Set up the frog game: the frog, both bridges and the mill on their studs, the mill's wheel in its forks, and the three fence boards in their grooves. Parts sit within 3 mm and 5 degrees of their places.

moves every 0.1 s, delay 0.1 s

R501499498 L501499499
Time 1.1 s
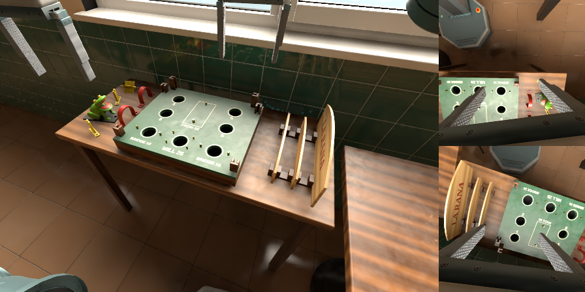C547 R518558386500600500402500521128e569504318 L405560366500600500402500521128e364491291

B501503500
B505510499
L500499499 B510521497
B515531496
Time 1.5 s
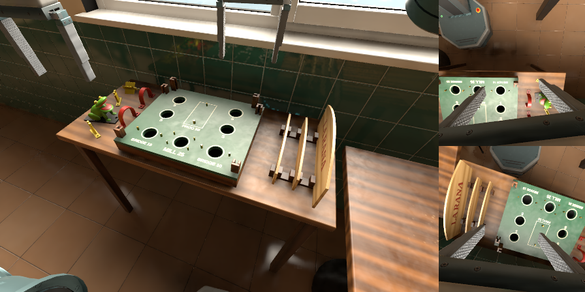C547 R518558386500600500402500521128e568505318 L405559366500600500402500521128e364491291

B519540495
B523546495
B526552494
B527556493
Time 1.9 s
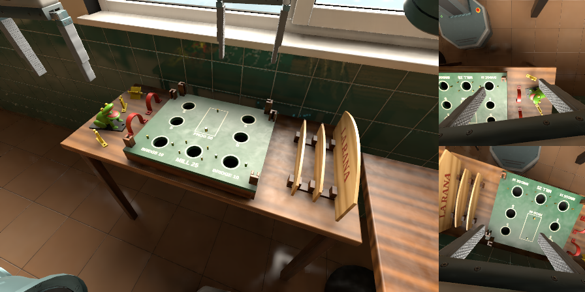C547 R518558386500600500402500521128e570505316 L405560366500600500402500521128e367491289

B528558492
B528557493
B527556493
B526552494
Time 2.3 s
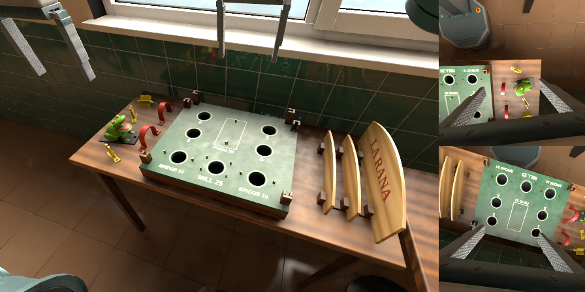C547 R518558386500600500402500521128e571504316 L405560366500600500402500521128e367491288

B523547494
B519540495
B515532496
B511522498
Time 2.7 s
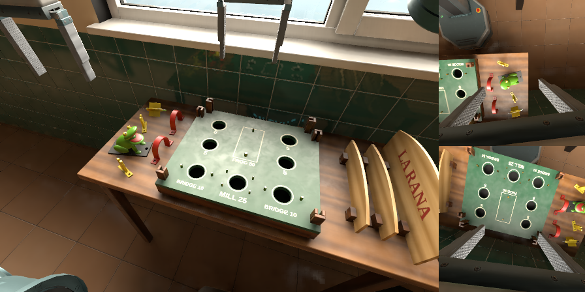C547 R519558385500600500402500521128e571504316 L406560365500600500402500521128e367491289

B506512499
hold
hold
hold
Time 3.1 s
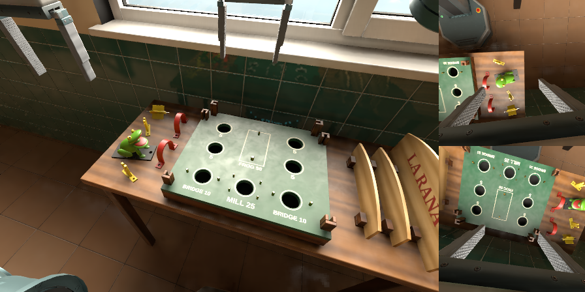C547 R519558385500600500402500521128e570504317 L406559365500600500402500521128e365491290

hold
hold
hold
hold
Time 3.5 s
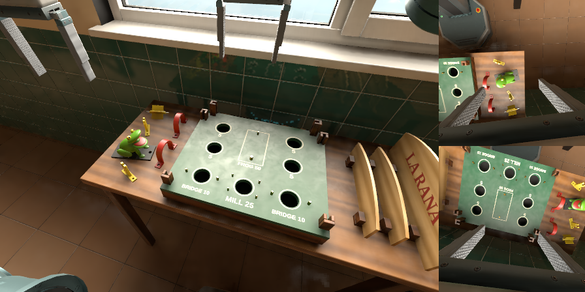C547 R518558386500600500402500521128e569504318 L405560366500600500402500521128e364491291

hold
L501498498
hold
L498500499
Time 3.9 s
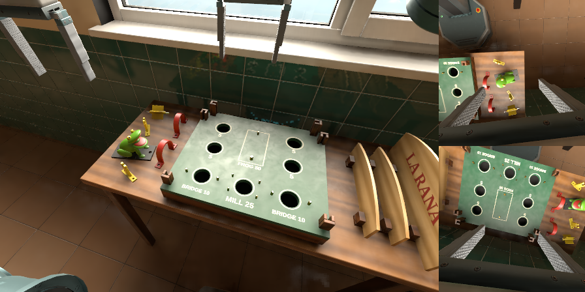C547 R518558386500600500402500521128e569504318 L405559366500600500402500521128e364491291

L496499498
L493499497501500500500
L490498496501500499500e495503494
L487499495501500499500e493503492
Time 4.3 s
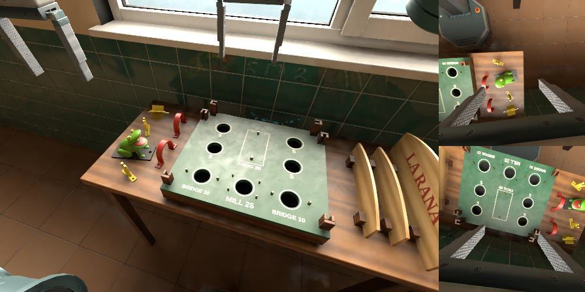C547 R518558386500600500402500521128e569504318 L403560365500600500402500521128e363492290

L485499494501500499500e492504491
L483500494502500499500e490506489
L480502493502500499500e489508487
L478502492502500498500e488509486
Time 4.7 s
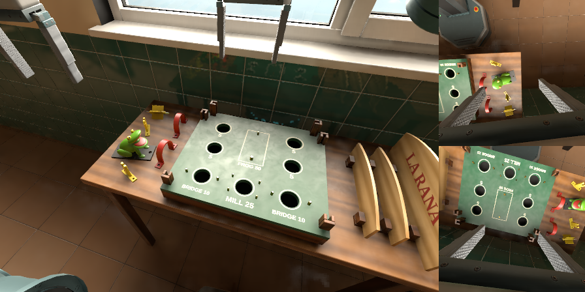C547 R518558386500600500402500521128e569504318 L398560364502600502402502521128e360493286

L477503491502501498500e486512485
L476505490502501498500e485513485
L476507490502502498500e485515484
L476509490502502497500e485517484
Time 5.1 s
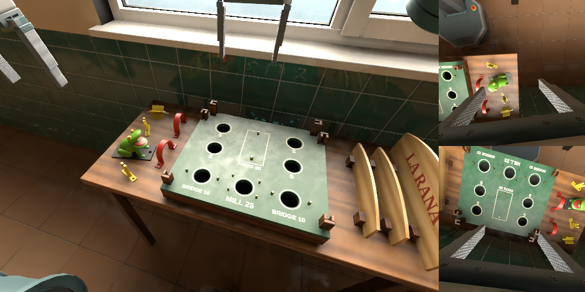C547 R518558386500600500402500521128e569505318 L389562361505600505402504522128e354498280

L477512489502503497500e484520484
L478514489502503497500e484522484
L480516489502504497500e484524485
L483518490503505496500e485527487
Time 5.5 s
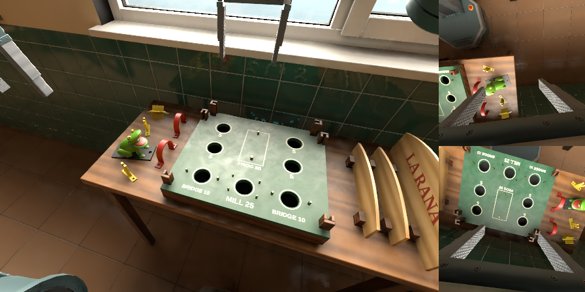C547 R518558386500600500402500521128e569504318 L381567358510599507404508525128e348505273

L486521491503506496500e485530489
L489523492502506495500e486531491
L493525494502507495500
L497527496502509495500
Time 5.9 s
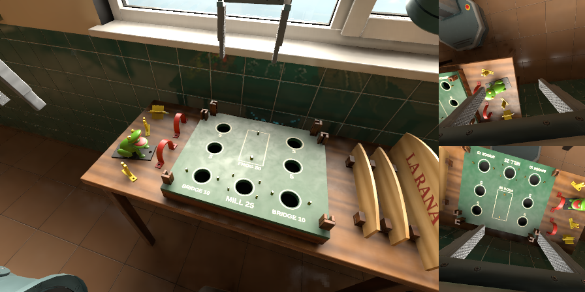C547 R518558386500600500402500521128e569505318 L375575356517598509406513533128e343516268

L501528498503510496500e490537500
L506528499503511496500e492537504
L510527501503512496500e493540506
L515527503503513496500e495540510
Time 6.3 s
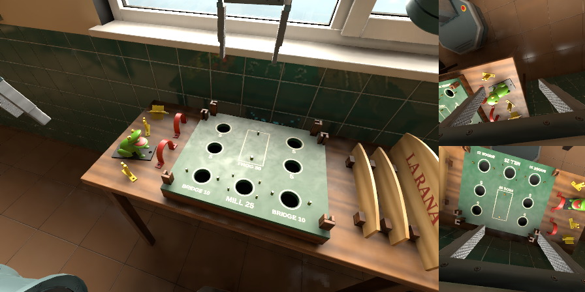C547 R519558386500600500402500521128e569505318 L376585355524597510412517545128e339528266

L518527505503514496500e497540514
L521526506503514497500e499538517
L522525507502515498500e501536520
L524523507502516499500e504534524
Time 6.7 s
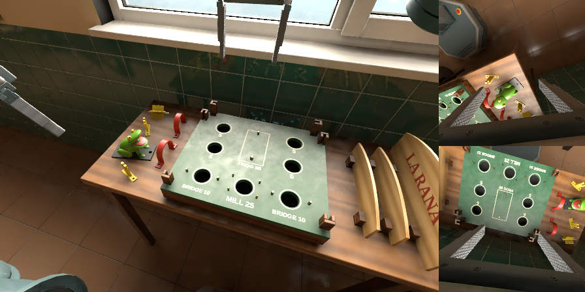C547 R519558386500600500402500521128e569504318 L382595358530595509422519559128e338540270

L525521507501517499500e506532525
Re497501501 L526519508501517500500e508528528
L526516509501517501500e509525530
L528513510502518502500e511520533
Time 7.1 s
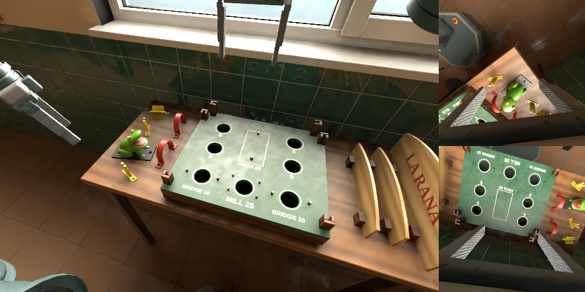C547 R519558386500600500402500521128e569505318 L390603360532595504435519574128e339551277

L530511511502519503500e513517534
L528507511502518504500e514510534
L527504511502518504500e515509533
L526502510502517504500e515503532
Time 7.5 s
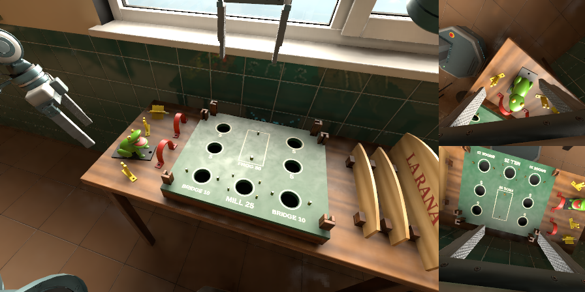C547 R519558386500600500402500521128e569504318 L400607365529596499454515587128e343556288

L525500510503517505500e516503531
L524498511503516506500e516498530
L522496511503516506500e517495530
L520494510503515506500e516493527
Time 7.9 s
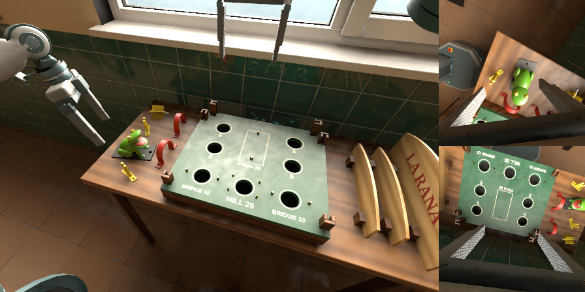C547 R518558386500600500402500521128e569504318 L409607369523597496472510596128e348557299

L518493509503514506500e515493524
L516492509503513506500e515492523
L514491509503512507500e515491522
L513490508502511507500e514490520
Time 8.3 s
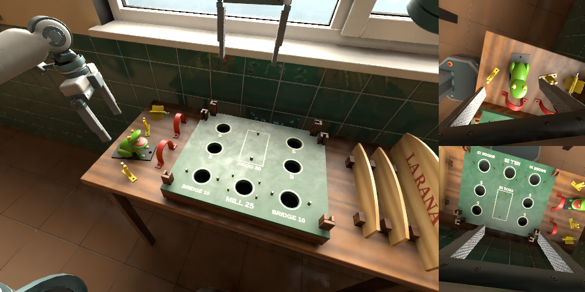C547 R518558386500600500402500521128e569504318 L415605373515599497489505599128e354554307

L512490507502510506500e513489519
L509490506502509506500e513489515
L508491505502508505500e511490513
L507491505502507505500e510492512
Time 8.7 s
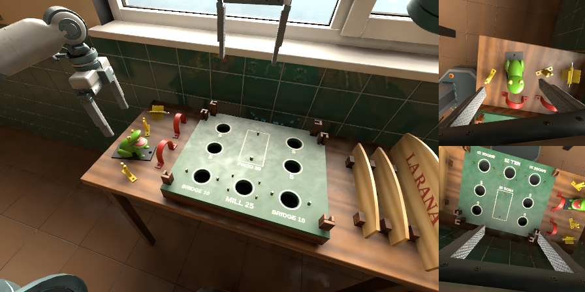C547 R518558386500600500402500521128e569504318 L418602376506600498501502600128e358551314

L506492504502506504500e509492510
L504493503502505503500e507494508
L503494502501504503500e506493506
L503495501
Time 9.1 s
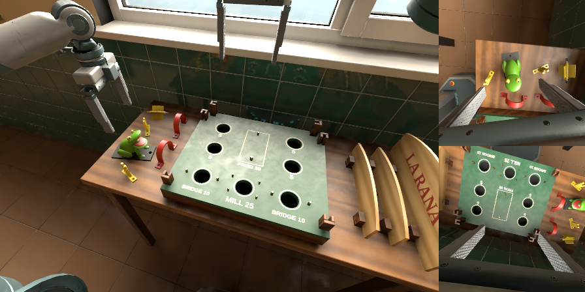C547 R518559386500600500402500521128e569505318 L420600377502600500508500600128e361548317

hold
hold
hold
hold
hold
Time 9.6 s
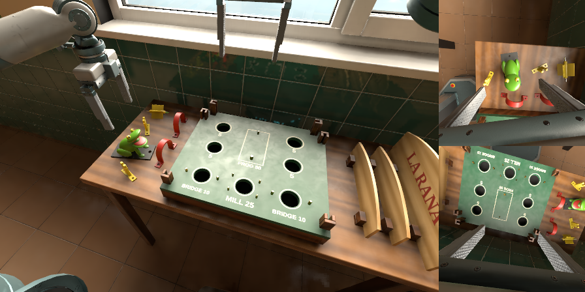C547 R518557386500600500402500521128e568504318 L421598378500600499510500600128e362545318

hold
L501498498
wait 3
R516504488500500500460 L501517499501501500470
R532509477500501500460 L501536499
R548513467500501500460 L501551498
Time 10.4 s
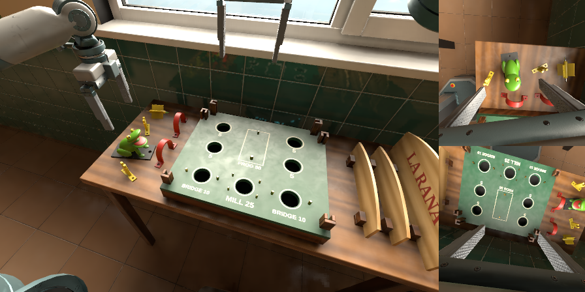C547 R519558385500600500402500521124e570504317 L421600378500600500510500600124e362545318

R555515461500501501460e572497480 L502553498500500501500
R558516458500501501460 L501549498
R559516457499502500479 L500542499
R559517457499502500500 L499537499501500500500
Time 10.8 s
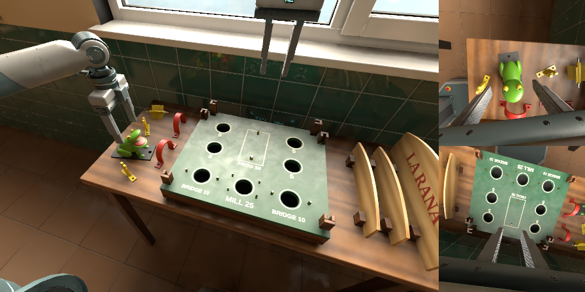C547 R537564373500600501402500522044e596503310 L421619377500600500510500599098e361553317

R559517458 L500535499
R559517458499501500500e558510464 L500535499
R560516458499501500500e555510461 L501534499
R560516458499502500500e552512459 L500532499
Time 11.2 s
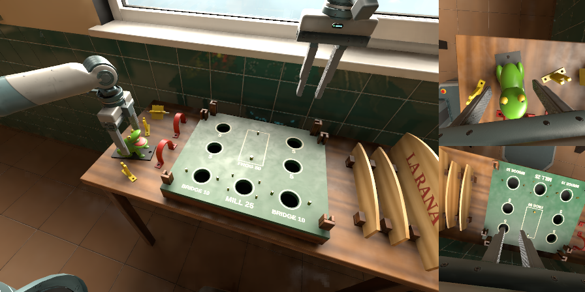C547 R558570358500600501403500524034e619506298 L420632378500600500510500599098e361558317

R559517457e551517457 L500528499
R559517457499502500500e548519455 L500518499
R559517458e545520452
R559517458e541521450
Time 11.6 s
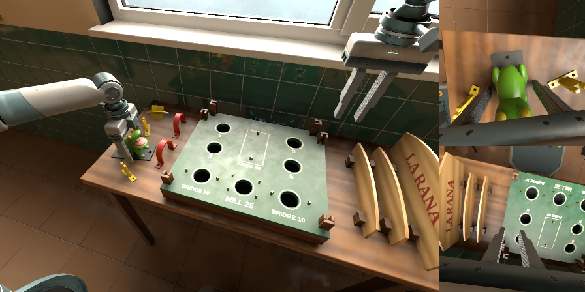C547 R579576344500600500403500526034e638511282 L420643378500600500510500599098e361562317

R558517458499501500500
R558517459500502500500
R558518459
R559518459500502499500e528529443
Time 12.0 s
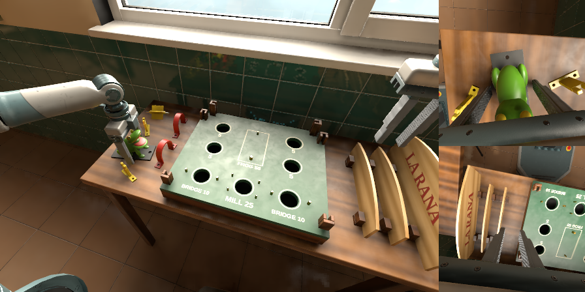C547 R599583329499600500404499527034e653519262 L420643378500600500510500599098e361562317

R558518458e523528443
R557519459499502499500e519528443
R555520460e515529445
R548520465
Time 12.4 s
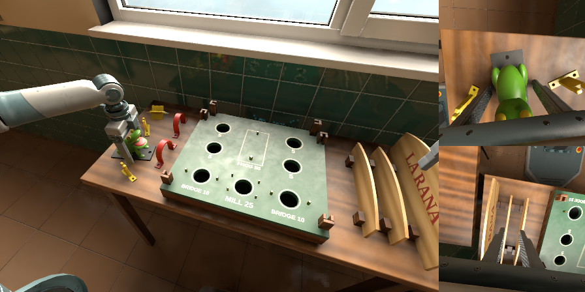C547 R620589315500600501404499529034e662530240 L420643378500600500510500599098e361562318

R538517473
R523511483
hold
hold
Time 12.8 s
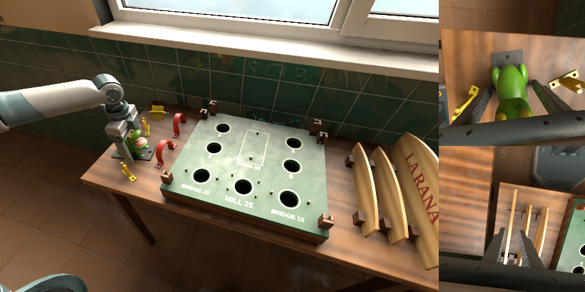C547 R634596305499600500405499530034e665539226 L420643378500600500510500599098e361562318

hold
R499499499500501500500
hold
hold
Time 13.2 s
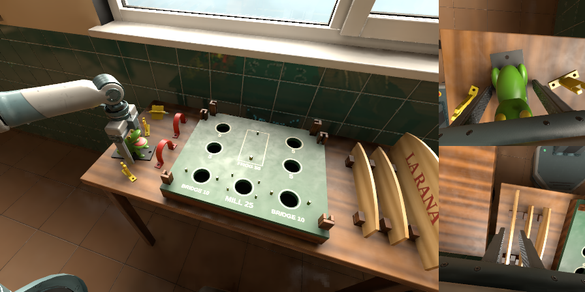C547 R635596304500600500405500530034e665539225 L420643378500600500510500599098e361562318

hold
hold
L499500500
R499498499
hold
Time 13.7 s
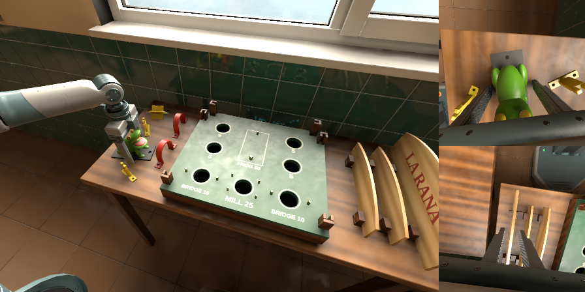C547 R635596304500600500405500531034e665539225 L420643378500600500510500599098e361562318

hold
hold
L499499499500500500460
L499499499500500500460
L499499499500500500460
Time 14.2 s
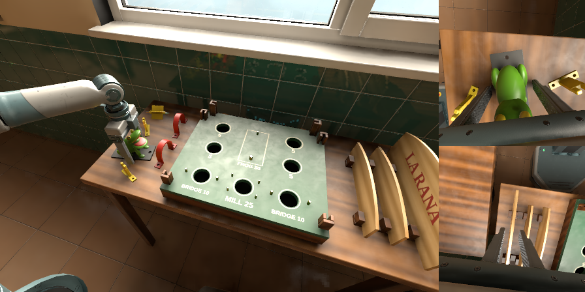C547 R635596304500600500405500531034e665539225 L420643378500600500510500599094e361562318

L500499500500500500460
L500496500500500500490
L501481500500500500490
L503463499501501500490
L509441499501504500500e501477504
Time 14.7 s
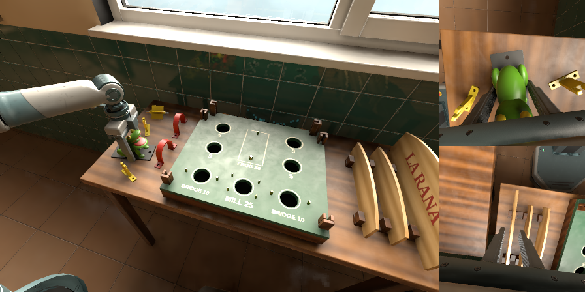C547 R635596304500600500405500531034e665539225 L420643378500600500510500599072e361562317

L517427497501508500500
L531428497500514500500
L544436497500520500500
L557456496500526501500
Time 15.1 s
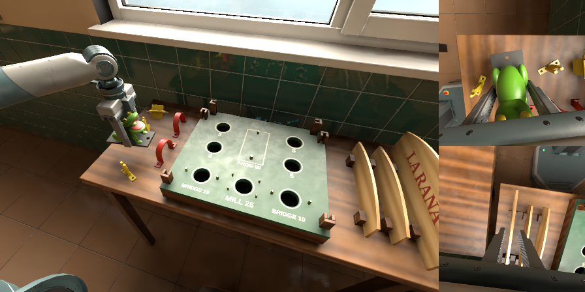C547 R635595304500600500405500531034e665539225 L425621378500600501519499598072e362553319

L567472495500531501500
L572488494500533500500
L574496494500534500500e550500538
L574502494500534500500e553501536
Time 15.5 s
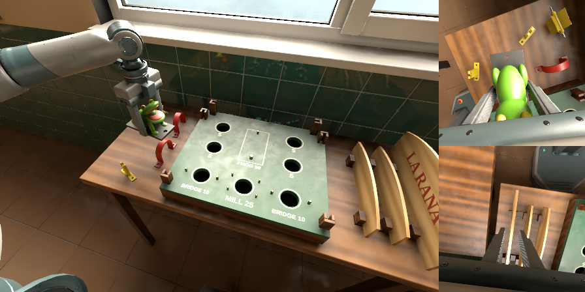C547 R635595304500600500405500531034e665539225 L447610376499600500552500586072e375549331

L574503494500535500500e557501534
R500500498 L573504494500534500500e559502531
L573503494500534500500e562502528
L573503494501534499500e564501525
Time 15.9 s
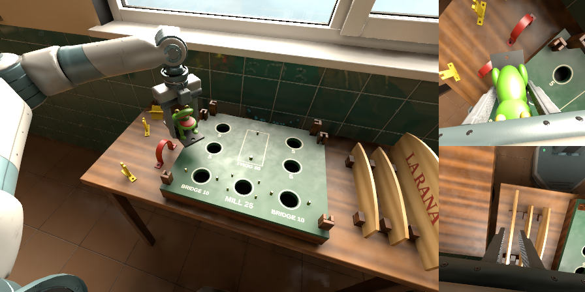C547 R635596304500600500405500531034e665539225 L473614374499600500583501556072e394551343

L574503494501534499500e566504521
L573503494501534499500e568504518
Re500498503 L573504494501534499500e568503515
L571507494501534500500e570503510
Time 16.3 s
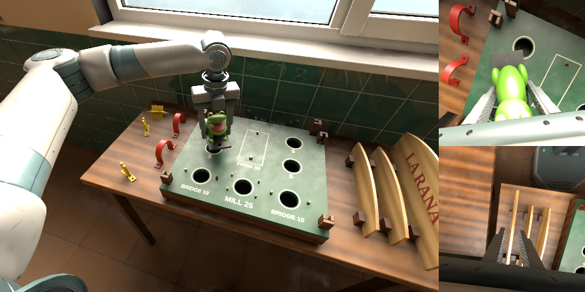C547 R635596304500600500405500531034e664539224 L499616372499600500599501517072e417552351

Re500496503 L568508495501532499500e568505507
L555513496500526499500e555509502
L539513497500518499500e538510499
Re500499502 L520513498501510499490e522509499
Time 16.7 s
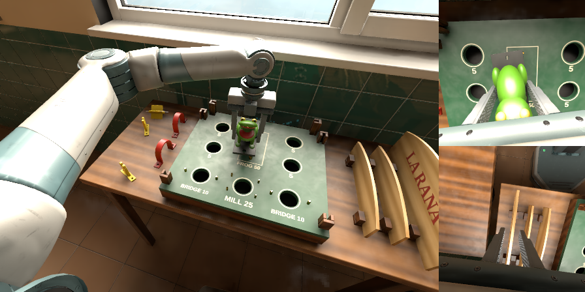C547 R635596304500600500405500531034e664539225 L524620371499600500597501478063e440554354

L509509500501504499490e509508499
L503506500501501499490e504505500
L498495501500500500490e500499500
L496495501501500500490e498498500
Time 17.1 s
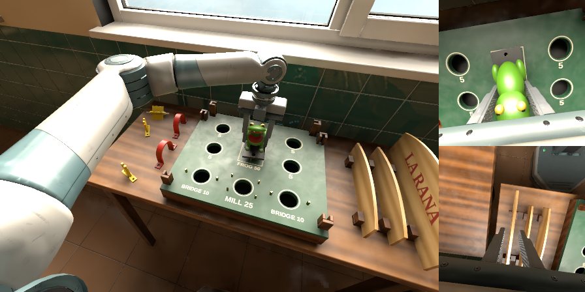C547 R635597304500600500405500531034e664539225 L529623371499600500595501469060e446556354

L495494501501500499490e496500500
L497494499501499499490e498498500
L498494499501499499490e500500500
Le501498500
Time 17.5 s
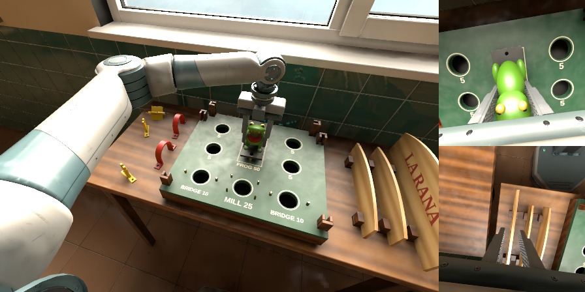C547 R634597304500600500405500531034e664539224 L528623370499600500595501470058e445557353

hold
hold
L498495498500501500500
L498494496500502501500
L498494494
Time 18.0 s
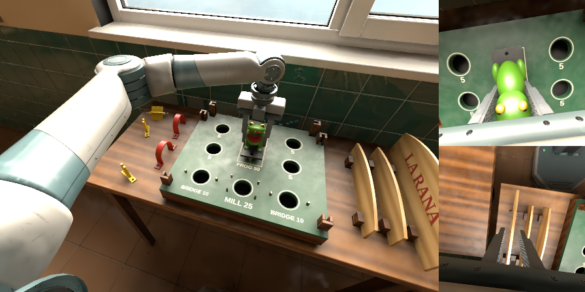C547 R635597304500600500405500531034e664539224 L528623370499600500595501470058e445557353

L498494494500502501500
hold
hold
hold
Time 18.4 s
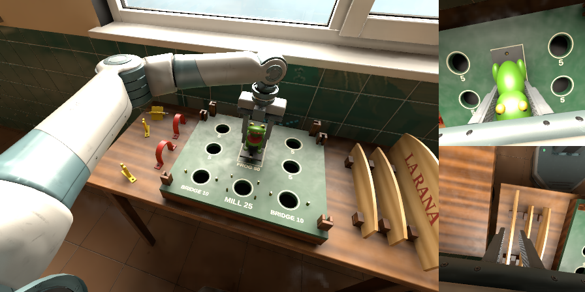C547 R634597304500600500405500531034e664539224 L528623369498600499595502467058e446556353

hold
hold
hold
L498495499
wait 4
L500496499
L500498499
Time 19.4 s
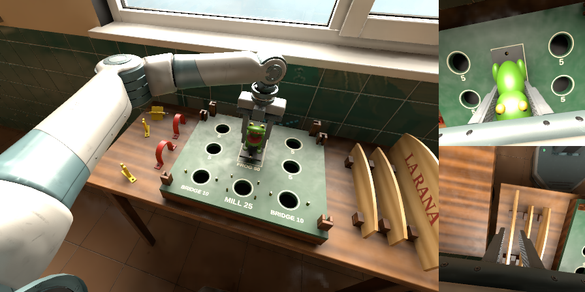C547 R634597304500600500405500531034e664539224 L528623369497600499595502467058e446556353

L500501499
L499504499
L499505499
L499504499
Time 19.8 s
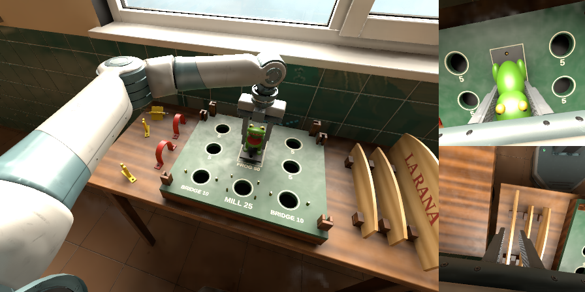C547 R634597304500600500405500531034e664539224 L528625369497600499595502467058e446557353

L499503499
hold
hold
hold
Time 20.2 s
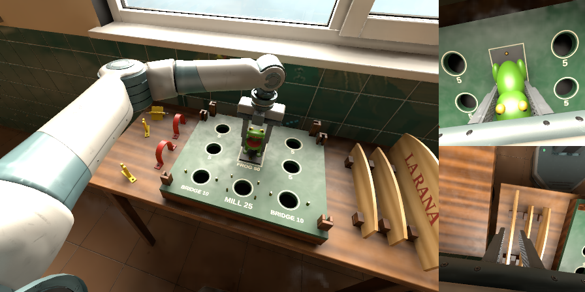C547 R634597304500600500405500531034e664539224 L528627369497600499595502467058e446559353

L499499499500500500534
hold
hold
hold
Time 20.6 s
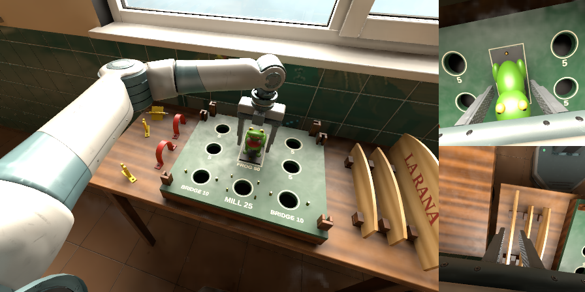C547 R635597304500600500405500531034e664539225 L528627369497600500595502468092e446559354

L499498499
L499482499
L499462499e502478501
Re500499501 L499443499e501466501
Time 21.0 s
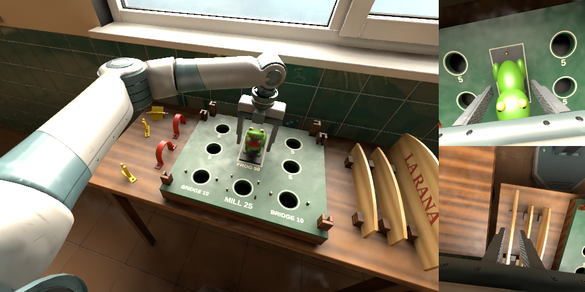C547 R635597304500600500405500531034e664539225 L528624369497600499595502467092e446558353

L497434499e502463500
L489436499e494464499
L478444500
L460463501500501499500
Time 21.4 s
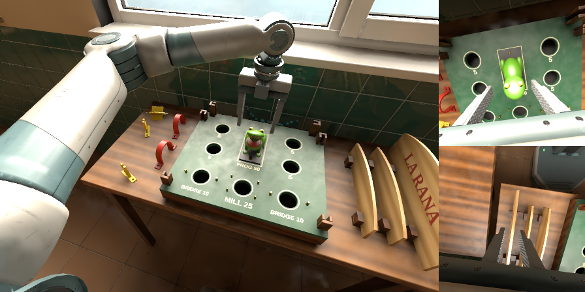C547 R634597304500600500405500531034e664539225 L526602369498600500595502467092e445545354

L444481502
L433500503
L430511503500501500500e435509492
L431519503
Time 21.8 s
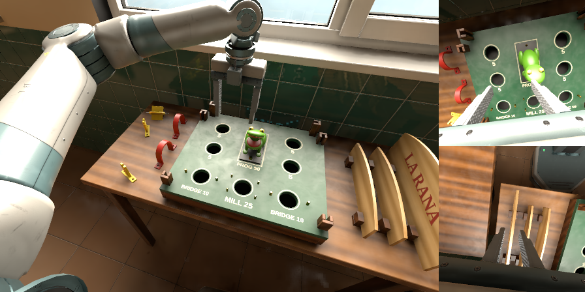C547 R634597304500600500405500531034e664539225 L507596370499600500594501467092e429542353

L432523502500501500500
L432525502
L431524502500502500500
L431524503
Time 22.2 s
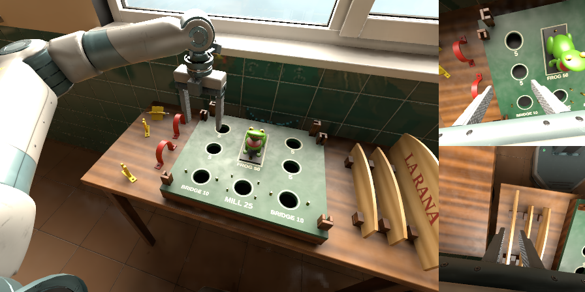C547 R635597304500600500405500531034e664539225 L483604371499600500594501465092e406547348

L431525502500501499500e444512472
L432526503500501499500
L436528502
L451530502
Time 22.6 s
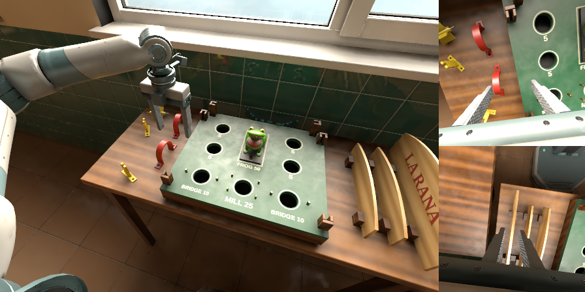C547 R635597304500600500405500531034e665539225 L459613373500600501593500464092e384552338

L469529501
L485520500
hold
L499502499
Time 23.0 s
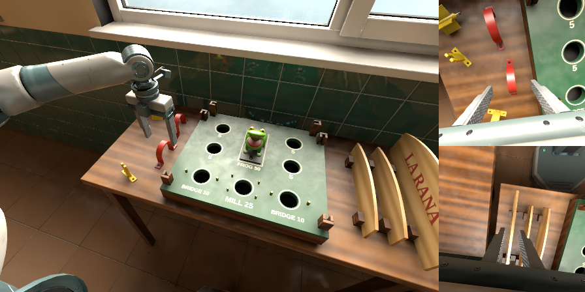C547 R635597304500600500405500531034e665539225 L449623374500600500593500463092e375557331

hold
hold
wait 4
L500511500500501500460
L500523500499501500460
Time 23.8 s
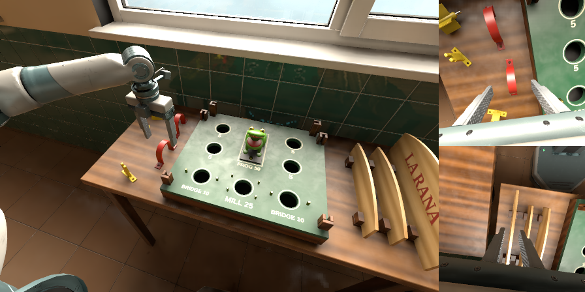C547 R635597304500600500405500531034e665539225 L449623373500600500593500463092e375557331

L500530500499501500464
L500527500
L500517500
hold
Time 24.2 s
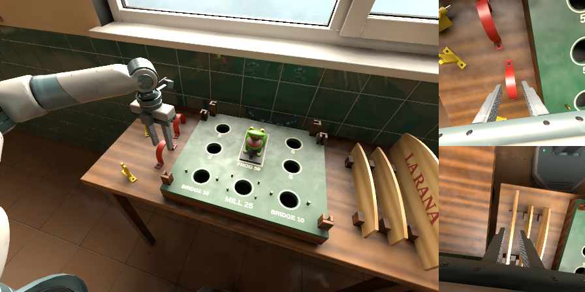C547 R635597304500600500405500531034e665539225 L449632374500600499593500462048e375561331

hold
hold
L499499499500500500460
L499499499500500500460
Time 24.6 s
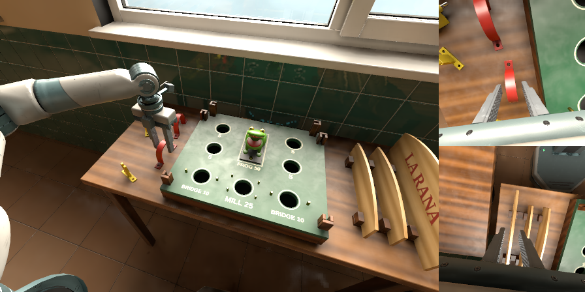C547 R635597304500600500405500531034e665539225 L449634374500600500593500462048e376562331

L499499499500500500469
hold
L500496499
L503481498500498500500
L508463495501496500500e504481505
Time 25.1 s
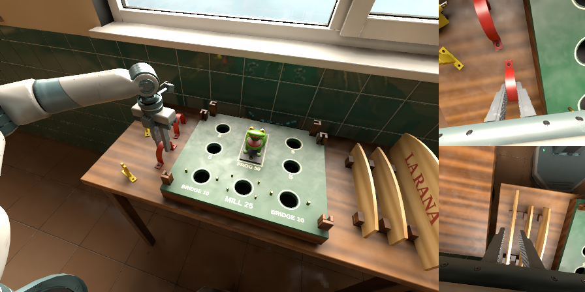C547 R635597304500600500405500531034e665539225 L449634374500600499593500462022e375562331

L521448489501490500500
L534444481500484500500
L548451474499477500500
L557462469499473500500
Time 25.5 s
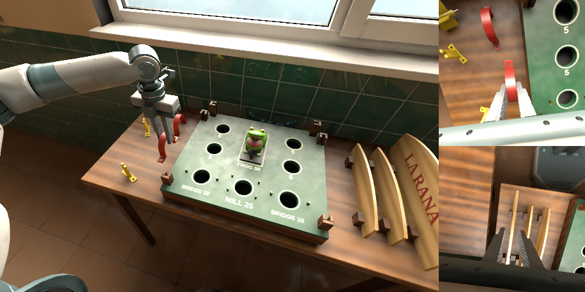C547 R635597304500600500405500531034e665539225 L455619371500600500596500473022e379555334

L563474466500470500500
L566483464500469500500e554490528
Re500497501 L567490462500468500500e558491527
L568494463500467499500e561492524
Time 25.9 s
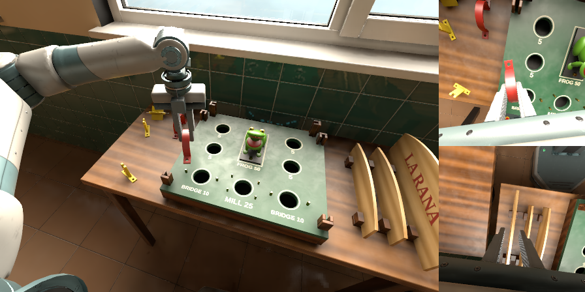C547 R635597304500600500405500531034e665539225 L477609359500600500600500508022e394551343

L568498463500467499500
L568500463500467499500
L568502463500467499500
L568503463500467499500
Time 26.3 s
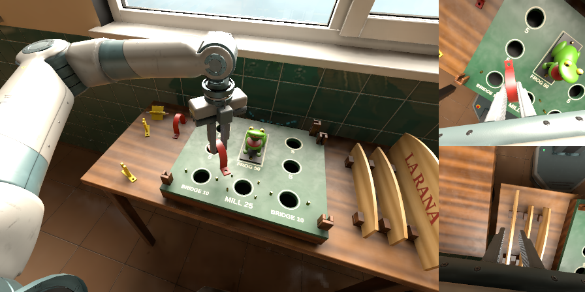C547 R635597304500600500405500531034e664539225 L501607346500600500589500546022e417548351

L568504463500467499500
L567505463500468499500
L567507464500468499500e575500496
L564509465500469499500
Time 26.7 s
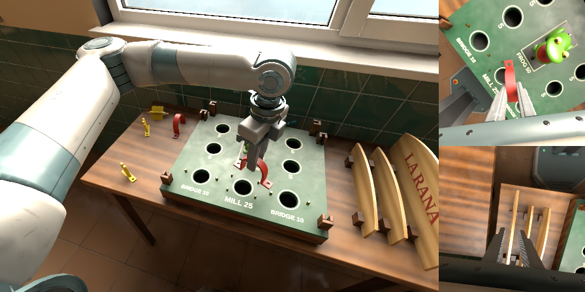C547 R635597304500600500405500531034e664539225 L526609333500600500564500577022e444548354

L554511470500474499500
L540512477500480499500
L522509487500488499500
hold
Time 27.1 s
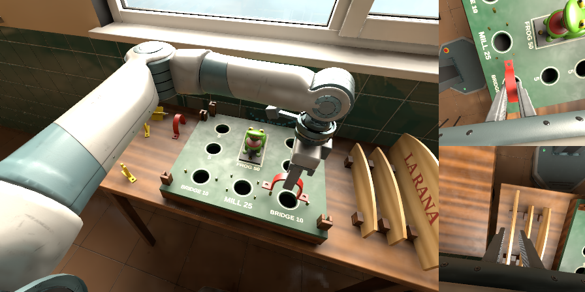C547 R634597304500600500405500531034e664539225 L546614323500600500535500594022e466549351

hold
hold
hold
L499500499
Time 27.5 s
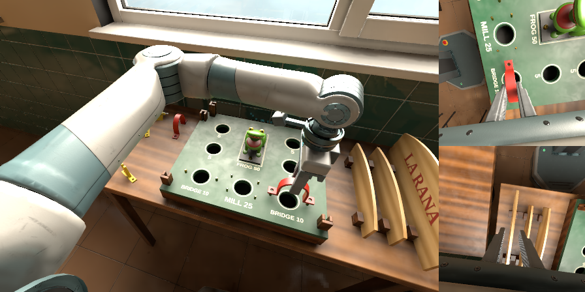C547 R634597304500600500405500531034e664539225 L549615321500600500530500595022e468550350

L500501499
L499504499
L499506500
L499508500
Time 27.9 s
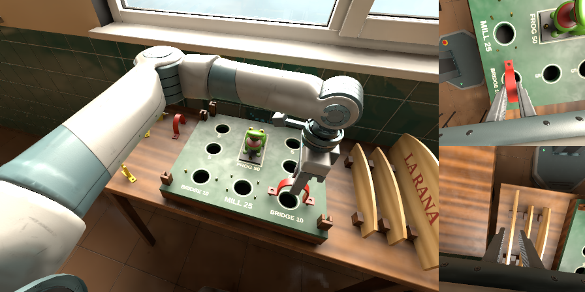C547 R634597304500600500405500531034e664539225 L549616321500600500530500595022e469551350

L499509500
L499508499
L499507499
hold
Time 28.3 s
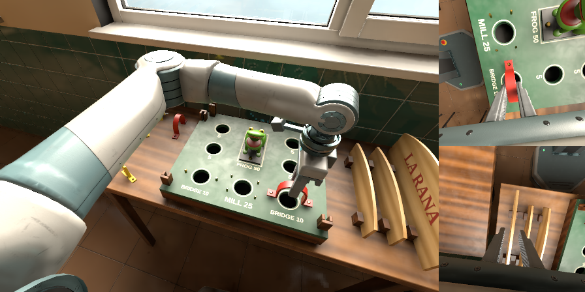C547 R634597304500600500405500531034e664539225 L549619321500600500531500595022e469553350

hold
hold
L499500499500500500526
hold
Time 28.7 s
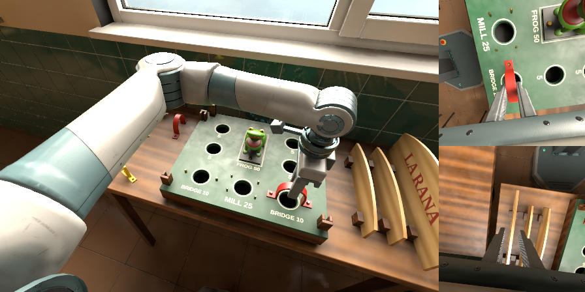C547 R634597304500600500405500531034e664539225 L549620321501600500531500595022e469554350

hold
hold
L498496500
L496480502500501500500
L492462506500503500500
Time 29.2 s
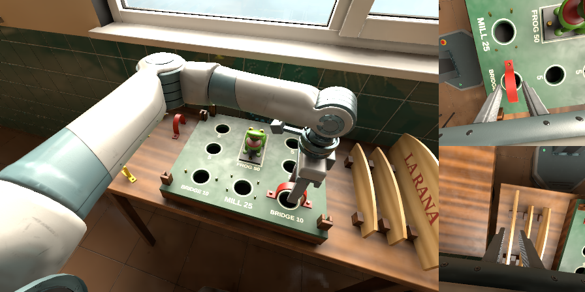C547 R634597304500600500405500531034e664539225 L549620321500600500531500595048e468554350

L483450515500508500500
L473449525500512500500
L462457535500517500500
L454469543500521500500
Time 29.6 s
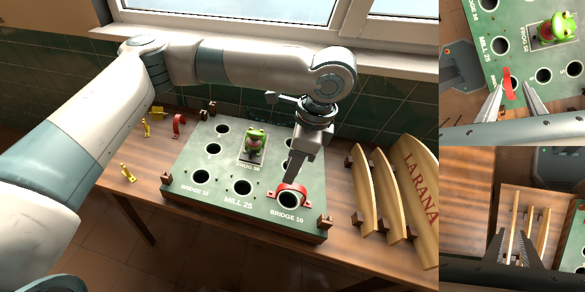C547 R634597304500600500405500531034e664539225 L542604328501600500540500591048e462545352

L450481548500523500500
L447490549500524500500e444499503
L447497550500524500500e446504501
L447502550501525500500e448505498
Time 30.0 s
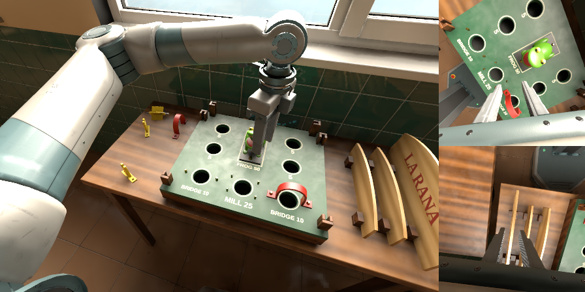C547 R634597304500600500405500531034e664539225 L525597345501600500564500577048e443542354

L447507550501525501500
L447510550501524501500
L448511550500524501500
L447513549500524500500
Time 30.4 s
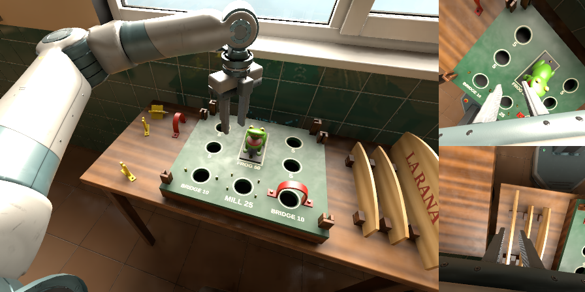C547 R635596304500600500405500531034e664538225 L507598363500600500584500554048e425543353

L447514549501524500500e463509492
L448515549501524500500
L448516550501524500500
L448518549501524500500
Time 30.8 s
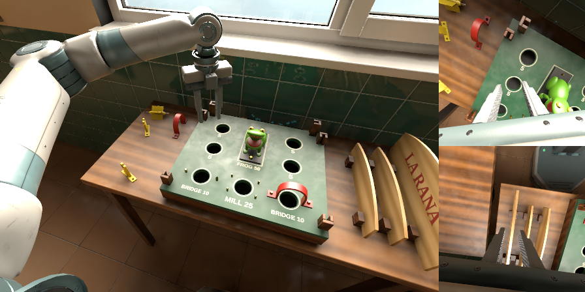C547 R635597304500600500405500531034e664539225 L489605381500600499596500527048e412548350

L449519549501524500500
L449520548501524500500
L450522548501524500500e490507496
L452525545501523500500
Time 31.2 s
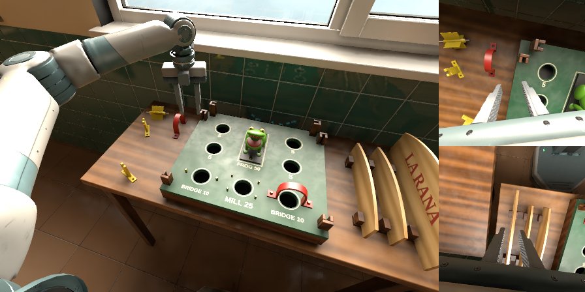C547 R635597304500600500405500531034e664539225 L471612399500600499600499498048e404552347

L461527537502518500500
L472527527502513501500
L484519515502508501500
hold
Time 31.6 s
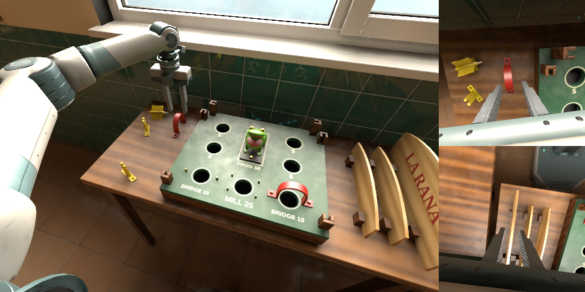C547 R635596304500600500405500531034e665539224 L458621411500600499597500477048e402555347

L498501501501501500500
hold
hold
L500511500
L500522500500499500500
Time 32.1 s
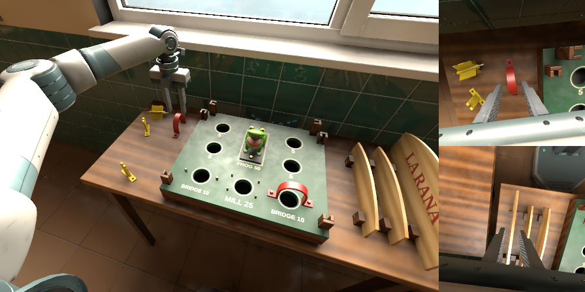C547 R635596304500600500405500531034e664539225 L457622412500600500597500475048e402556347

L500529499
L499526499
L499517499
hold
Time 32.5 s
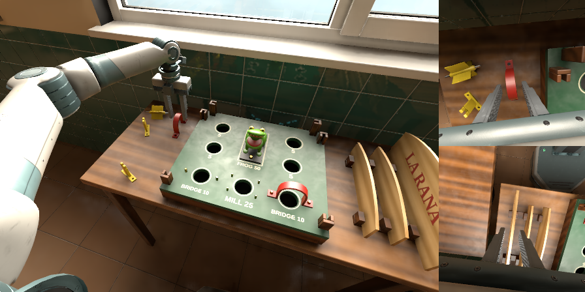C547 R635596304500600500405500531034e664539225 L457631413500600500597500476048e403561346

hold
hold
L499499499500500499460
L499499499500500499460
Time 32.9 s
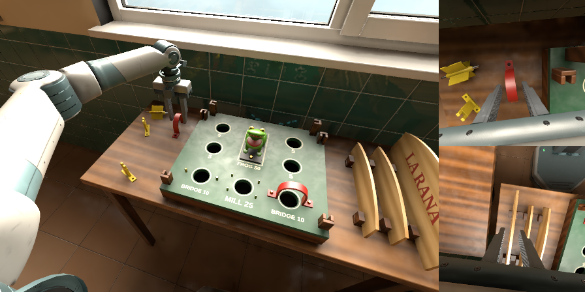C547 R635596304500600500405500531034e664539225 L457633413500600500597500476048e403562346

L499499499500500500469
hold
L500496499500499500500
L501482495500497500500
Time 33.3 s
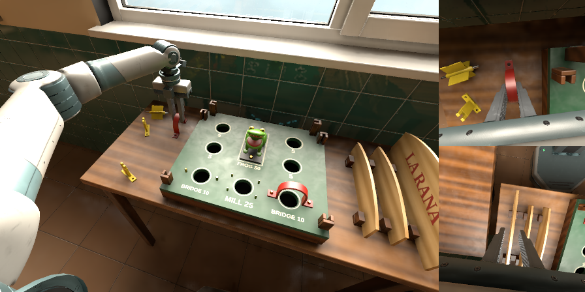C547 R635596304500600500405500531034e665539225 L457633413500600500597500476022e403562346

L503466489500494500500e496481500
L509453475500486500500
L514451460500477500500
L520458448500469500500
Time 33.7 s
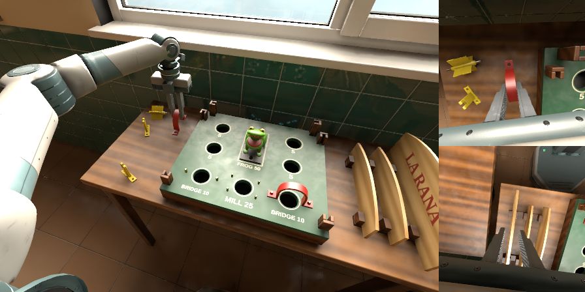C547 R635597304500600500405500531034e665539224 L459624409500600500599500484022e401557346

L522468441499465500500
L524478438499463499500
L523484437499462499500
L523488436499462499500e496497498
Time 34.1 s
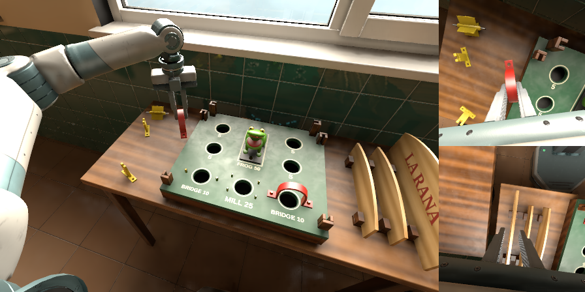C547 R635597304500600500405500531034e665539225 L466612390500600501597500524022e395553343

L523491436498462500500e502496501
L524494436498462500500e506498503
L524497437499462500500e510499505
L524500437499462499500e511500505
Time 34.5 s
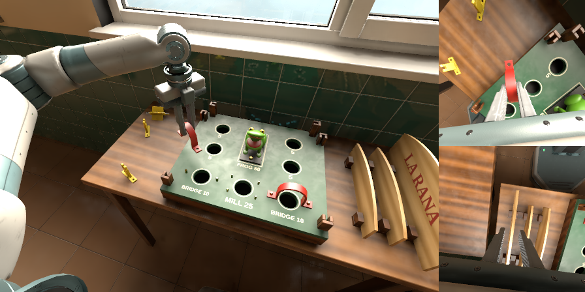C547 R635597304500600500405500531034e665539225 L475610368500600501576500565022e394552343

L523504439499463499500
L520511448499469499500
L514517461499477500500
L508513478499487500500
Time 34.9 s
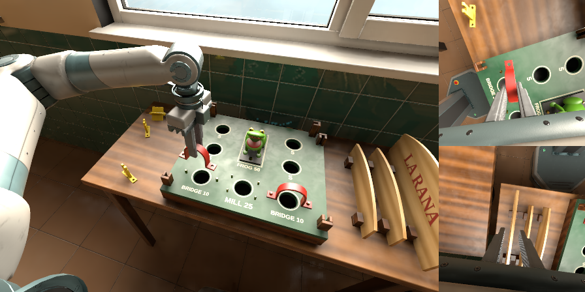C547 R635598304500600500405500531034e665539225 L483612347500600501541499591022e398553345

L503507490
hold
hold
hold
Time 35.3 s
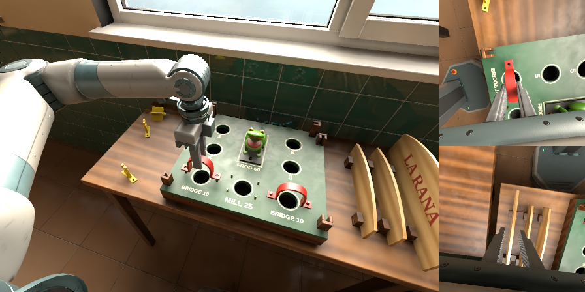C547 R635598304500600500405500531034e664539225 L485615342500600500530500595022e400556346

L499500499
L499502499
L499505499
L499507499
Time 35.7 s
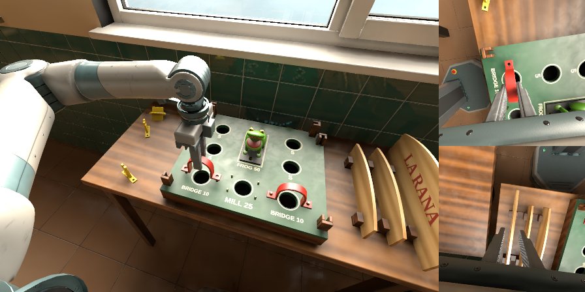C547 R635598304500600500405500531034e664539225 L485616342500600500530500595022e400556346

L499508499
L499509499
L499508499
L499507499
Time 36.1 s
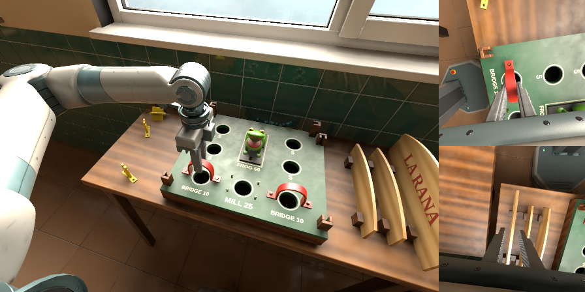C547 R635598304500600500405500531034e664539225 L485619342500600500530500595022e400558346

hold
hold
hold
hold
L499500499500500500520
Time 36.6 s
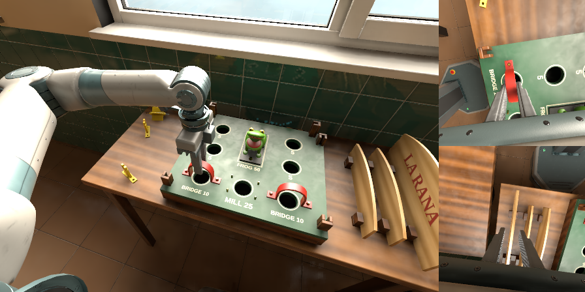C547 R635598304500600500405500531034e665539225 L485621342500600500530500595022e400559346

hold
hold
hold
L498496500
L496482500500501500500
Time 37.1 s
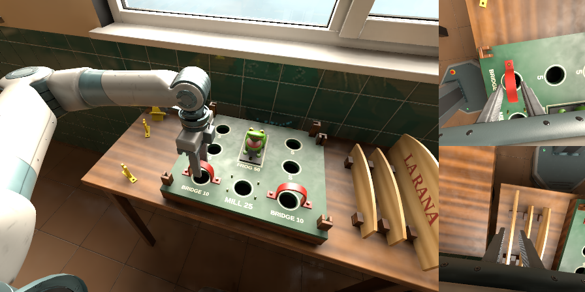C547 R635598304500600500405500531034e664539225 L485621342500600500530500595042e400559346

L490466501500502500500
L477459502500504500500
L461463504500506500500
L446478507500509500500
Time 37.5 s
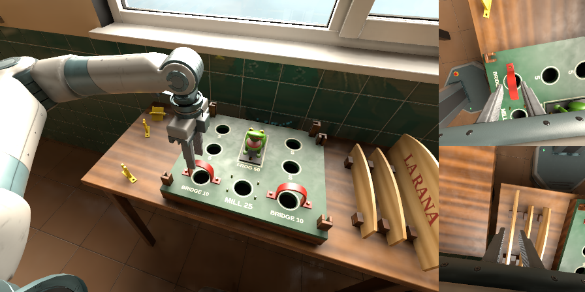C547 R635598304500600500405500531034e664539225 L480610342500600500533500594042e397554345

L436494509500511500500
L432509509500512500500
L431518509500513500500
L432523509500512500500e447508453
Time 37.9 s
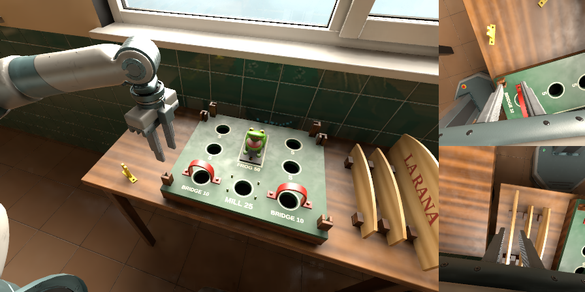C547 R635598304500600500405500531034e665539225 L458609346501600500546500589042e378553333

L433525509500512500500
L434527508500512501500
L437528508500512501500
L446527507500510501500
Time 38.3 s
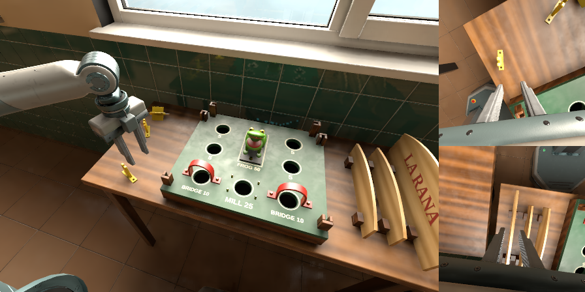C547 R635598304500600500405500531034e665539225 L435618349501600499559500581042e359555316

L457524506501508500500
L474516503
hold
hold
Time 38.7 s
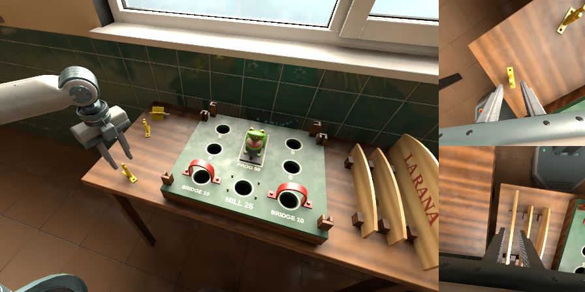C547 R635597304500600500405500531034e665539225 L421626352501600500566500576042e351557304

hold
hold
hold
Re500504501 L499513499500500501492
L499527499
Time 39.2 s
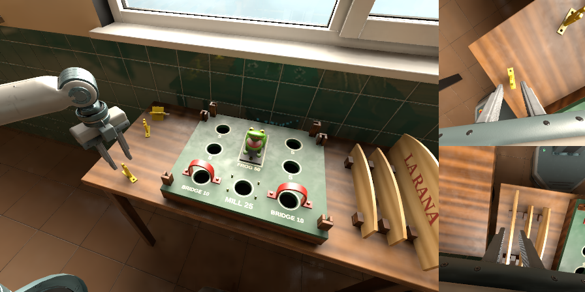C547 R635598304500600500405500531034e665539225 L421626352501600500566500575042e350557304

L500535499
L500531500500499500500
L500520499
L500509499
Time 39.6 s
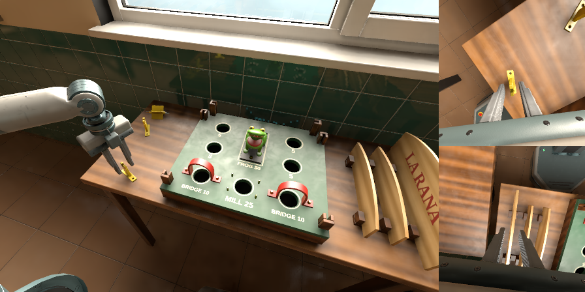C547 R635596304500600500405500531034e665539225 L421635352500600499565501576034e351560304

hold
hold
hold
L499499499500500500466
hold
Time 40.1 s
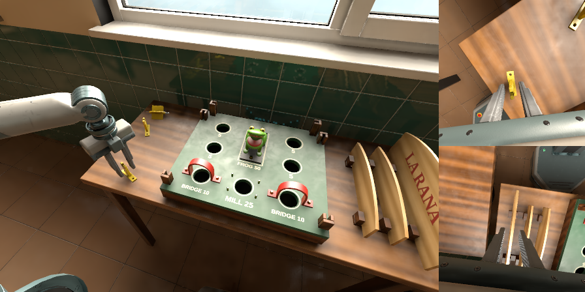C547 R635596304500600500405500531034e665539225 L421637352500600500565501576034e351561304

hold
hold
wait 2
L501490499
L503473499500501500500
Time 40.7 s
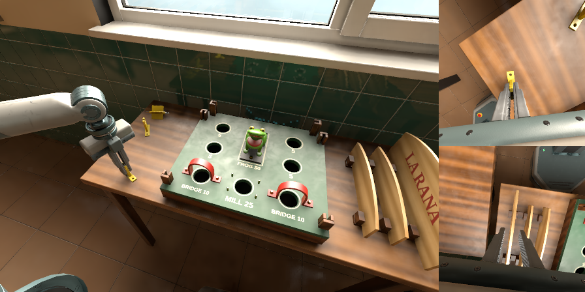C547 R635596304500600500405500531034e665539225 L421637352500600500565501576008e351561304

L511455497500504500500
L522443495500507500500
L535441492500511500500
L547447489500515500500e528485538
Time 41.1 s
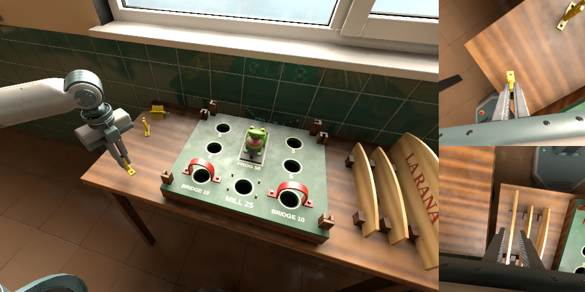C547 R635596304500600500405500531034e665539225 L424625351500600500568500573008e352558306

L556456487500518500500e536485545
L563465485500520500500
L567472484500521500500
L569479484500522499500
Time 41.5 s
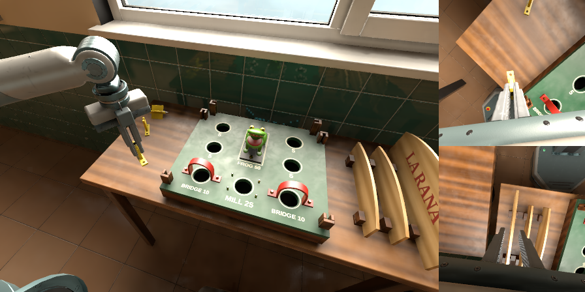C547 R635595304500600500405500531034e665538225 L443607347499600500581500558008e363552321

L571484484499523499500
L571489483499523499500
L572492483500523499500e572494541
L572495483500523499500e575495536
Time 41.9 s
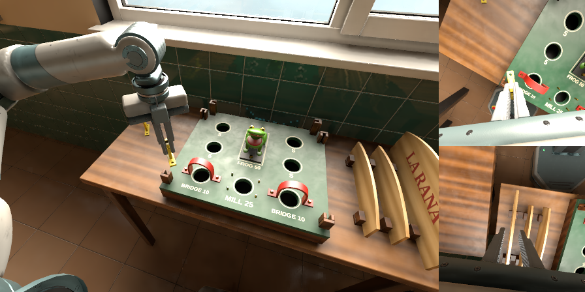C547 R635595304500600500405500531034e665538225 L468601341499600500594501533008e385549338

L572497483500523499500e576495530
L572501483500523499500
L571504483500522499500
L571507484500522499500
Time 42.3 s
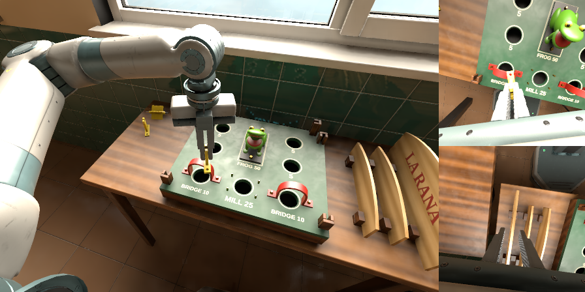C547 R635596304500600500405500531034e664538225 L494600336499600500600501505008e412547350

L567517484500521499500
L562529485500520499500
L549536488501516499500
L531537493501510499500
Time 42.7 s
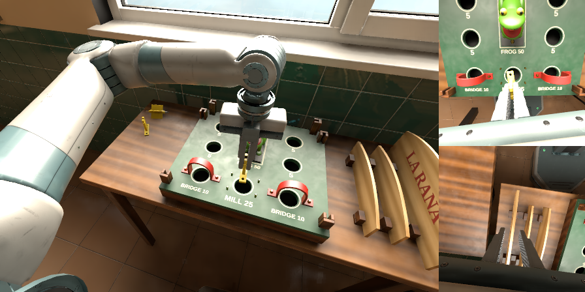C547 R635595304500600500405500531034e664538225 L518605330499600499598501479008e438551354

L514530496501505499500
L503517499
L500506499
hold
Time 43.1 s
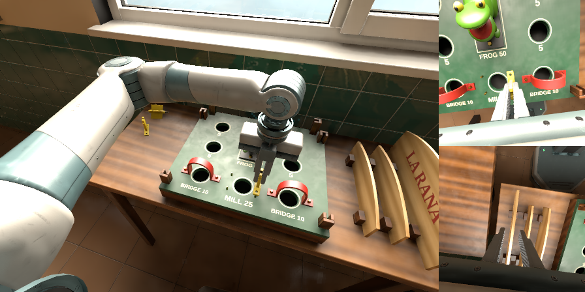C547 R634595304500600500405500531034e664538225 L527617328499600500595501470008e446558354

hold
L499501499
L498502499
L498505499
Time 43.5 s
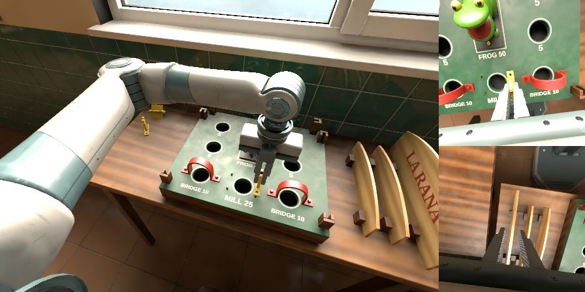C547 R635595304500600500405500531034e664538225 L527617328500600500595500470008e446558354

L498507499
L499509499
L499509499
L499509499
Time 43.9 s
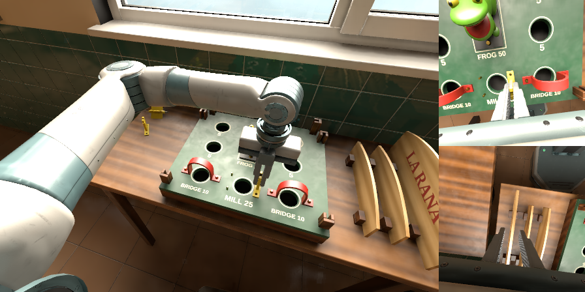C547 R635595304500600500405500531034e664538225 L527620328500600501595500470008e446560353

L499507499
hold
hold
L499501499500500500526
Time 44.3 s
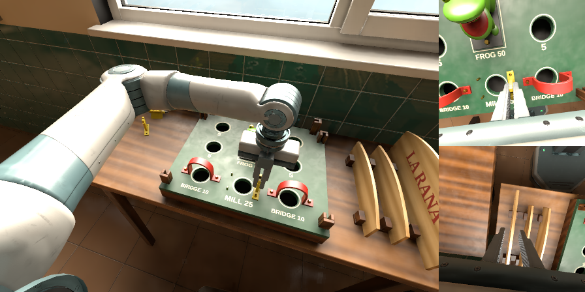C547 R635595304500600500405500531034e664538225 L527622328500600500595500470008e446562353

hold
hold
L499499500
L499496500
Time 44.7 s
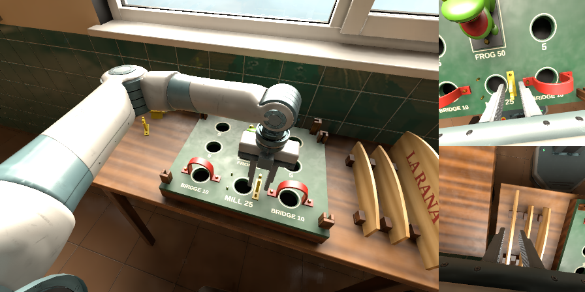C547 R635595304500600500405500531034e664538225 L527623328499600500595501470034e446562353

L499479500
L497461500
L491452505500499499500
L480456513500497500500
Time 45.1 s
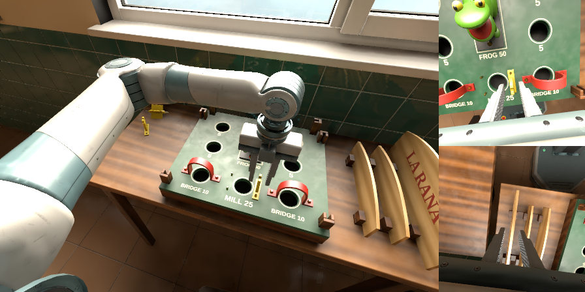C547 R635595304500600500405500531034e664538225 L526615328500600500595500470034e446558354

L464470526500495500500
L451483536500493500500
L442495542499492500500
L439501545499491500500
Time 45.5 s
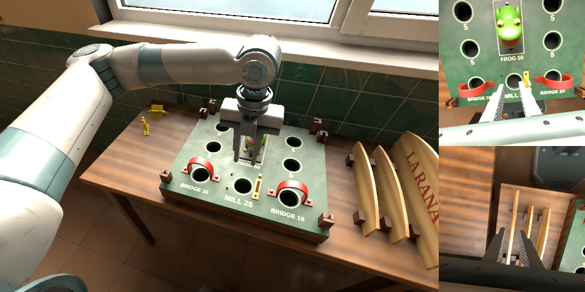C547 R634595304500600500405500531034e664538225 L514605338500600500597500476034e434551354

L439505545500491500500
L440507545501491500500
L440508544501491501500e447504484
L439509545500491501500e450504482
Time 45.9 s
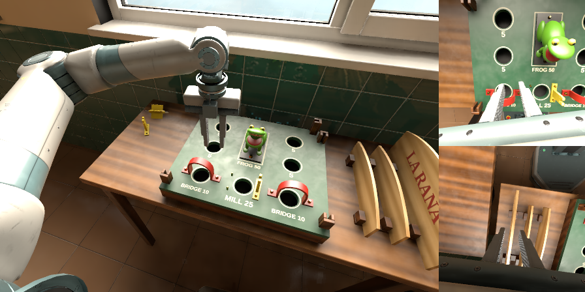C547 R635595304500600500405500531034e664538225 L493607354501600500599499487034e411553350

L439510544500491500500e454503481
L440511545500491500500
L440513544501491500500
L440512544501492501500
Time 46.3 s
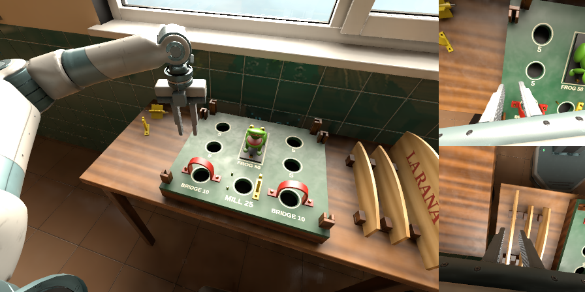C547 R635595304500600500405500531034e665538225 L472610371501600499600499498034e394554343

L440511544501492501500
L440511545501491500500
L440512545501491500500
L440512545501491500500e487502491
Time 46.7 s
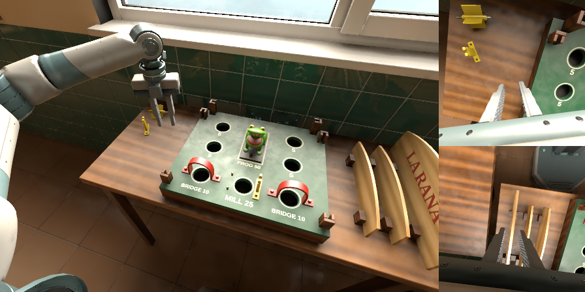C547 R635595304500600500405500531034e665538225 L451615387501600499600500509034e383557337

L441512544501491501500e493501495
L443513542501492501500e497500498
L452516536501493501500
L463516527501495500500
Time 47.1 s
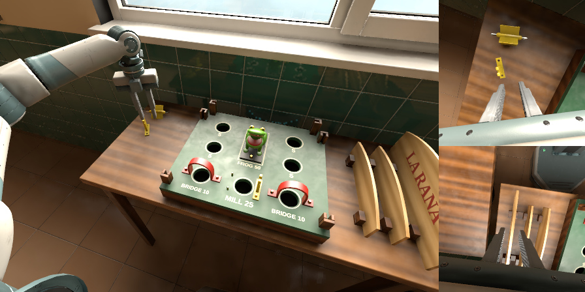C547 R635595304500600500405500531034e665538225 L430620403500600499598500519034e380557335

L479511516501497500500
hold
hold
hold
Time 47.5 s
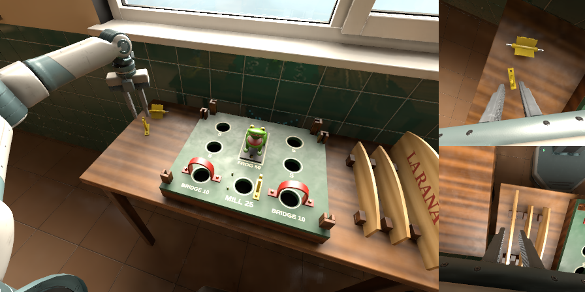C547 R635595304500600500405500531034e665538225 L423624408501600499597500522034e380559334

hold
hold
L500512499
L500525499
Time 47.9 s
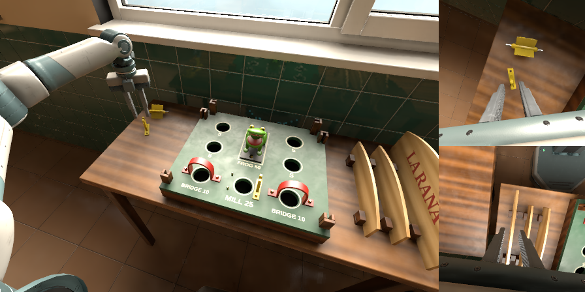C547 R635595304500600500405500531034e665538225 L423624408500600500597500522034e380559335

L500533499501500501500
L500531500
L500520500
hold
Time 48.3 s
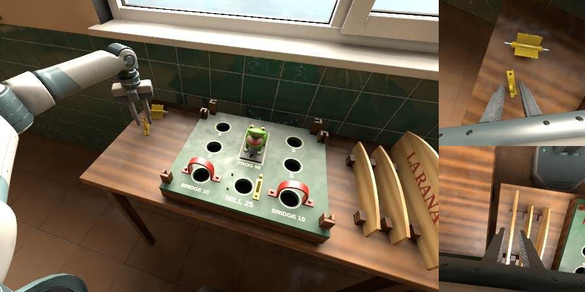C547 R635595304500600500405500531034e665538225 L423635408499600500597500522034e380563334

hold
hold
L500499499500500500466
hold
hold
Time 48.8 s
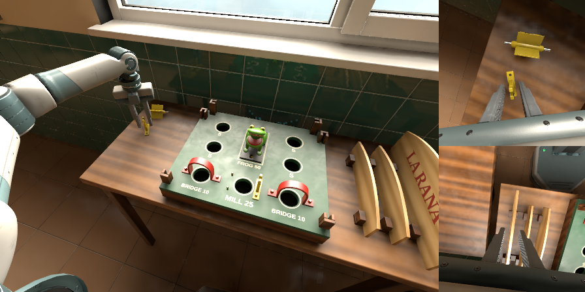C547 R635595304500600500405500531034e665538225 L423636409499600500597500522023e380564334

hold
L500496499
L501482497
L506465493500501499500
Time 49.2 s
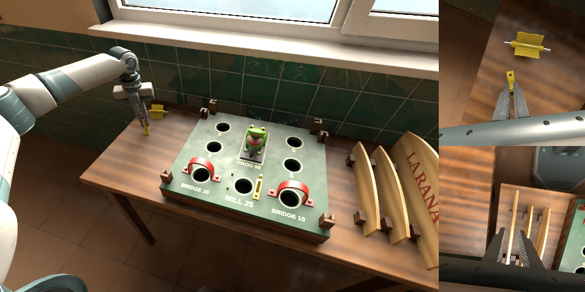C547 R635595304500600500405500531034e665538225 L423636408499600500597501522008e381564334

L519454482500503499500
L534453469500506500500e498479501
L545458460500508500500
L551464454499509500500
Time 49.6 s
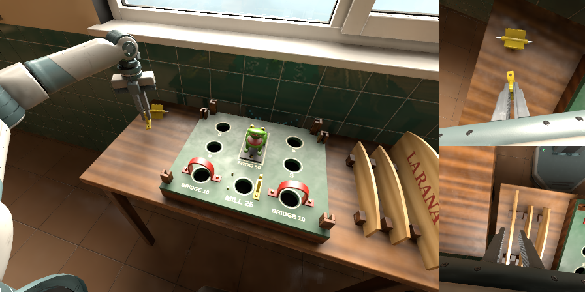C547 R635595304500600500405500531034e665538225 L431621402500600501598500518008e379559334

L554470452499510500500
L555473451499510500500
L556476449499511500500
L557477449499511499500
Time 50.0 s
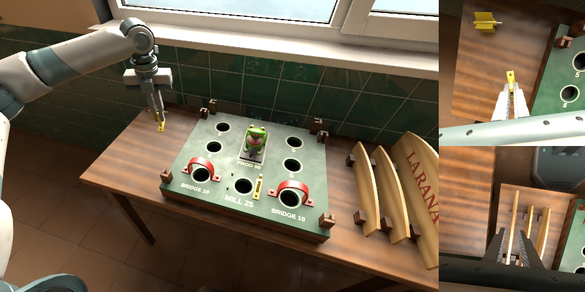C547 R635595304500600500405500531034e665538225 L450610385499600501600501506008e380555335

L557478449499511499500e527489517
L557479449499510499500
L557481449499510500500
L557483448499511500500
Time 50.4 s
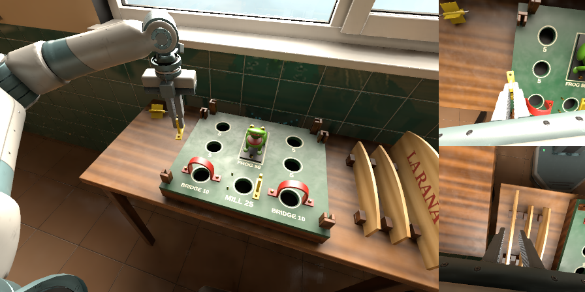C547 R635595304500600500405500531034e665538225 L470602367500600501600500493008e389551341

L558486448499511500500
L558490448499511499500e551484519
L558498448499510499500e554480517
L555507450499510499500e554488515
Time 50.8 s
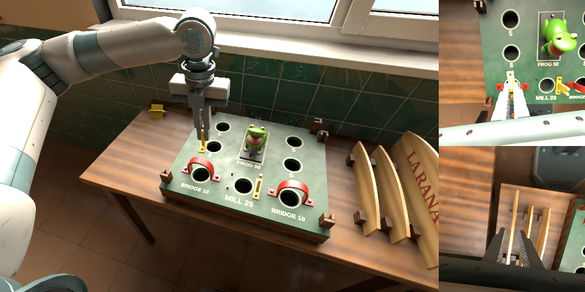C547 R635595304500600500405500531034e664538225 L491598349500600501598501480008e405547348

L545523458500508500500e550504512
L532538470500506499500
L518544483
L507540492499502499500
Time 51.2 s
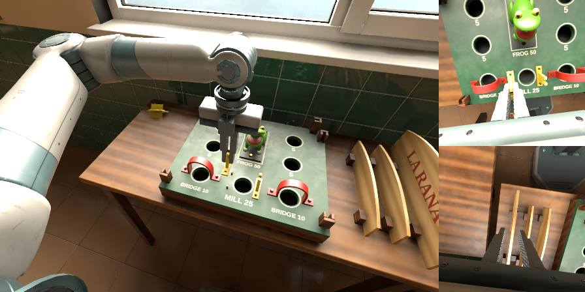C547 R635594304500600500405500531034e664538225 L506607336500600501596501471008e422545352

L501526497
hold
hold
hold
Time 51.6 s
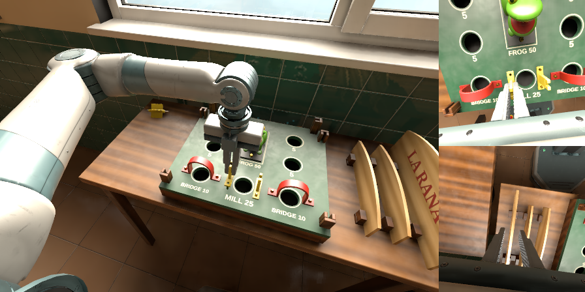C547 R635594304500600500405500531034e664538225 L507616335500600500595500470008e424553353

hold
L498501499
L497503498
L498505498
L499507498
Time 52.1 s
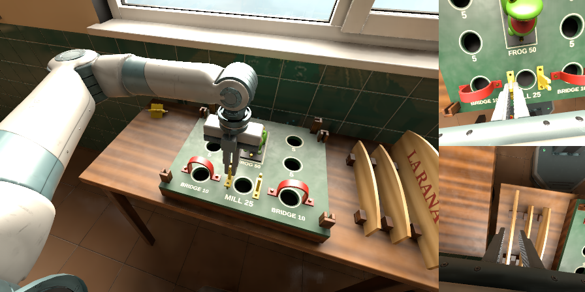C547 R635594304500600500405500531034e664538225 L507616335500600500595500470008e424553353

L499509499
L499509500
L499509499
L499507499
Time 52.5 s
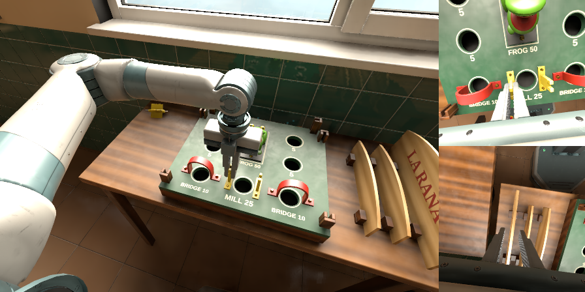C547 R635594304500600500405500531034e664538225 L507619335500600500595500470008e424556353

hold
hold
hold
L499500500500500500520
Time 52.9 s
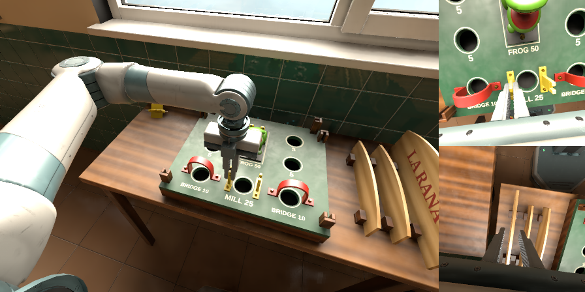C547 R635594304500600500405500531034e664538225 L507621335500600500595500470008e424557353

hold
hold
hold
L499488499
L499468499
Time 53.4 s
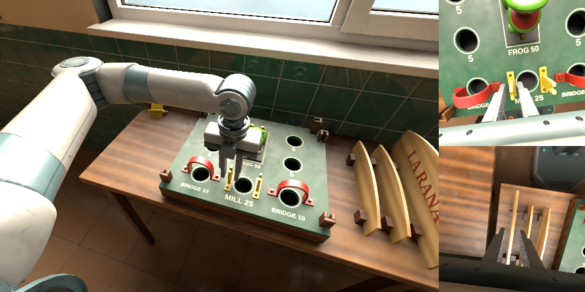C547 R635594304500600500405500531034e664538225 L507621335500600500595500470028e424557353

L495454504500497500500
L487453513500492500500
L475465529500485500500
L463481544500477500500
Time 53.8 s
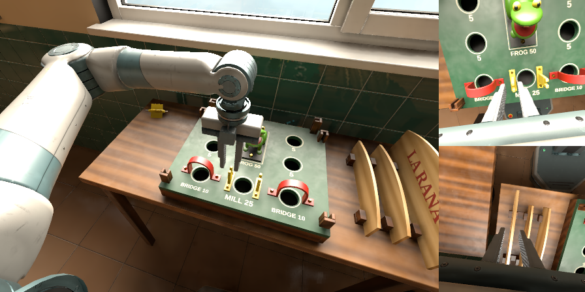C547 R635594304500600500405500531034e664538225 L505609336500600500596500473028e422549353

L454494555500471500500
L450503560500468500500
L449508561500467500500e459505486
L450511561501467500500e466504487
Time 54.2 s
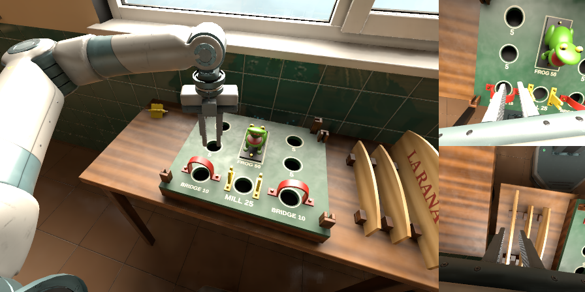C547 R635594304500600500405500531034e664538225 L491605354500600500600500505028e407547349

L450512561501467500500
L450514561501467501500
L450515561501468501500
L450516560501468500500
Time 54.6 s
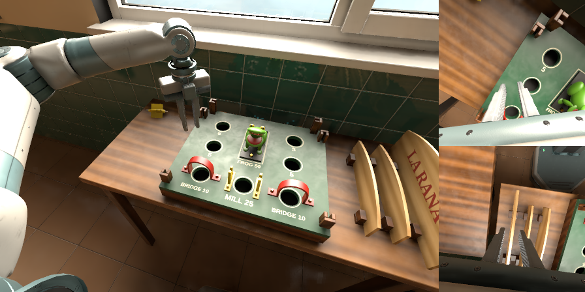C547 R635594304500600500405500531034e664538225 L474609376500600499590500544028e395549344

L451516560501468500500
L450516560501468500500e501505501
L451516561501468501500
L451517561501468501500
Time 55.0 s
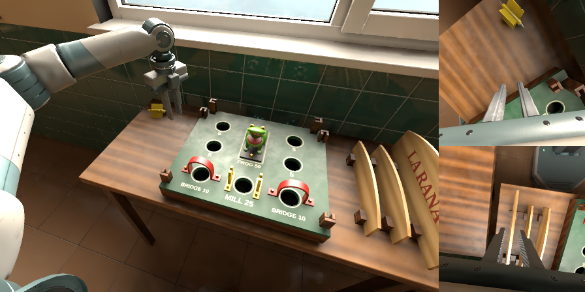C547 R635594304500600500405500531034e665538225 L457615398501600499565500576028e392552342

L453517559501468501500
L455516556502470501500
L459516551502473501500e533502513
L466518543502477501500e538503514
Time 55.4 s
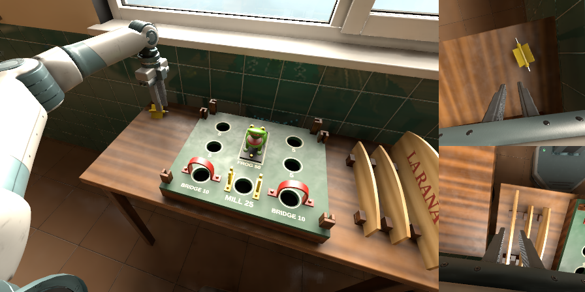C547 R635595304500600500405500531034e665538225 L440621419501600498531501595028e399555345

L474516533502482501500
L486511520
hold
hold
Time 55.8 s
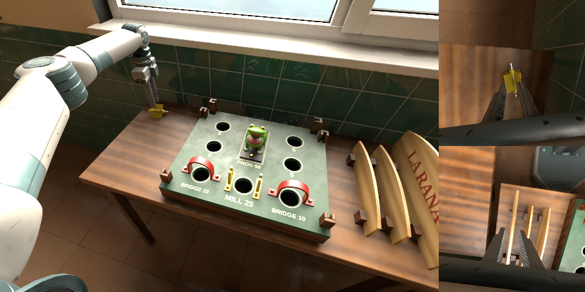C547 R635594304500600500405500531034e664538225 L429627432501600499508501600028e410556349

L501499499501500500500
hold
L500499499500500500540
L500499499500500500540
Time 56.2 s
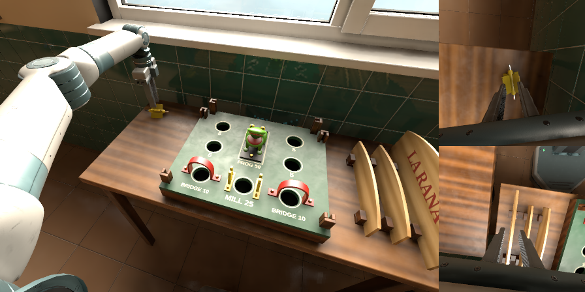C547 R635594304500600500405500531034e664538225 L429627433500600500508500600028e410556349

L500499499500500500529
hold
L500502498
L500512498
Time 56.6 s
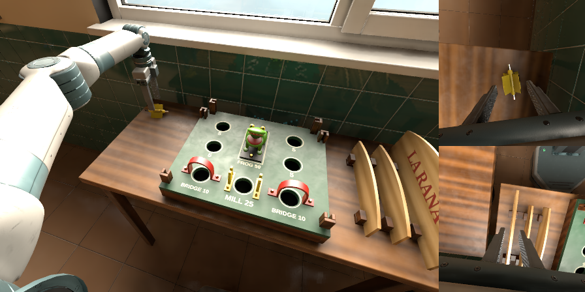C547 R635594304500600500405500531034e664538225 L429627433500600500508500600071e410556349

L500522498
L500528499
L500527499
L500525499
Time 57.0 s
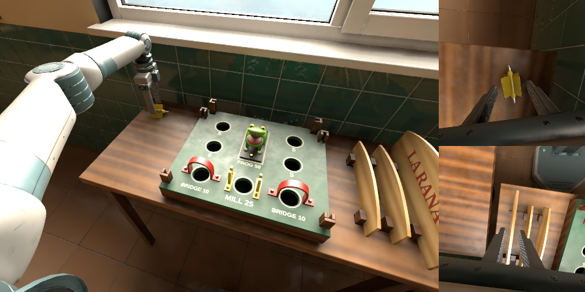C547 R635594304500600500405500531034e664538225 L430633433500600500508500600071e411559349

L499520498
L500513498
hold
hold
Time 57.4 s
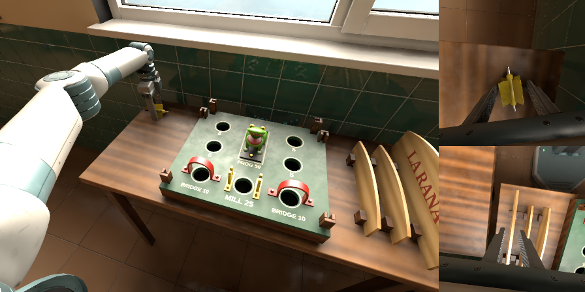C547 R635594304500600500405500531034e664538225 L430641433500600500508500600071e413564349

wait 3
L499499498
hold
hold
L499499498500500500460
L499499498500500500460
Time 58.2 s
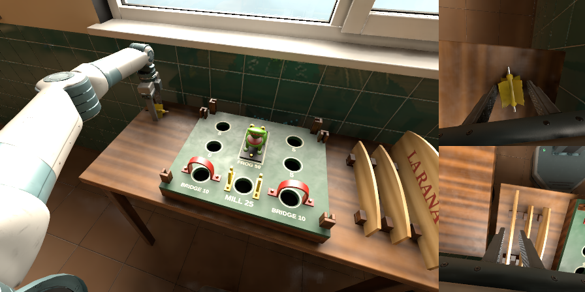C547 R635594304500600500405500531034e664538225 L430642433500600500508500600071e413564349

L499499498500500500460
L499499498500500500490
L501495496500500500490
L508483489500501500490
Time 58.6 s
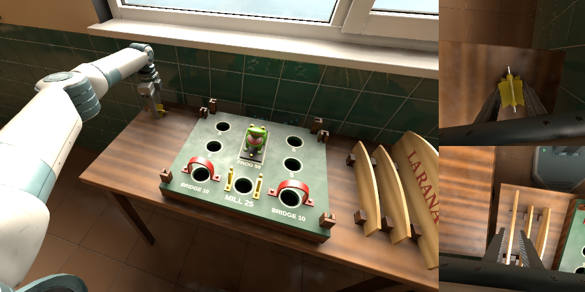C547 R635594304500600500405500531034e664538225 L430642433500600500508500600045e413564349

L517472479500502500500e475483494
L528466466e466482489
L536468456500503499500e468483490
L542471449499503499500e474487490
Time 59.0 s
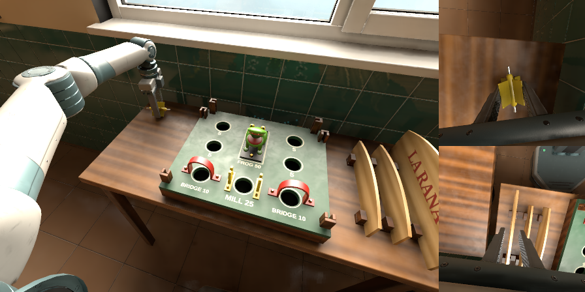C547 R635594304500600500405500531034e665538225 L435634426499600501509500600045e404559347

L545475445499504499500
L547476444499504499500
L547478443499504500500
L548478444499503500500
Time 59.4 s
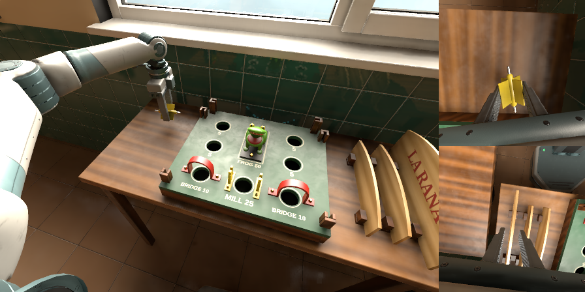C547 R635593304500600500405500531034e664538225 L450625408500600501513499599045e394555343

L548478444499503500500
L549478444499504499500e512491506
L549478443499504499500e514490507
L549478443499504499500e520490509
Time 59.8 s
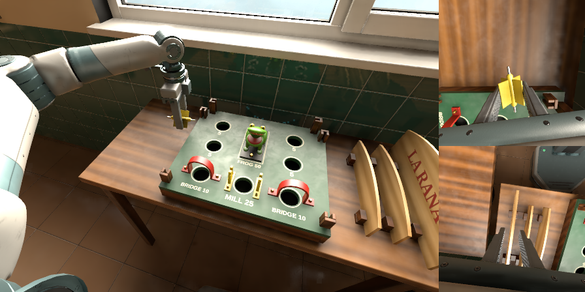C547 R635594304500600500405500531034e664538225 L467618389500600501518499598045e395552344

L548479443499504499500e524490510
L548478444499504500500
L548479443499503500500
L549478444499503500500
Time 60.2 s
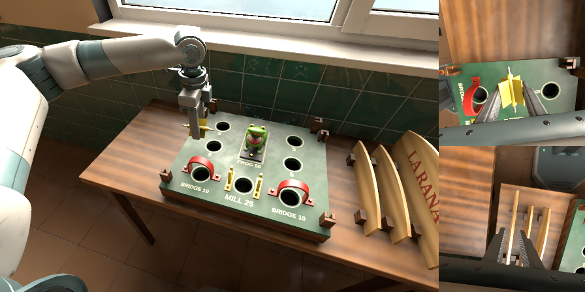C547 R635594304500600500405500531034e664538225 L484611369500600501522499597045e402548347

L549479443499504499500
L549483443499504499500
L548489443499504499500e552489510
L544503447499503500500
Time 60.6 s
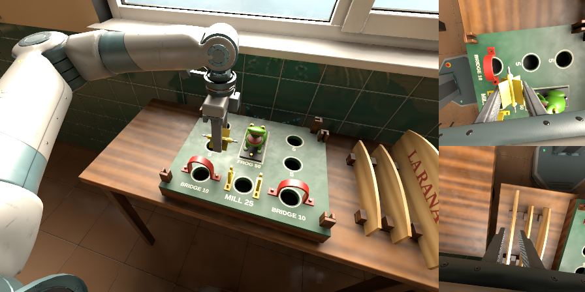C547 R635593304500600500405500531034e664538225 L502604349500600501526499596045e417544351

L538517454499503500500
L526529468
L514531482
L504522492500501499500
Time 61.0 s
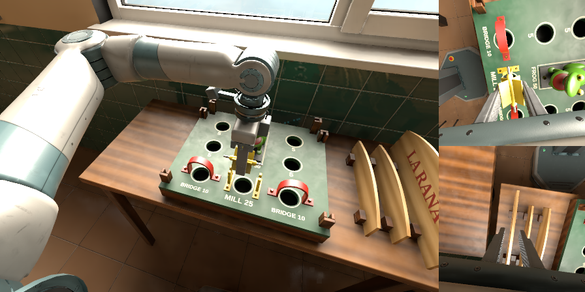C547 R635594304500600500405500531034e664538225 L516609333500600500530500595045e433545354

L500510497
hold
hold
hold
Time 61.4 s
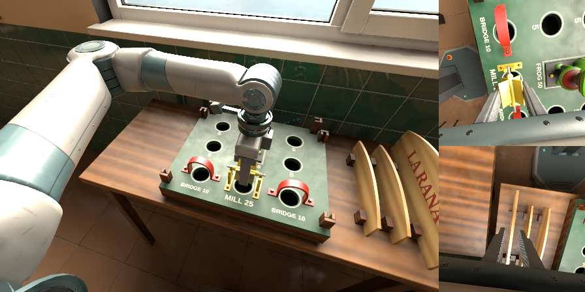C547 R635594304500600500405500531034e664538225 L517615331500600500531500595045e435549354

hold
hold
L499499500
L499499501
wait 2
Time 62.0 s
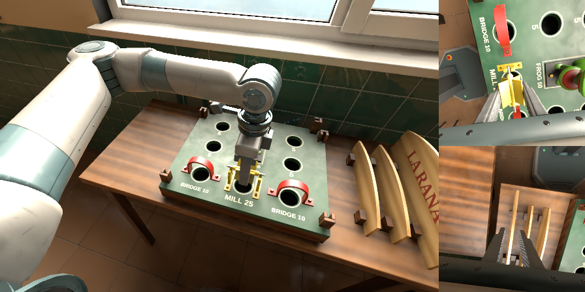C547 R635594304500600500405500531034e664538225 L517615331500600500531500595045e435550354

hold
R504497518e498486518 L499500499
R509498537 L499501498500499500500
R513504550 L499504499
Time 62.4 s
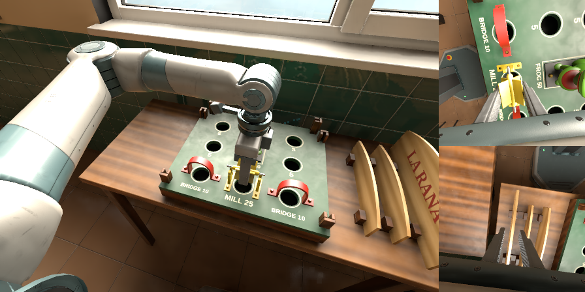C547 R635594306500600500405500531034e664537226 L517616332500600500531500595045e435550354

R513514550 L498508499
R511525538501500499500 L499508499
R507532524 L499507499
R503534511 L499507499
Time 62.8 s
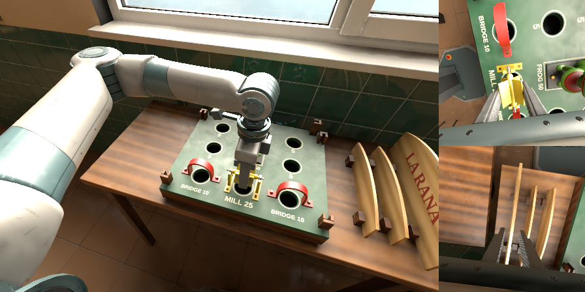C547 R640600322499600499405500531034e662534240 L517620331500600500530500595045e435553353

R501530505e499505508 L499506499
R500519502 L499504499
hold
hold
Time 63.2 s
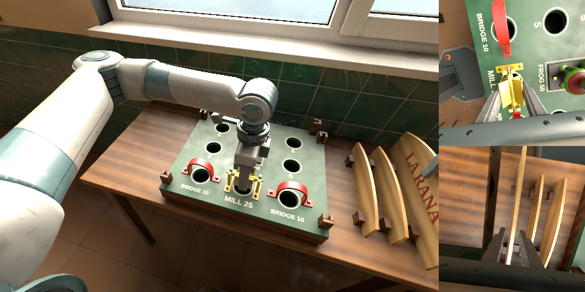C547 R641611326500600500405500531034e662536243 L517622331500600500530500595045e435554354

hold
hold
R499499499
R498499499
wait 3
R499498499500500500466 L499500499500500500520
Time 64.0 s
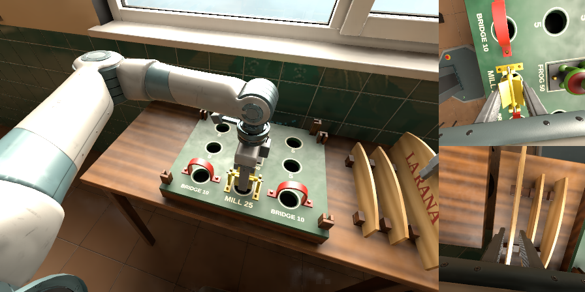C547 R641612326500600500405500531034e662536243 L517622331500600500530500595045e435554354

hold
hold
hold
hold
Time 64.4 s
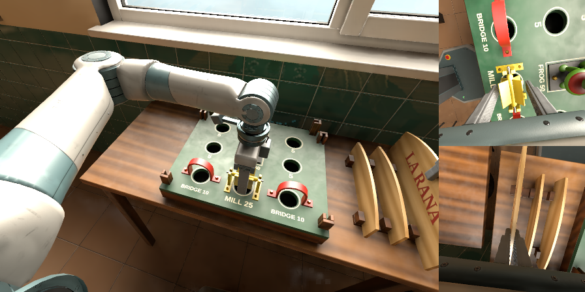C547 R641611326500600500405500531008e662536243 L517622331500600500530500595065e435554354

hold
R498488500 L496489500
R497470501 L493470501
R492449505500502500500 L482453503
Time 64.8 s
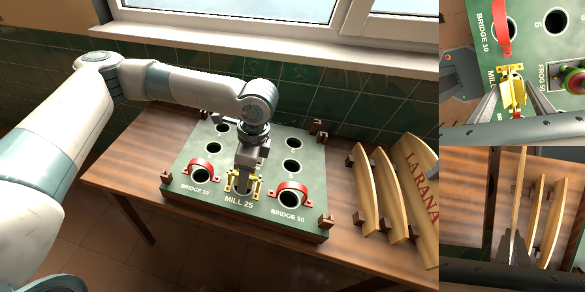C547 R641611326500600500405500531008e662536243 L517622331500600500530500595065e435554354

R486432509500505499500 L467445506
R477427515500509499500e488468523 L451450510
R468429522501513499500e483463532 L439460514
R459439530501517500500e478462539 L432471516
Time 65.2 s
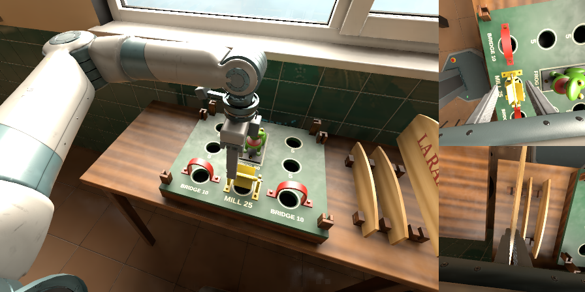C547 R637591329500600500407500536008e659529247 L507605334500600500530500595065e424544353

R451449536500521500500e473465546 L428480516
R445460540500524500500e467467552 L426487517
R441469543500525500500e463470554 L425493517
R439478545501526499500e459473554 L425497517
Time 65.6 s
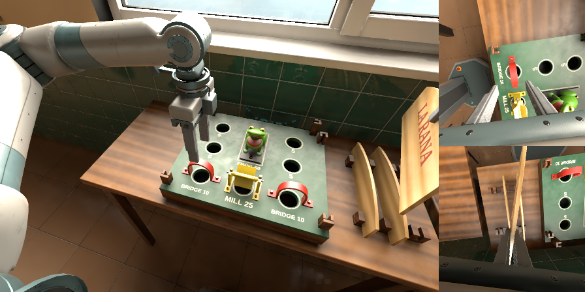C547 R621572341500600499419500558008e651516262 L483596340501600500530500595065e398540345

R437485547501527500500e455477555 L425500516
R436492547501527500500e451482555 L425502516
R436496547501528500500e448487554 L425502517
R436500547501528500500e444491553 L425502517
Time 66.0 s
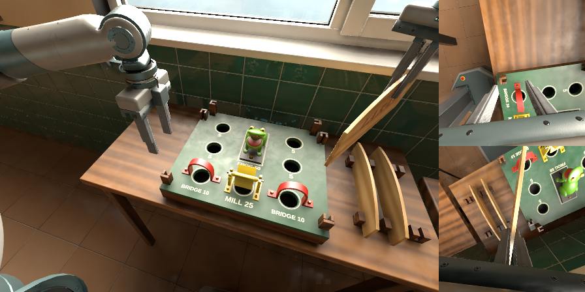C547 R600566358500600499442501582008e636507281 L457596346501600499530500595065e374543330

R437502547501528500500e441495551 L425502517
R438504547501527500500e437499550 L425503517
R438506547501527499500e433503548 L426503517
R438508547501527500500e429508546 L431503516
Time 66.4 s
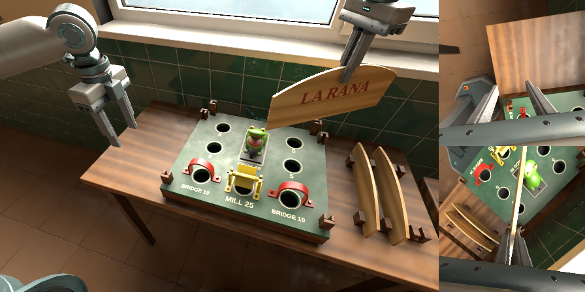C547 R577567375500600499474501597008e616504299 L430597353501600499530500595065e357546312

R439511547501527500500 L438502514
R441516546501527500500 L454501510
R443522544501526500500 L475499505
R452528536501522499500
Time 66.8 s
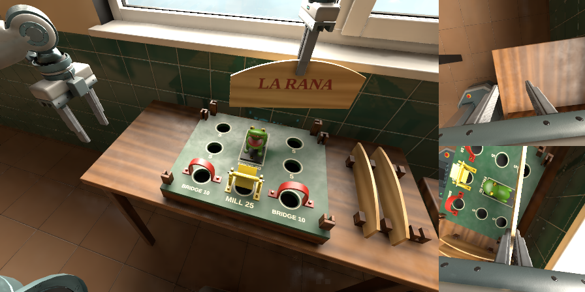C547 R555571392500600499508501600008e590508315 L408599358501600499530501595065e348548299

R467531525501516499500
R483526514501509500500
R495514505
R501504500501501500500
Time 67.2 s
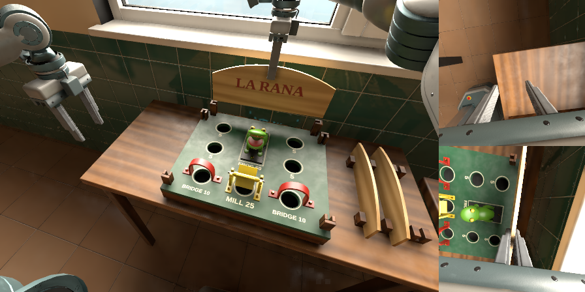C547 R541582403501600499530501596008e571518323 L405599359500600499530500595065e348548298

hold
hold
hold
hold
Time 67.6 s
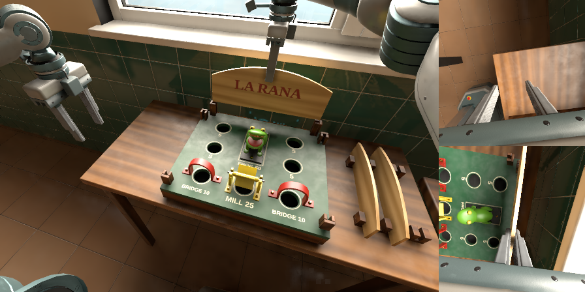C547 R541583404501600500531500595008e570519323 L405599359500600500530500595065e348548298

hold
R502498497 L503498498
R503498496 L503498497
hold
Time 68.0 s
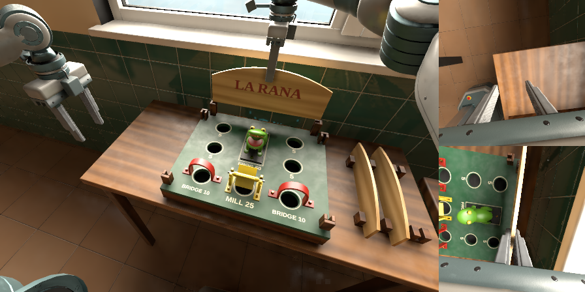C547 R541583404501600500530500595008e570519323 L406599359500600500530500595065e348548298

hold
hold
hold
R500499499 L501499499
R500501500
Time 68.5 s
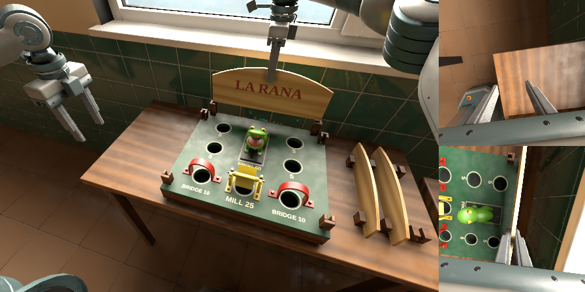C547 R541583403501600500530500595008e571519323 L406599358500600500530500595065e348548298

R500504499
R500507499
R501511498
R501515498
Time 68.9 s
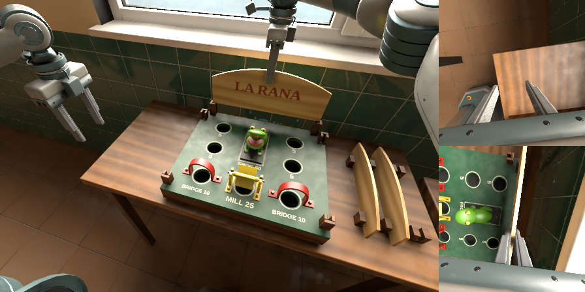C547 R541585404501600500530500595008e571520324 L406599358500600500530500595065e348548299

R501520497
R500524498
R501523498
R501521498
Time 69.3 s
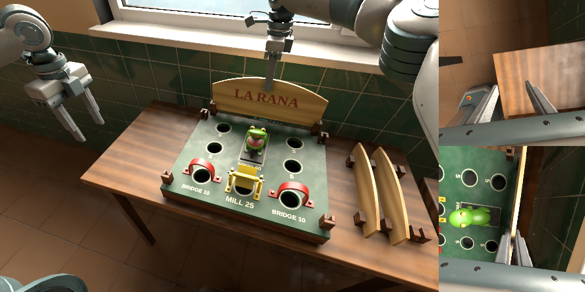C547 R541593404501600500531500595008e572523324 L406599358500600500530500595065e348548299

R501518498
R501514498
R501508498
hold
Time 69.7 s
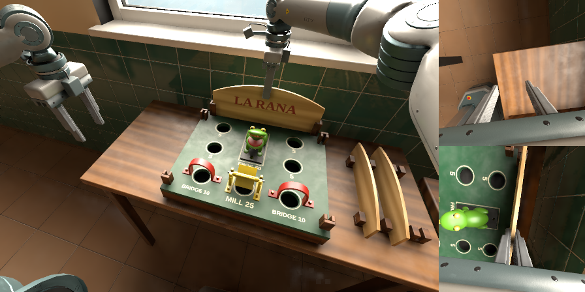C547 R541600404500600500531500595008e574527325 L406599358500600500530500595065e348548299

hold
hold
R501501498500500500526
hold
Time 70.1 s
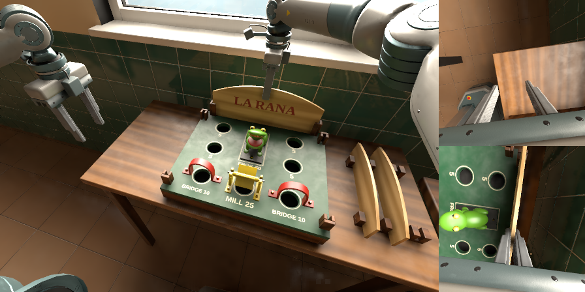C547 R541600404500600500531500595012e574527325 L406599358500600500530500595065e348548299

R501500498
hold
R501495498
R501479498
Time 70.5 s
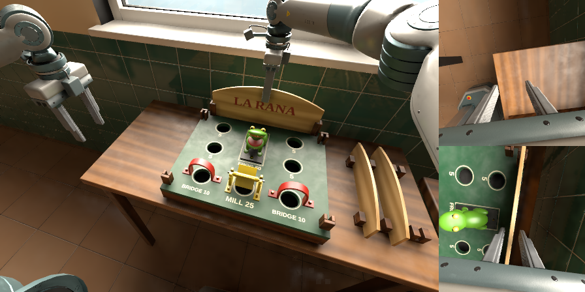C547 R541601404500600500531500595034e575527325 L406599358500600500530500595065e348548299

R503462496500499500500
R512454486500494500500e509472491
R523457474500487500500
R537472461500481500500
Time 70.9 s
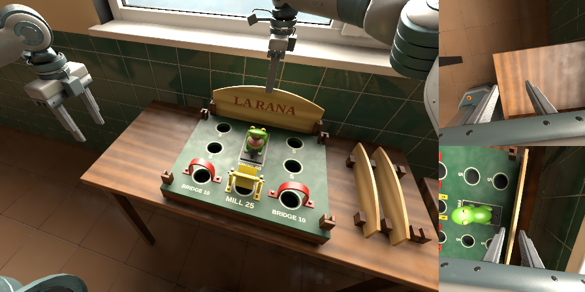C547 R543589401500600500527500596034e576521323 L406599358500600500530500595065e348548299

R545486452500476500500
R550500447499473500500
R551507445499472500500
R551513444499472500500e568501463
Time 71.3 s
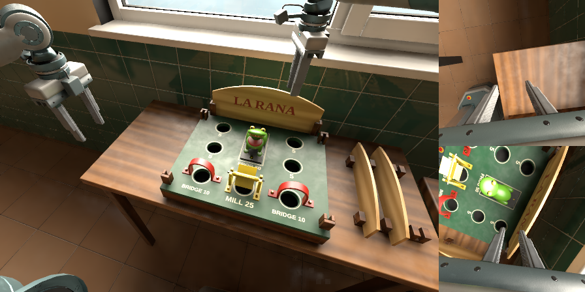C547 R558584385501600501498499600034e598511313 L406598359500600500530500595065e348548299

R551516445499472501500e565506461
R552519445499472501500e561509459
R552521445499472500500
R551522445499472500500
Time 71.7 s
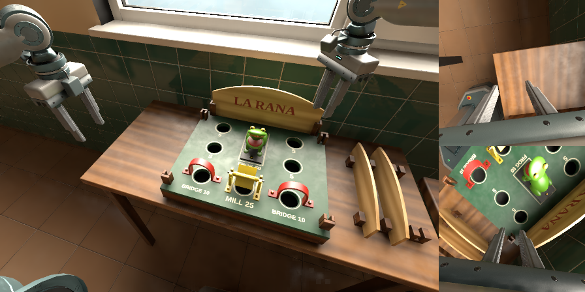C547 R576590366500600501464499593034e623512299 L406599359500600500530500595065e348548299

R550523446499472500500
R550523446499472500500
R550523446499473500500e543521449
R550523446499473500500e540521445
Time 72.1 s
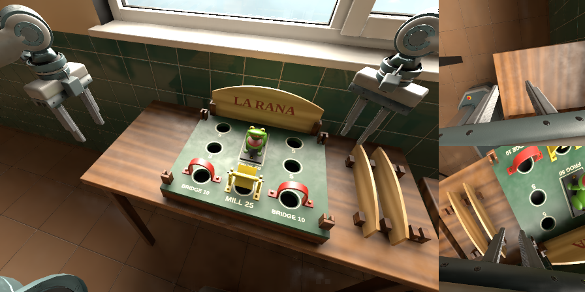C547 R594598348500600501434499575034e642519281 L406599359500600500530500595065e348548299

R550523446499473500500e536523444
R549524447499473499500e533526442
R548525448499474499500e528528443
R541525455499477500500e522524448
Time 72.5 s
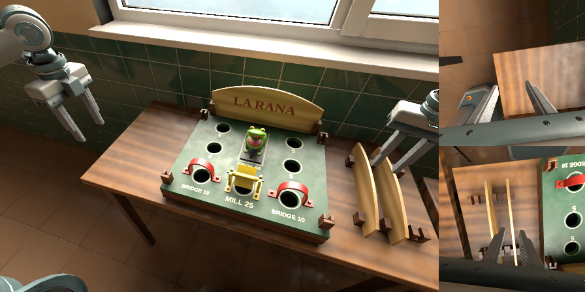C547 R611607329500600501413500550034e656527260 L406599359500600500530500595065e347548299

R532522465500482500500e515521459
R520515479500489500500
R509507490
hold
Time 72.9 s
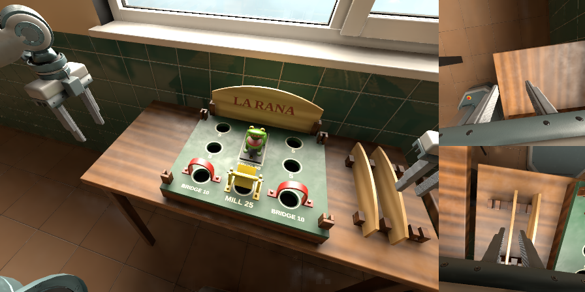C547 R622614318499600501405499531034e662535244 L406598359500600500530500595065e347548300

hold
hold
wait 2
R499499500
hold
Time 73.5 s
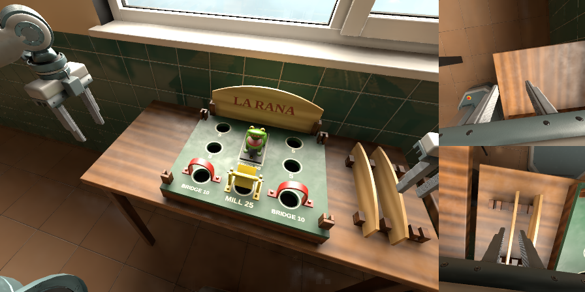C547 R622615318500600500405500531034e662535243 L406598359500600500530500595065e347548299

R499499500
hold
hold
R505506516
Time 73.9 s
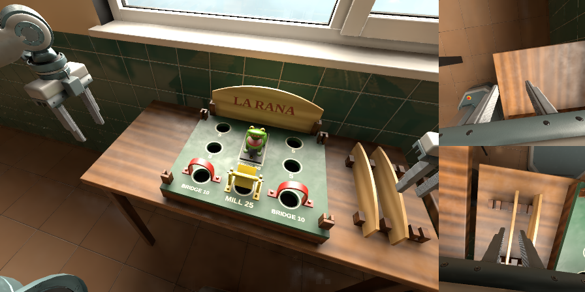C547 R622615318500600500405500531034e662535243 L406598359500600500530500595065e348548299

R509514532500499499500
R511524536
R508531529
R506533517e494508522
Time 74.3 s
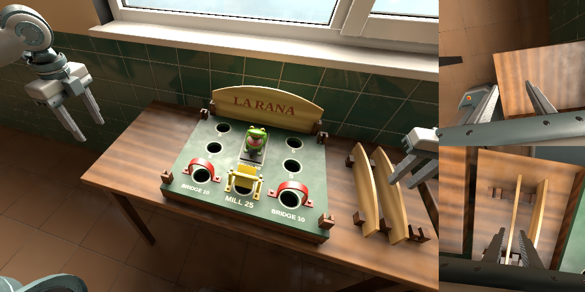C547 R625620327500600499405500530034e660535251 L406599359500600500530500595065e348548299

R503530508
R501520502
R500510500
hold
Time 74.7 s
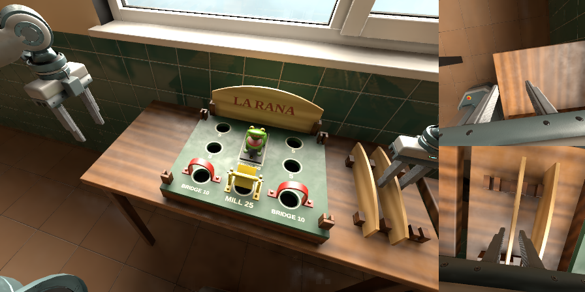C547 R626630331501600500405501530034e659538256 L406598359500600500530500595065e347548299

hold
hold
R500499499500500500466
hold
hold
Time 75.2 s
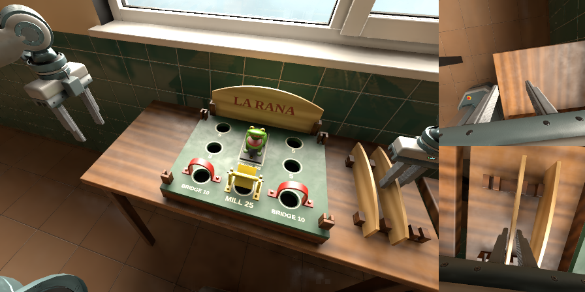C547 R626631331501600500405501530008e659539256 L406599359500600500530500595065e347548299

hold
R499489499
R498472500
R494452501
R486438502e496477501
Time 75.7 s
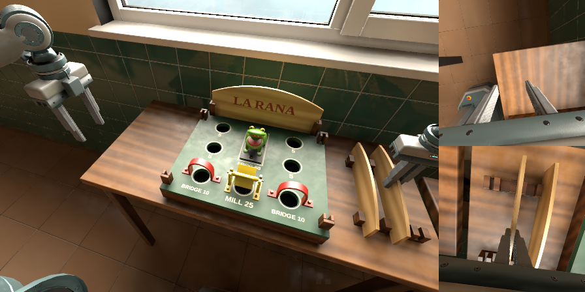C547 R626627331501600500405501530008e659537256 L406599359500600500530500595065e347548299

R474436504e492471508
R459442507e487469519
R446458509e481473532
R435476512e476476541
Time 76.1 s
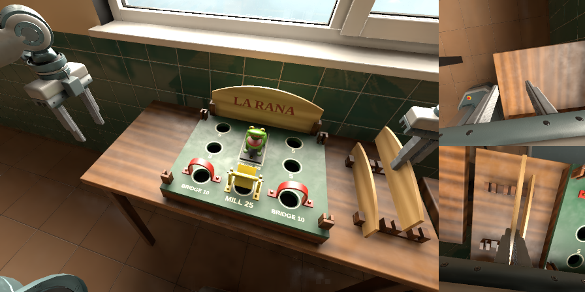C547 R618606333501600500405501530008e657528258 L406598359500600500530500595065e347548299

R429493512e473484547
R427503513500500501500e469488550
R434511510e470494547
R448517508e474499539
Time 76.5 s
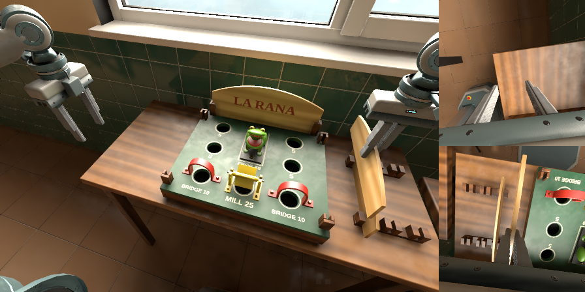C547 R594601337501600500405501530008e648521273 L406599359500600500530500595065e348548299

R467517505
R484511502
hold
hold
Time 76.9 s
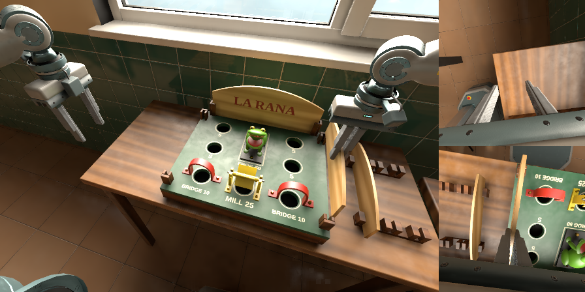C547 R579607340501600500405501530008e641521284 L406599359500600500530500595065e348548299

hold
hold
R501501499
R502503499500501500500
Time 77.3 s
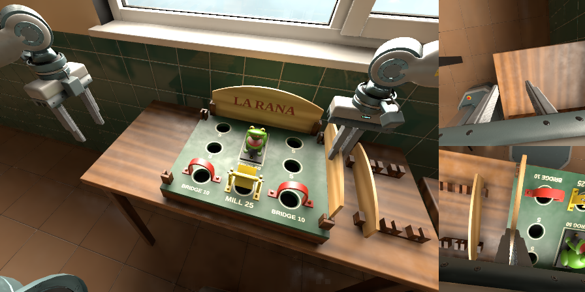C547 R579607340500600500405500530008e641521284 L406599359500600500530500595065e348548299

R502505498
R502507498
R501510499
R500514499
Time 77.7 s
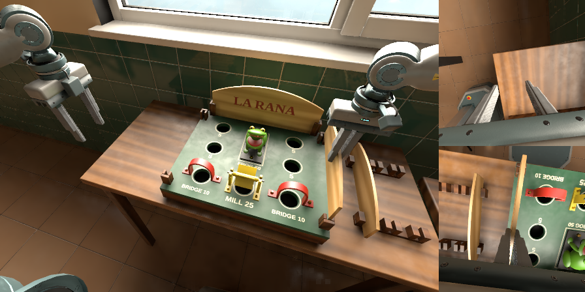C547 R580609340500600500405500531008e641522284 L406599359500600500530500595065e348548299

R500518499
R501520499
R501519499
R500516498
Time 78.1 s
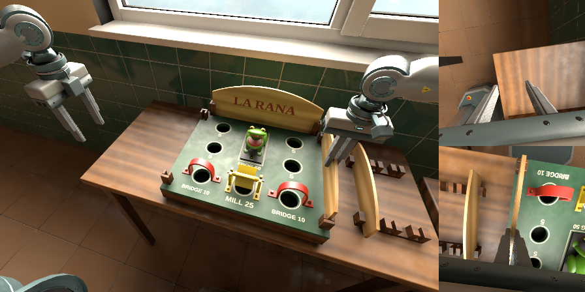C547 R579616340500600500405500531008e641526285 L406599359500600500530500595065e348548299

R500510498
hold
R501500499
R501500499
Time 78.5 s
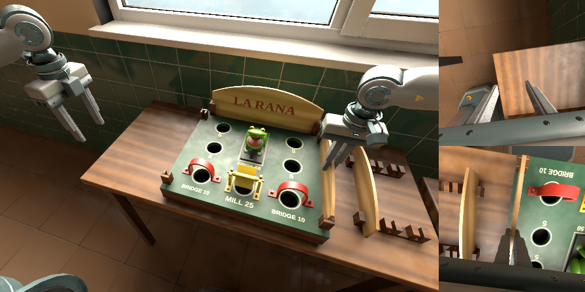C547 R579619340500600500405500531008e641528286 L406599359500600500530500595065e348548299

hold
R501500499500500500526
hold
hold
hold
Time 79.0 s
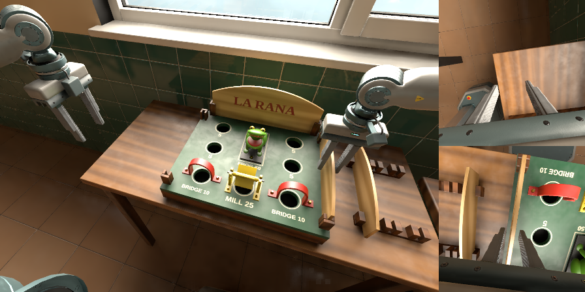C547 R579620340500600500405500531034e641528286 L406599359500600500530500595065e348548299

R500496499
R500481499e498488498
R501464498
R506455495
R514459490
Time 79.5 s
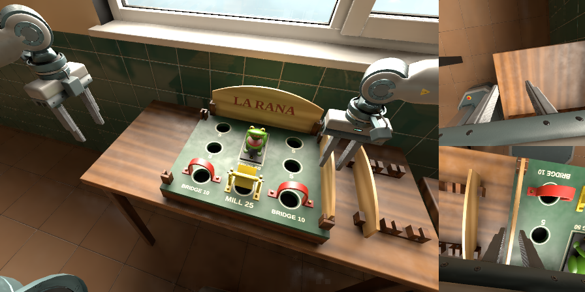C547 R579614340501600500405500531034e641525285 L406599359500600500530500595065e348548299

R529476481
R544495472e528506459
R553512466e533515451
R555521464e532521449
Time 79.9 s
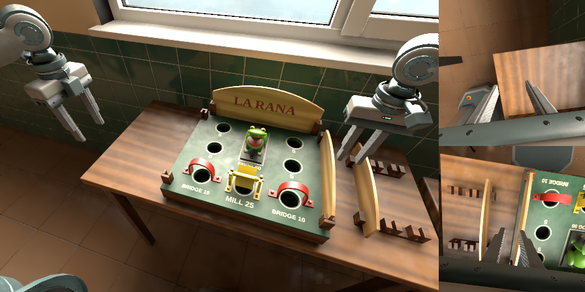C547 R588604334500600500405500531034e648522275 L406599359500600500530500595065e348548299

R546526470e525522458
R533525478
R518517488
hold
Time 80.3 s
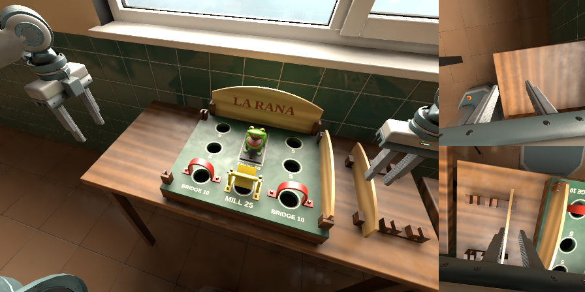C547 R604613324500600500405500531034e657530259 L406599359500600500530500595065e347548299

hold
hold
hold
R506506515
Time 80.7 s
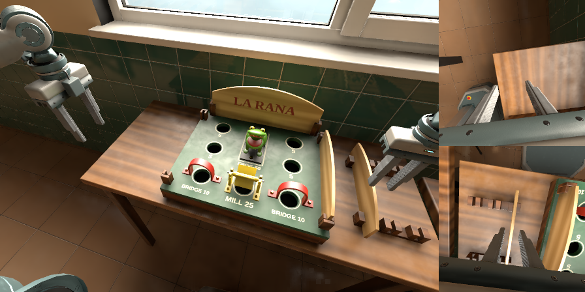C547 R606615323500600500405500531034e658531257 L406599359500600500530500595065e348548299

R510514530
R511524535
R509530528
R506532517500500500500e494512518
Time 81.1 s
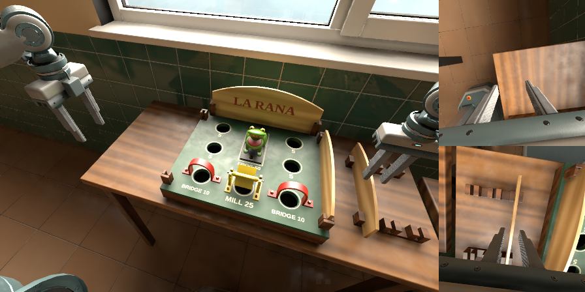C547 R609621332500600500405500531034e656533263 L406599359500600500530500595065e348548299

R503530508e495511514
R502520503e498507507
R501510500
hold
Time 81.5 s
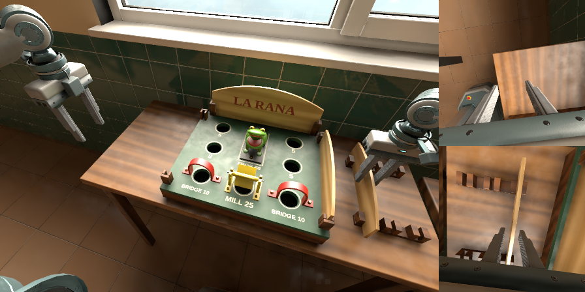C547 R611630336500600499405500531034e654536268 L406599359500600500530500595065e347548299

hold
hold
R500499499500500500466
hold
hold
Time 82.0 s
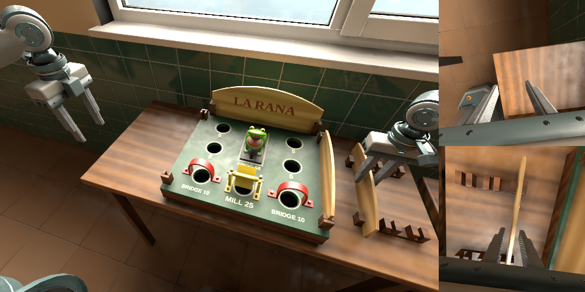C547 R611631336500600499405500531032e654537268 L406599359500600500530500595065e347548299

hold
R500496499
R498481500
R495463501
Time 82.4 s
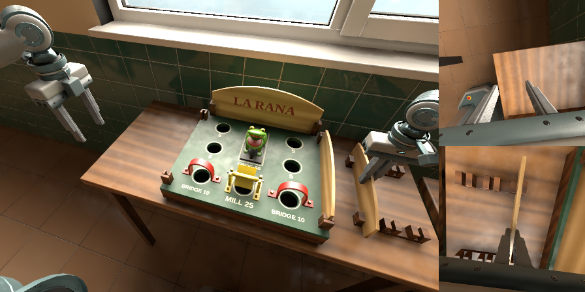C547 R611630335500600499405500531008e654537268 L406599359500600500530500595065e347548299

R488445502
R479435504e491470505
R468435507e484466515
R458440511e478466524
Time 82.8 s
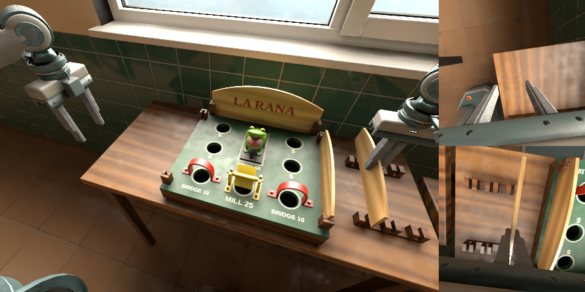C547 R606611337500600500405500531008e653530267 L406599359500600500530500595065e347548299

R448449513e472468532
R441458515e468471536
R436467516e462473540
R433473517e458477542
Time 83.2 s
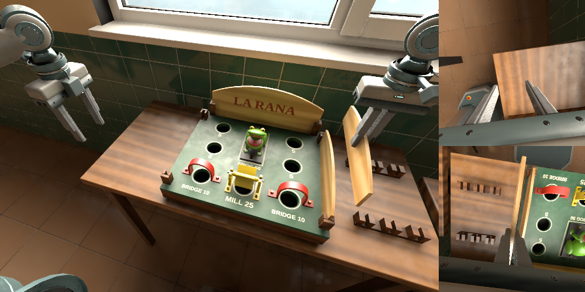C547 R587594342500600499405501531008e644518277 L406599359500600500530500595065e348548299

R431480517e455481543
R430485518e451484543
R429489518e448488542
R429493518e445491540
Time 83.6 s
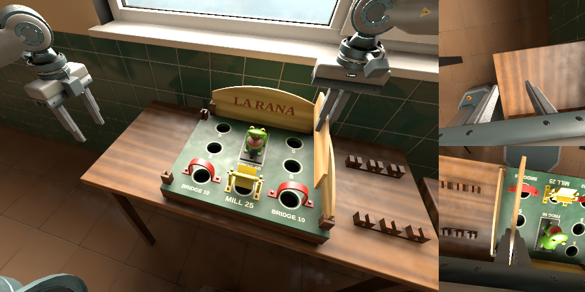C547 R563587349501600499405501531008e629510292 L406599359500600500530500595065e348548299

R428495518e443494538
R429498518e441497536
R429500518e439500534
R429501518e437503531
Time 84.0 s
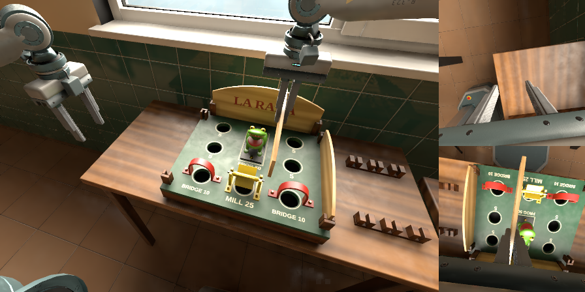C547 R537586356501600499405501531008e608506306 L406598359500600500530500595065e348548299

R429503518e435507529
R429504518e433510526
R429507518e431513523
R429509518e429515519
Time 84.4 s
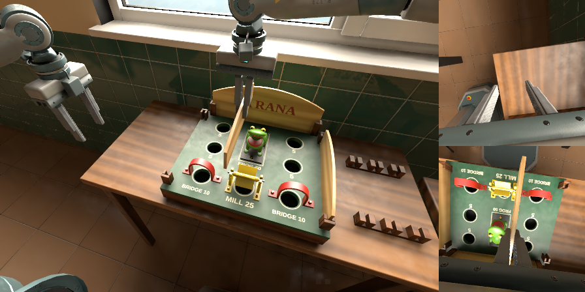C547 R511587363501600499405501531008e585508316 L406599359500600500530500595065e348548299

R430513518e428519515
R432518518e428525512
R437526517e431531509
R444534515e436535506
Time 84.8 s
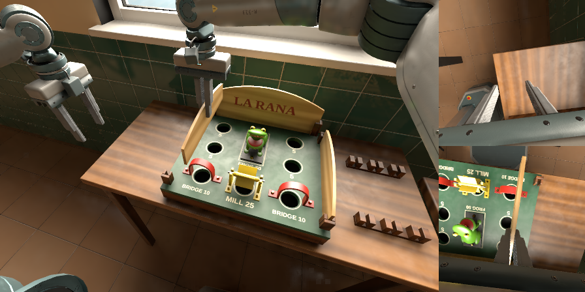C547 R486593370501600498405501531008e560514322 L406599359500600500530500595065e348548299

R461536510
R478533506
R492521503
R499510500
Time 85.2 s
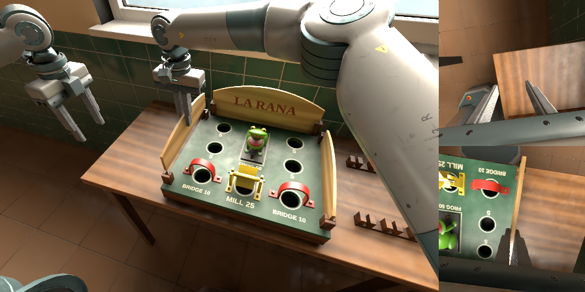C547 R473605373501600499405501531008e542525324 L406599358500600500530500595065e349548299

hold
hold
hold
hold
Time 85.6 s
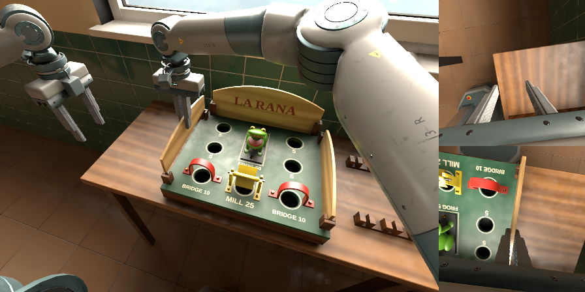C547 R472607373500600499405500531008e541526325 L406599358500600500530500595065e348548299

hold
R502498499
R503498498
hold
hold
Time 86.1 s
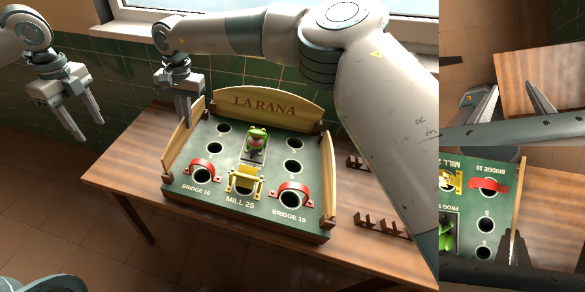C547 R473607373500600499405500531008e542526325 L406599358500600500530500595065e348548299

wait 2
R500500500
R499502500
R499505500
R500507499
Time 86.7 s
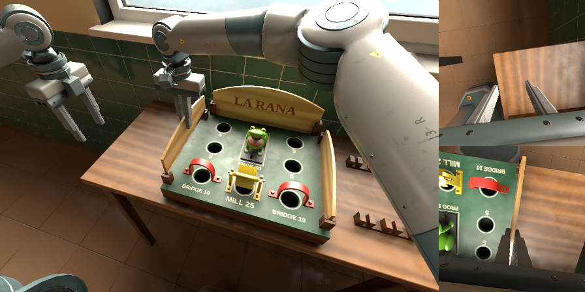C547 R473607374500600499405500531008e542527325 L406599359500600500530500595065e348548299

R501510499
R501513499
R501517499
R501520498
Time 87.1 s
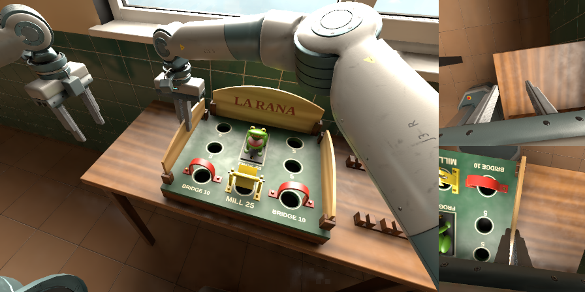C547 R473611374500600499405500531008e541529325 L406599359500600500530500595065e348548299

R501519498
R501516498
R501509499
hold
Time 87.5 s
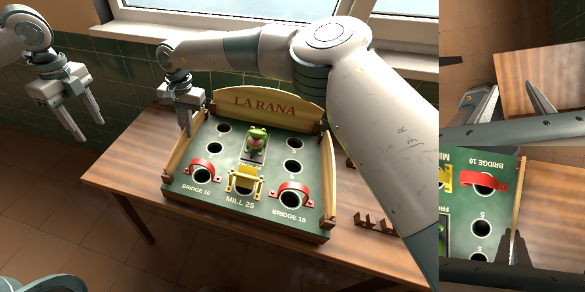C547 R473618374500600499405500531008e541533326 L406599358500600500530500595065e348548299

hold
hold
R501500498501500500532
hold
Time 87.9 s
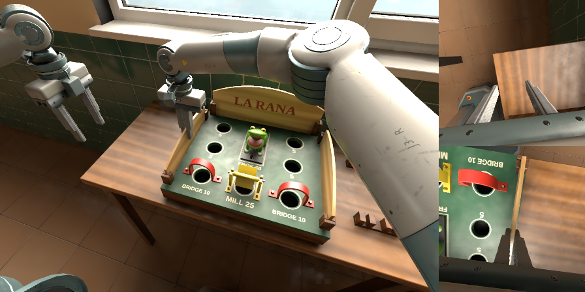C547 R473619374500600499405500531008e541534326 L406599359500600500530500595065e348548299

hold
hold
R501489498
R502472496
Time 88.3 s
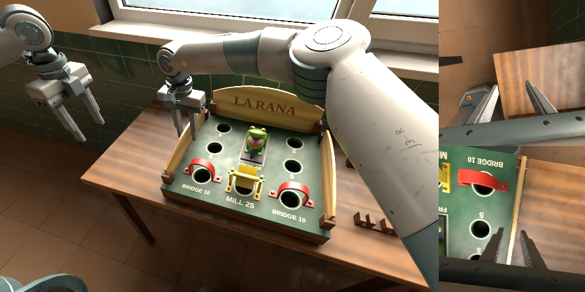C547 R473619374500600500405500530040e541534326 L406599359500600500530500595065e348548299

R503454490
R506442480
R510441468e520456491
R513445457e527453488
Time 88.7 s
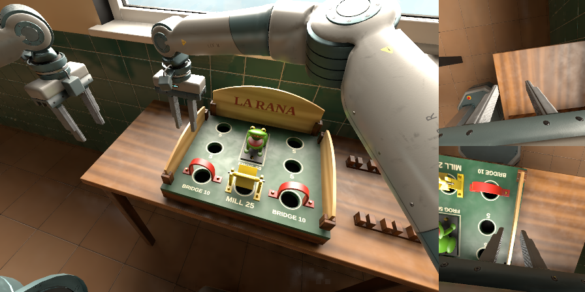C547 R474604369500600500405500531040e545525325 L406599358500600500530500595065e348548299

R516453448e530456487
R518460442e532460486
R518466442e529465486
R516471446e525470486
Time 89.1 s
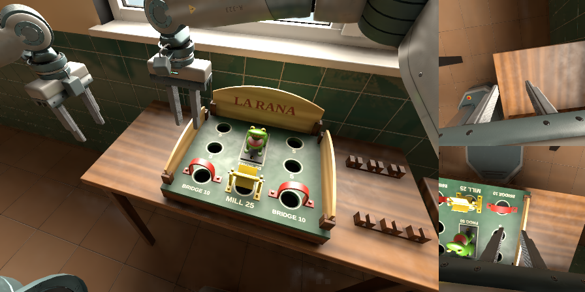C547 R479588352500600501405500530040e556508320 L406599359500600500530500595065e348548299

R512479459
R507489477
R503496490499500500500
R501499497
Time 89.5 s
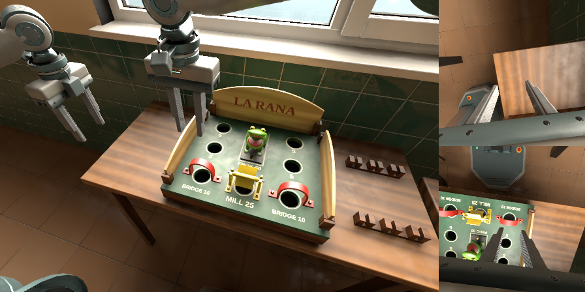C547 R482581340500600501405500531040e563499316 L406599359500600500530500595065e348548299

hold
hold
hold
hold
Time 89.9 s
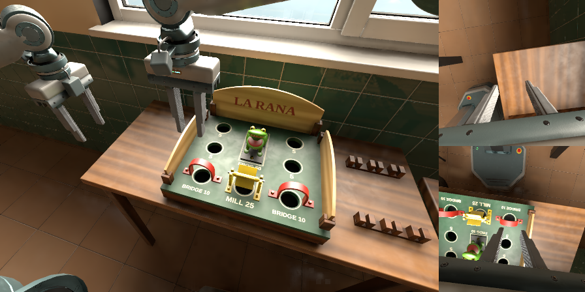C547 R482581339500600500405500530040e563499316 L406599359500600500530500595065e348548299

hold
hold
hold
hold
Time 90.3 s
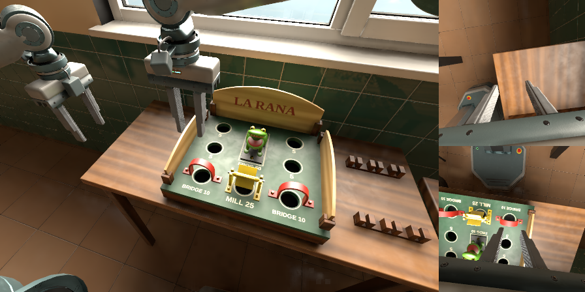C547 R482581339500600500405500530040e563499316 L406599359500600500530500595065e348548299

done
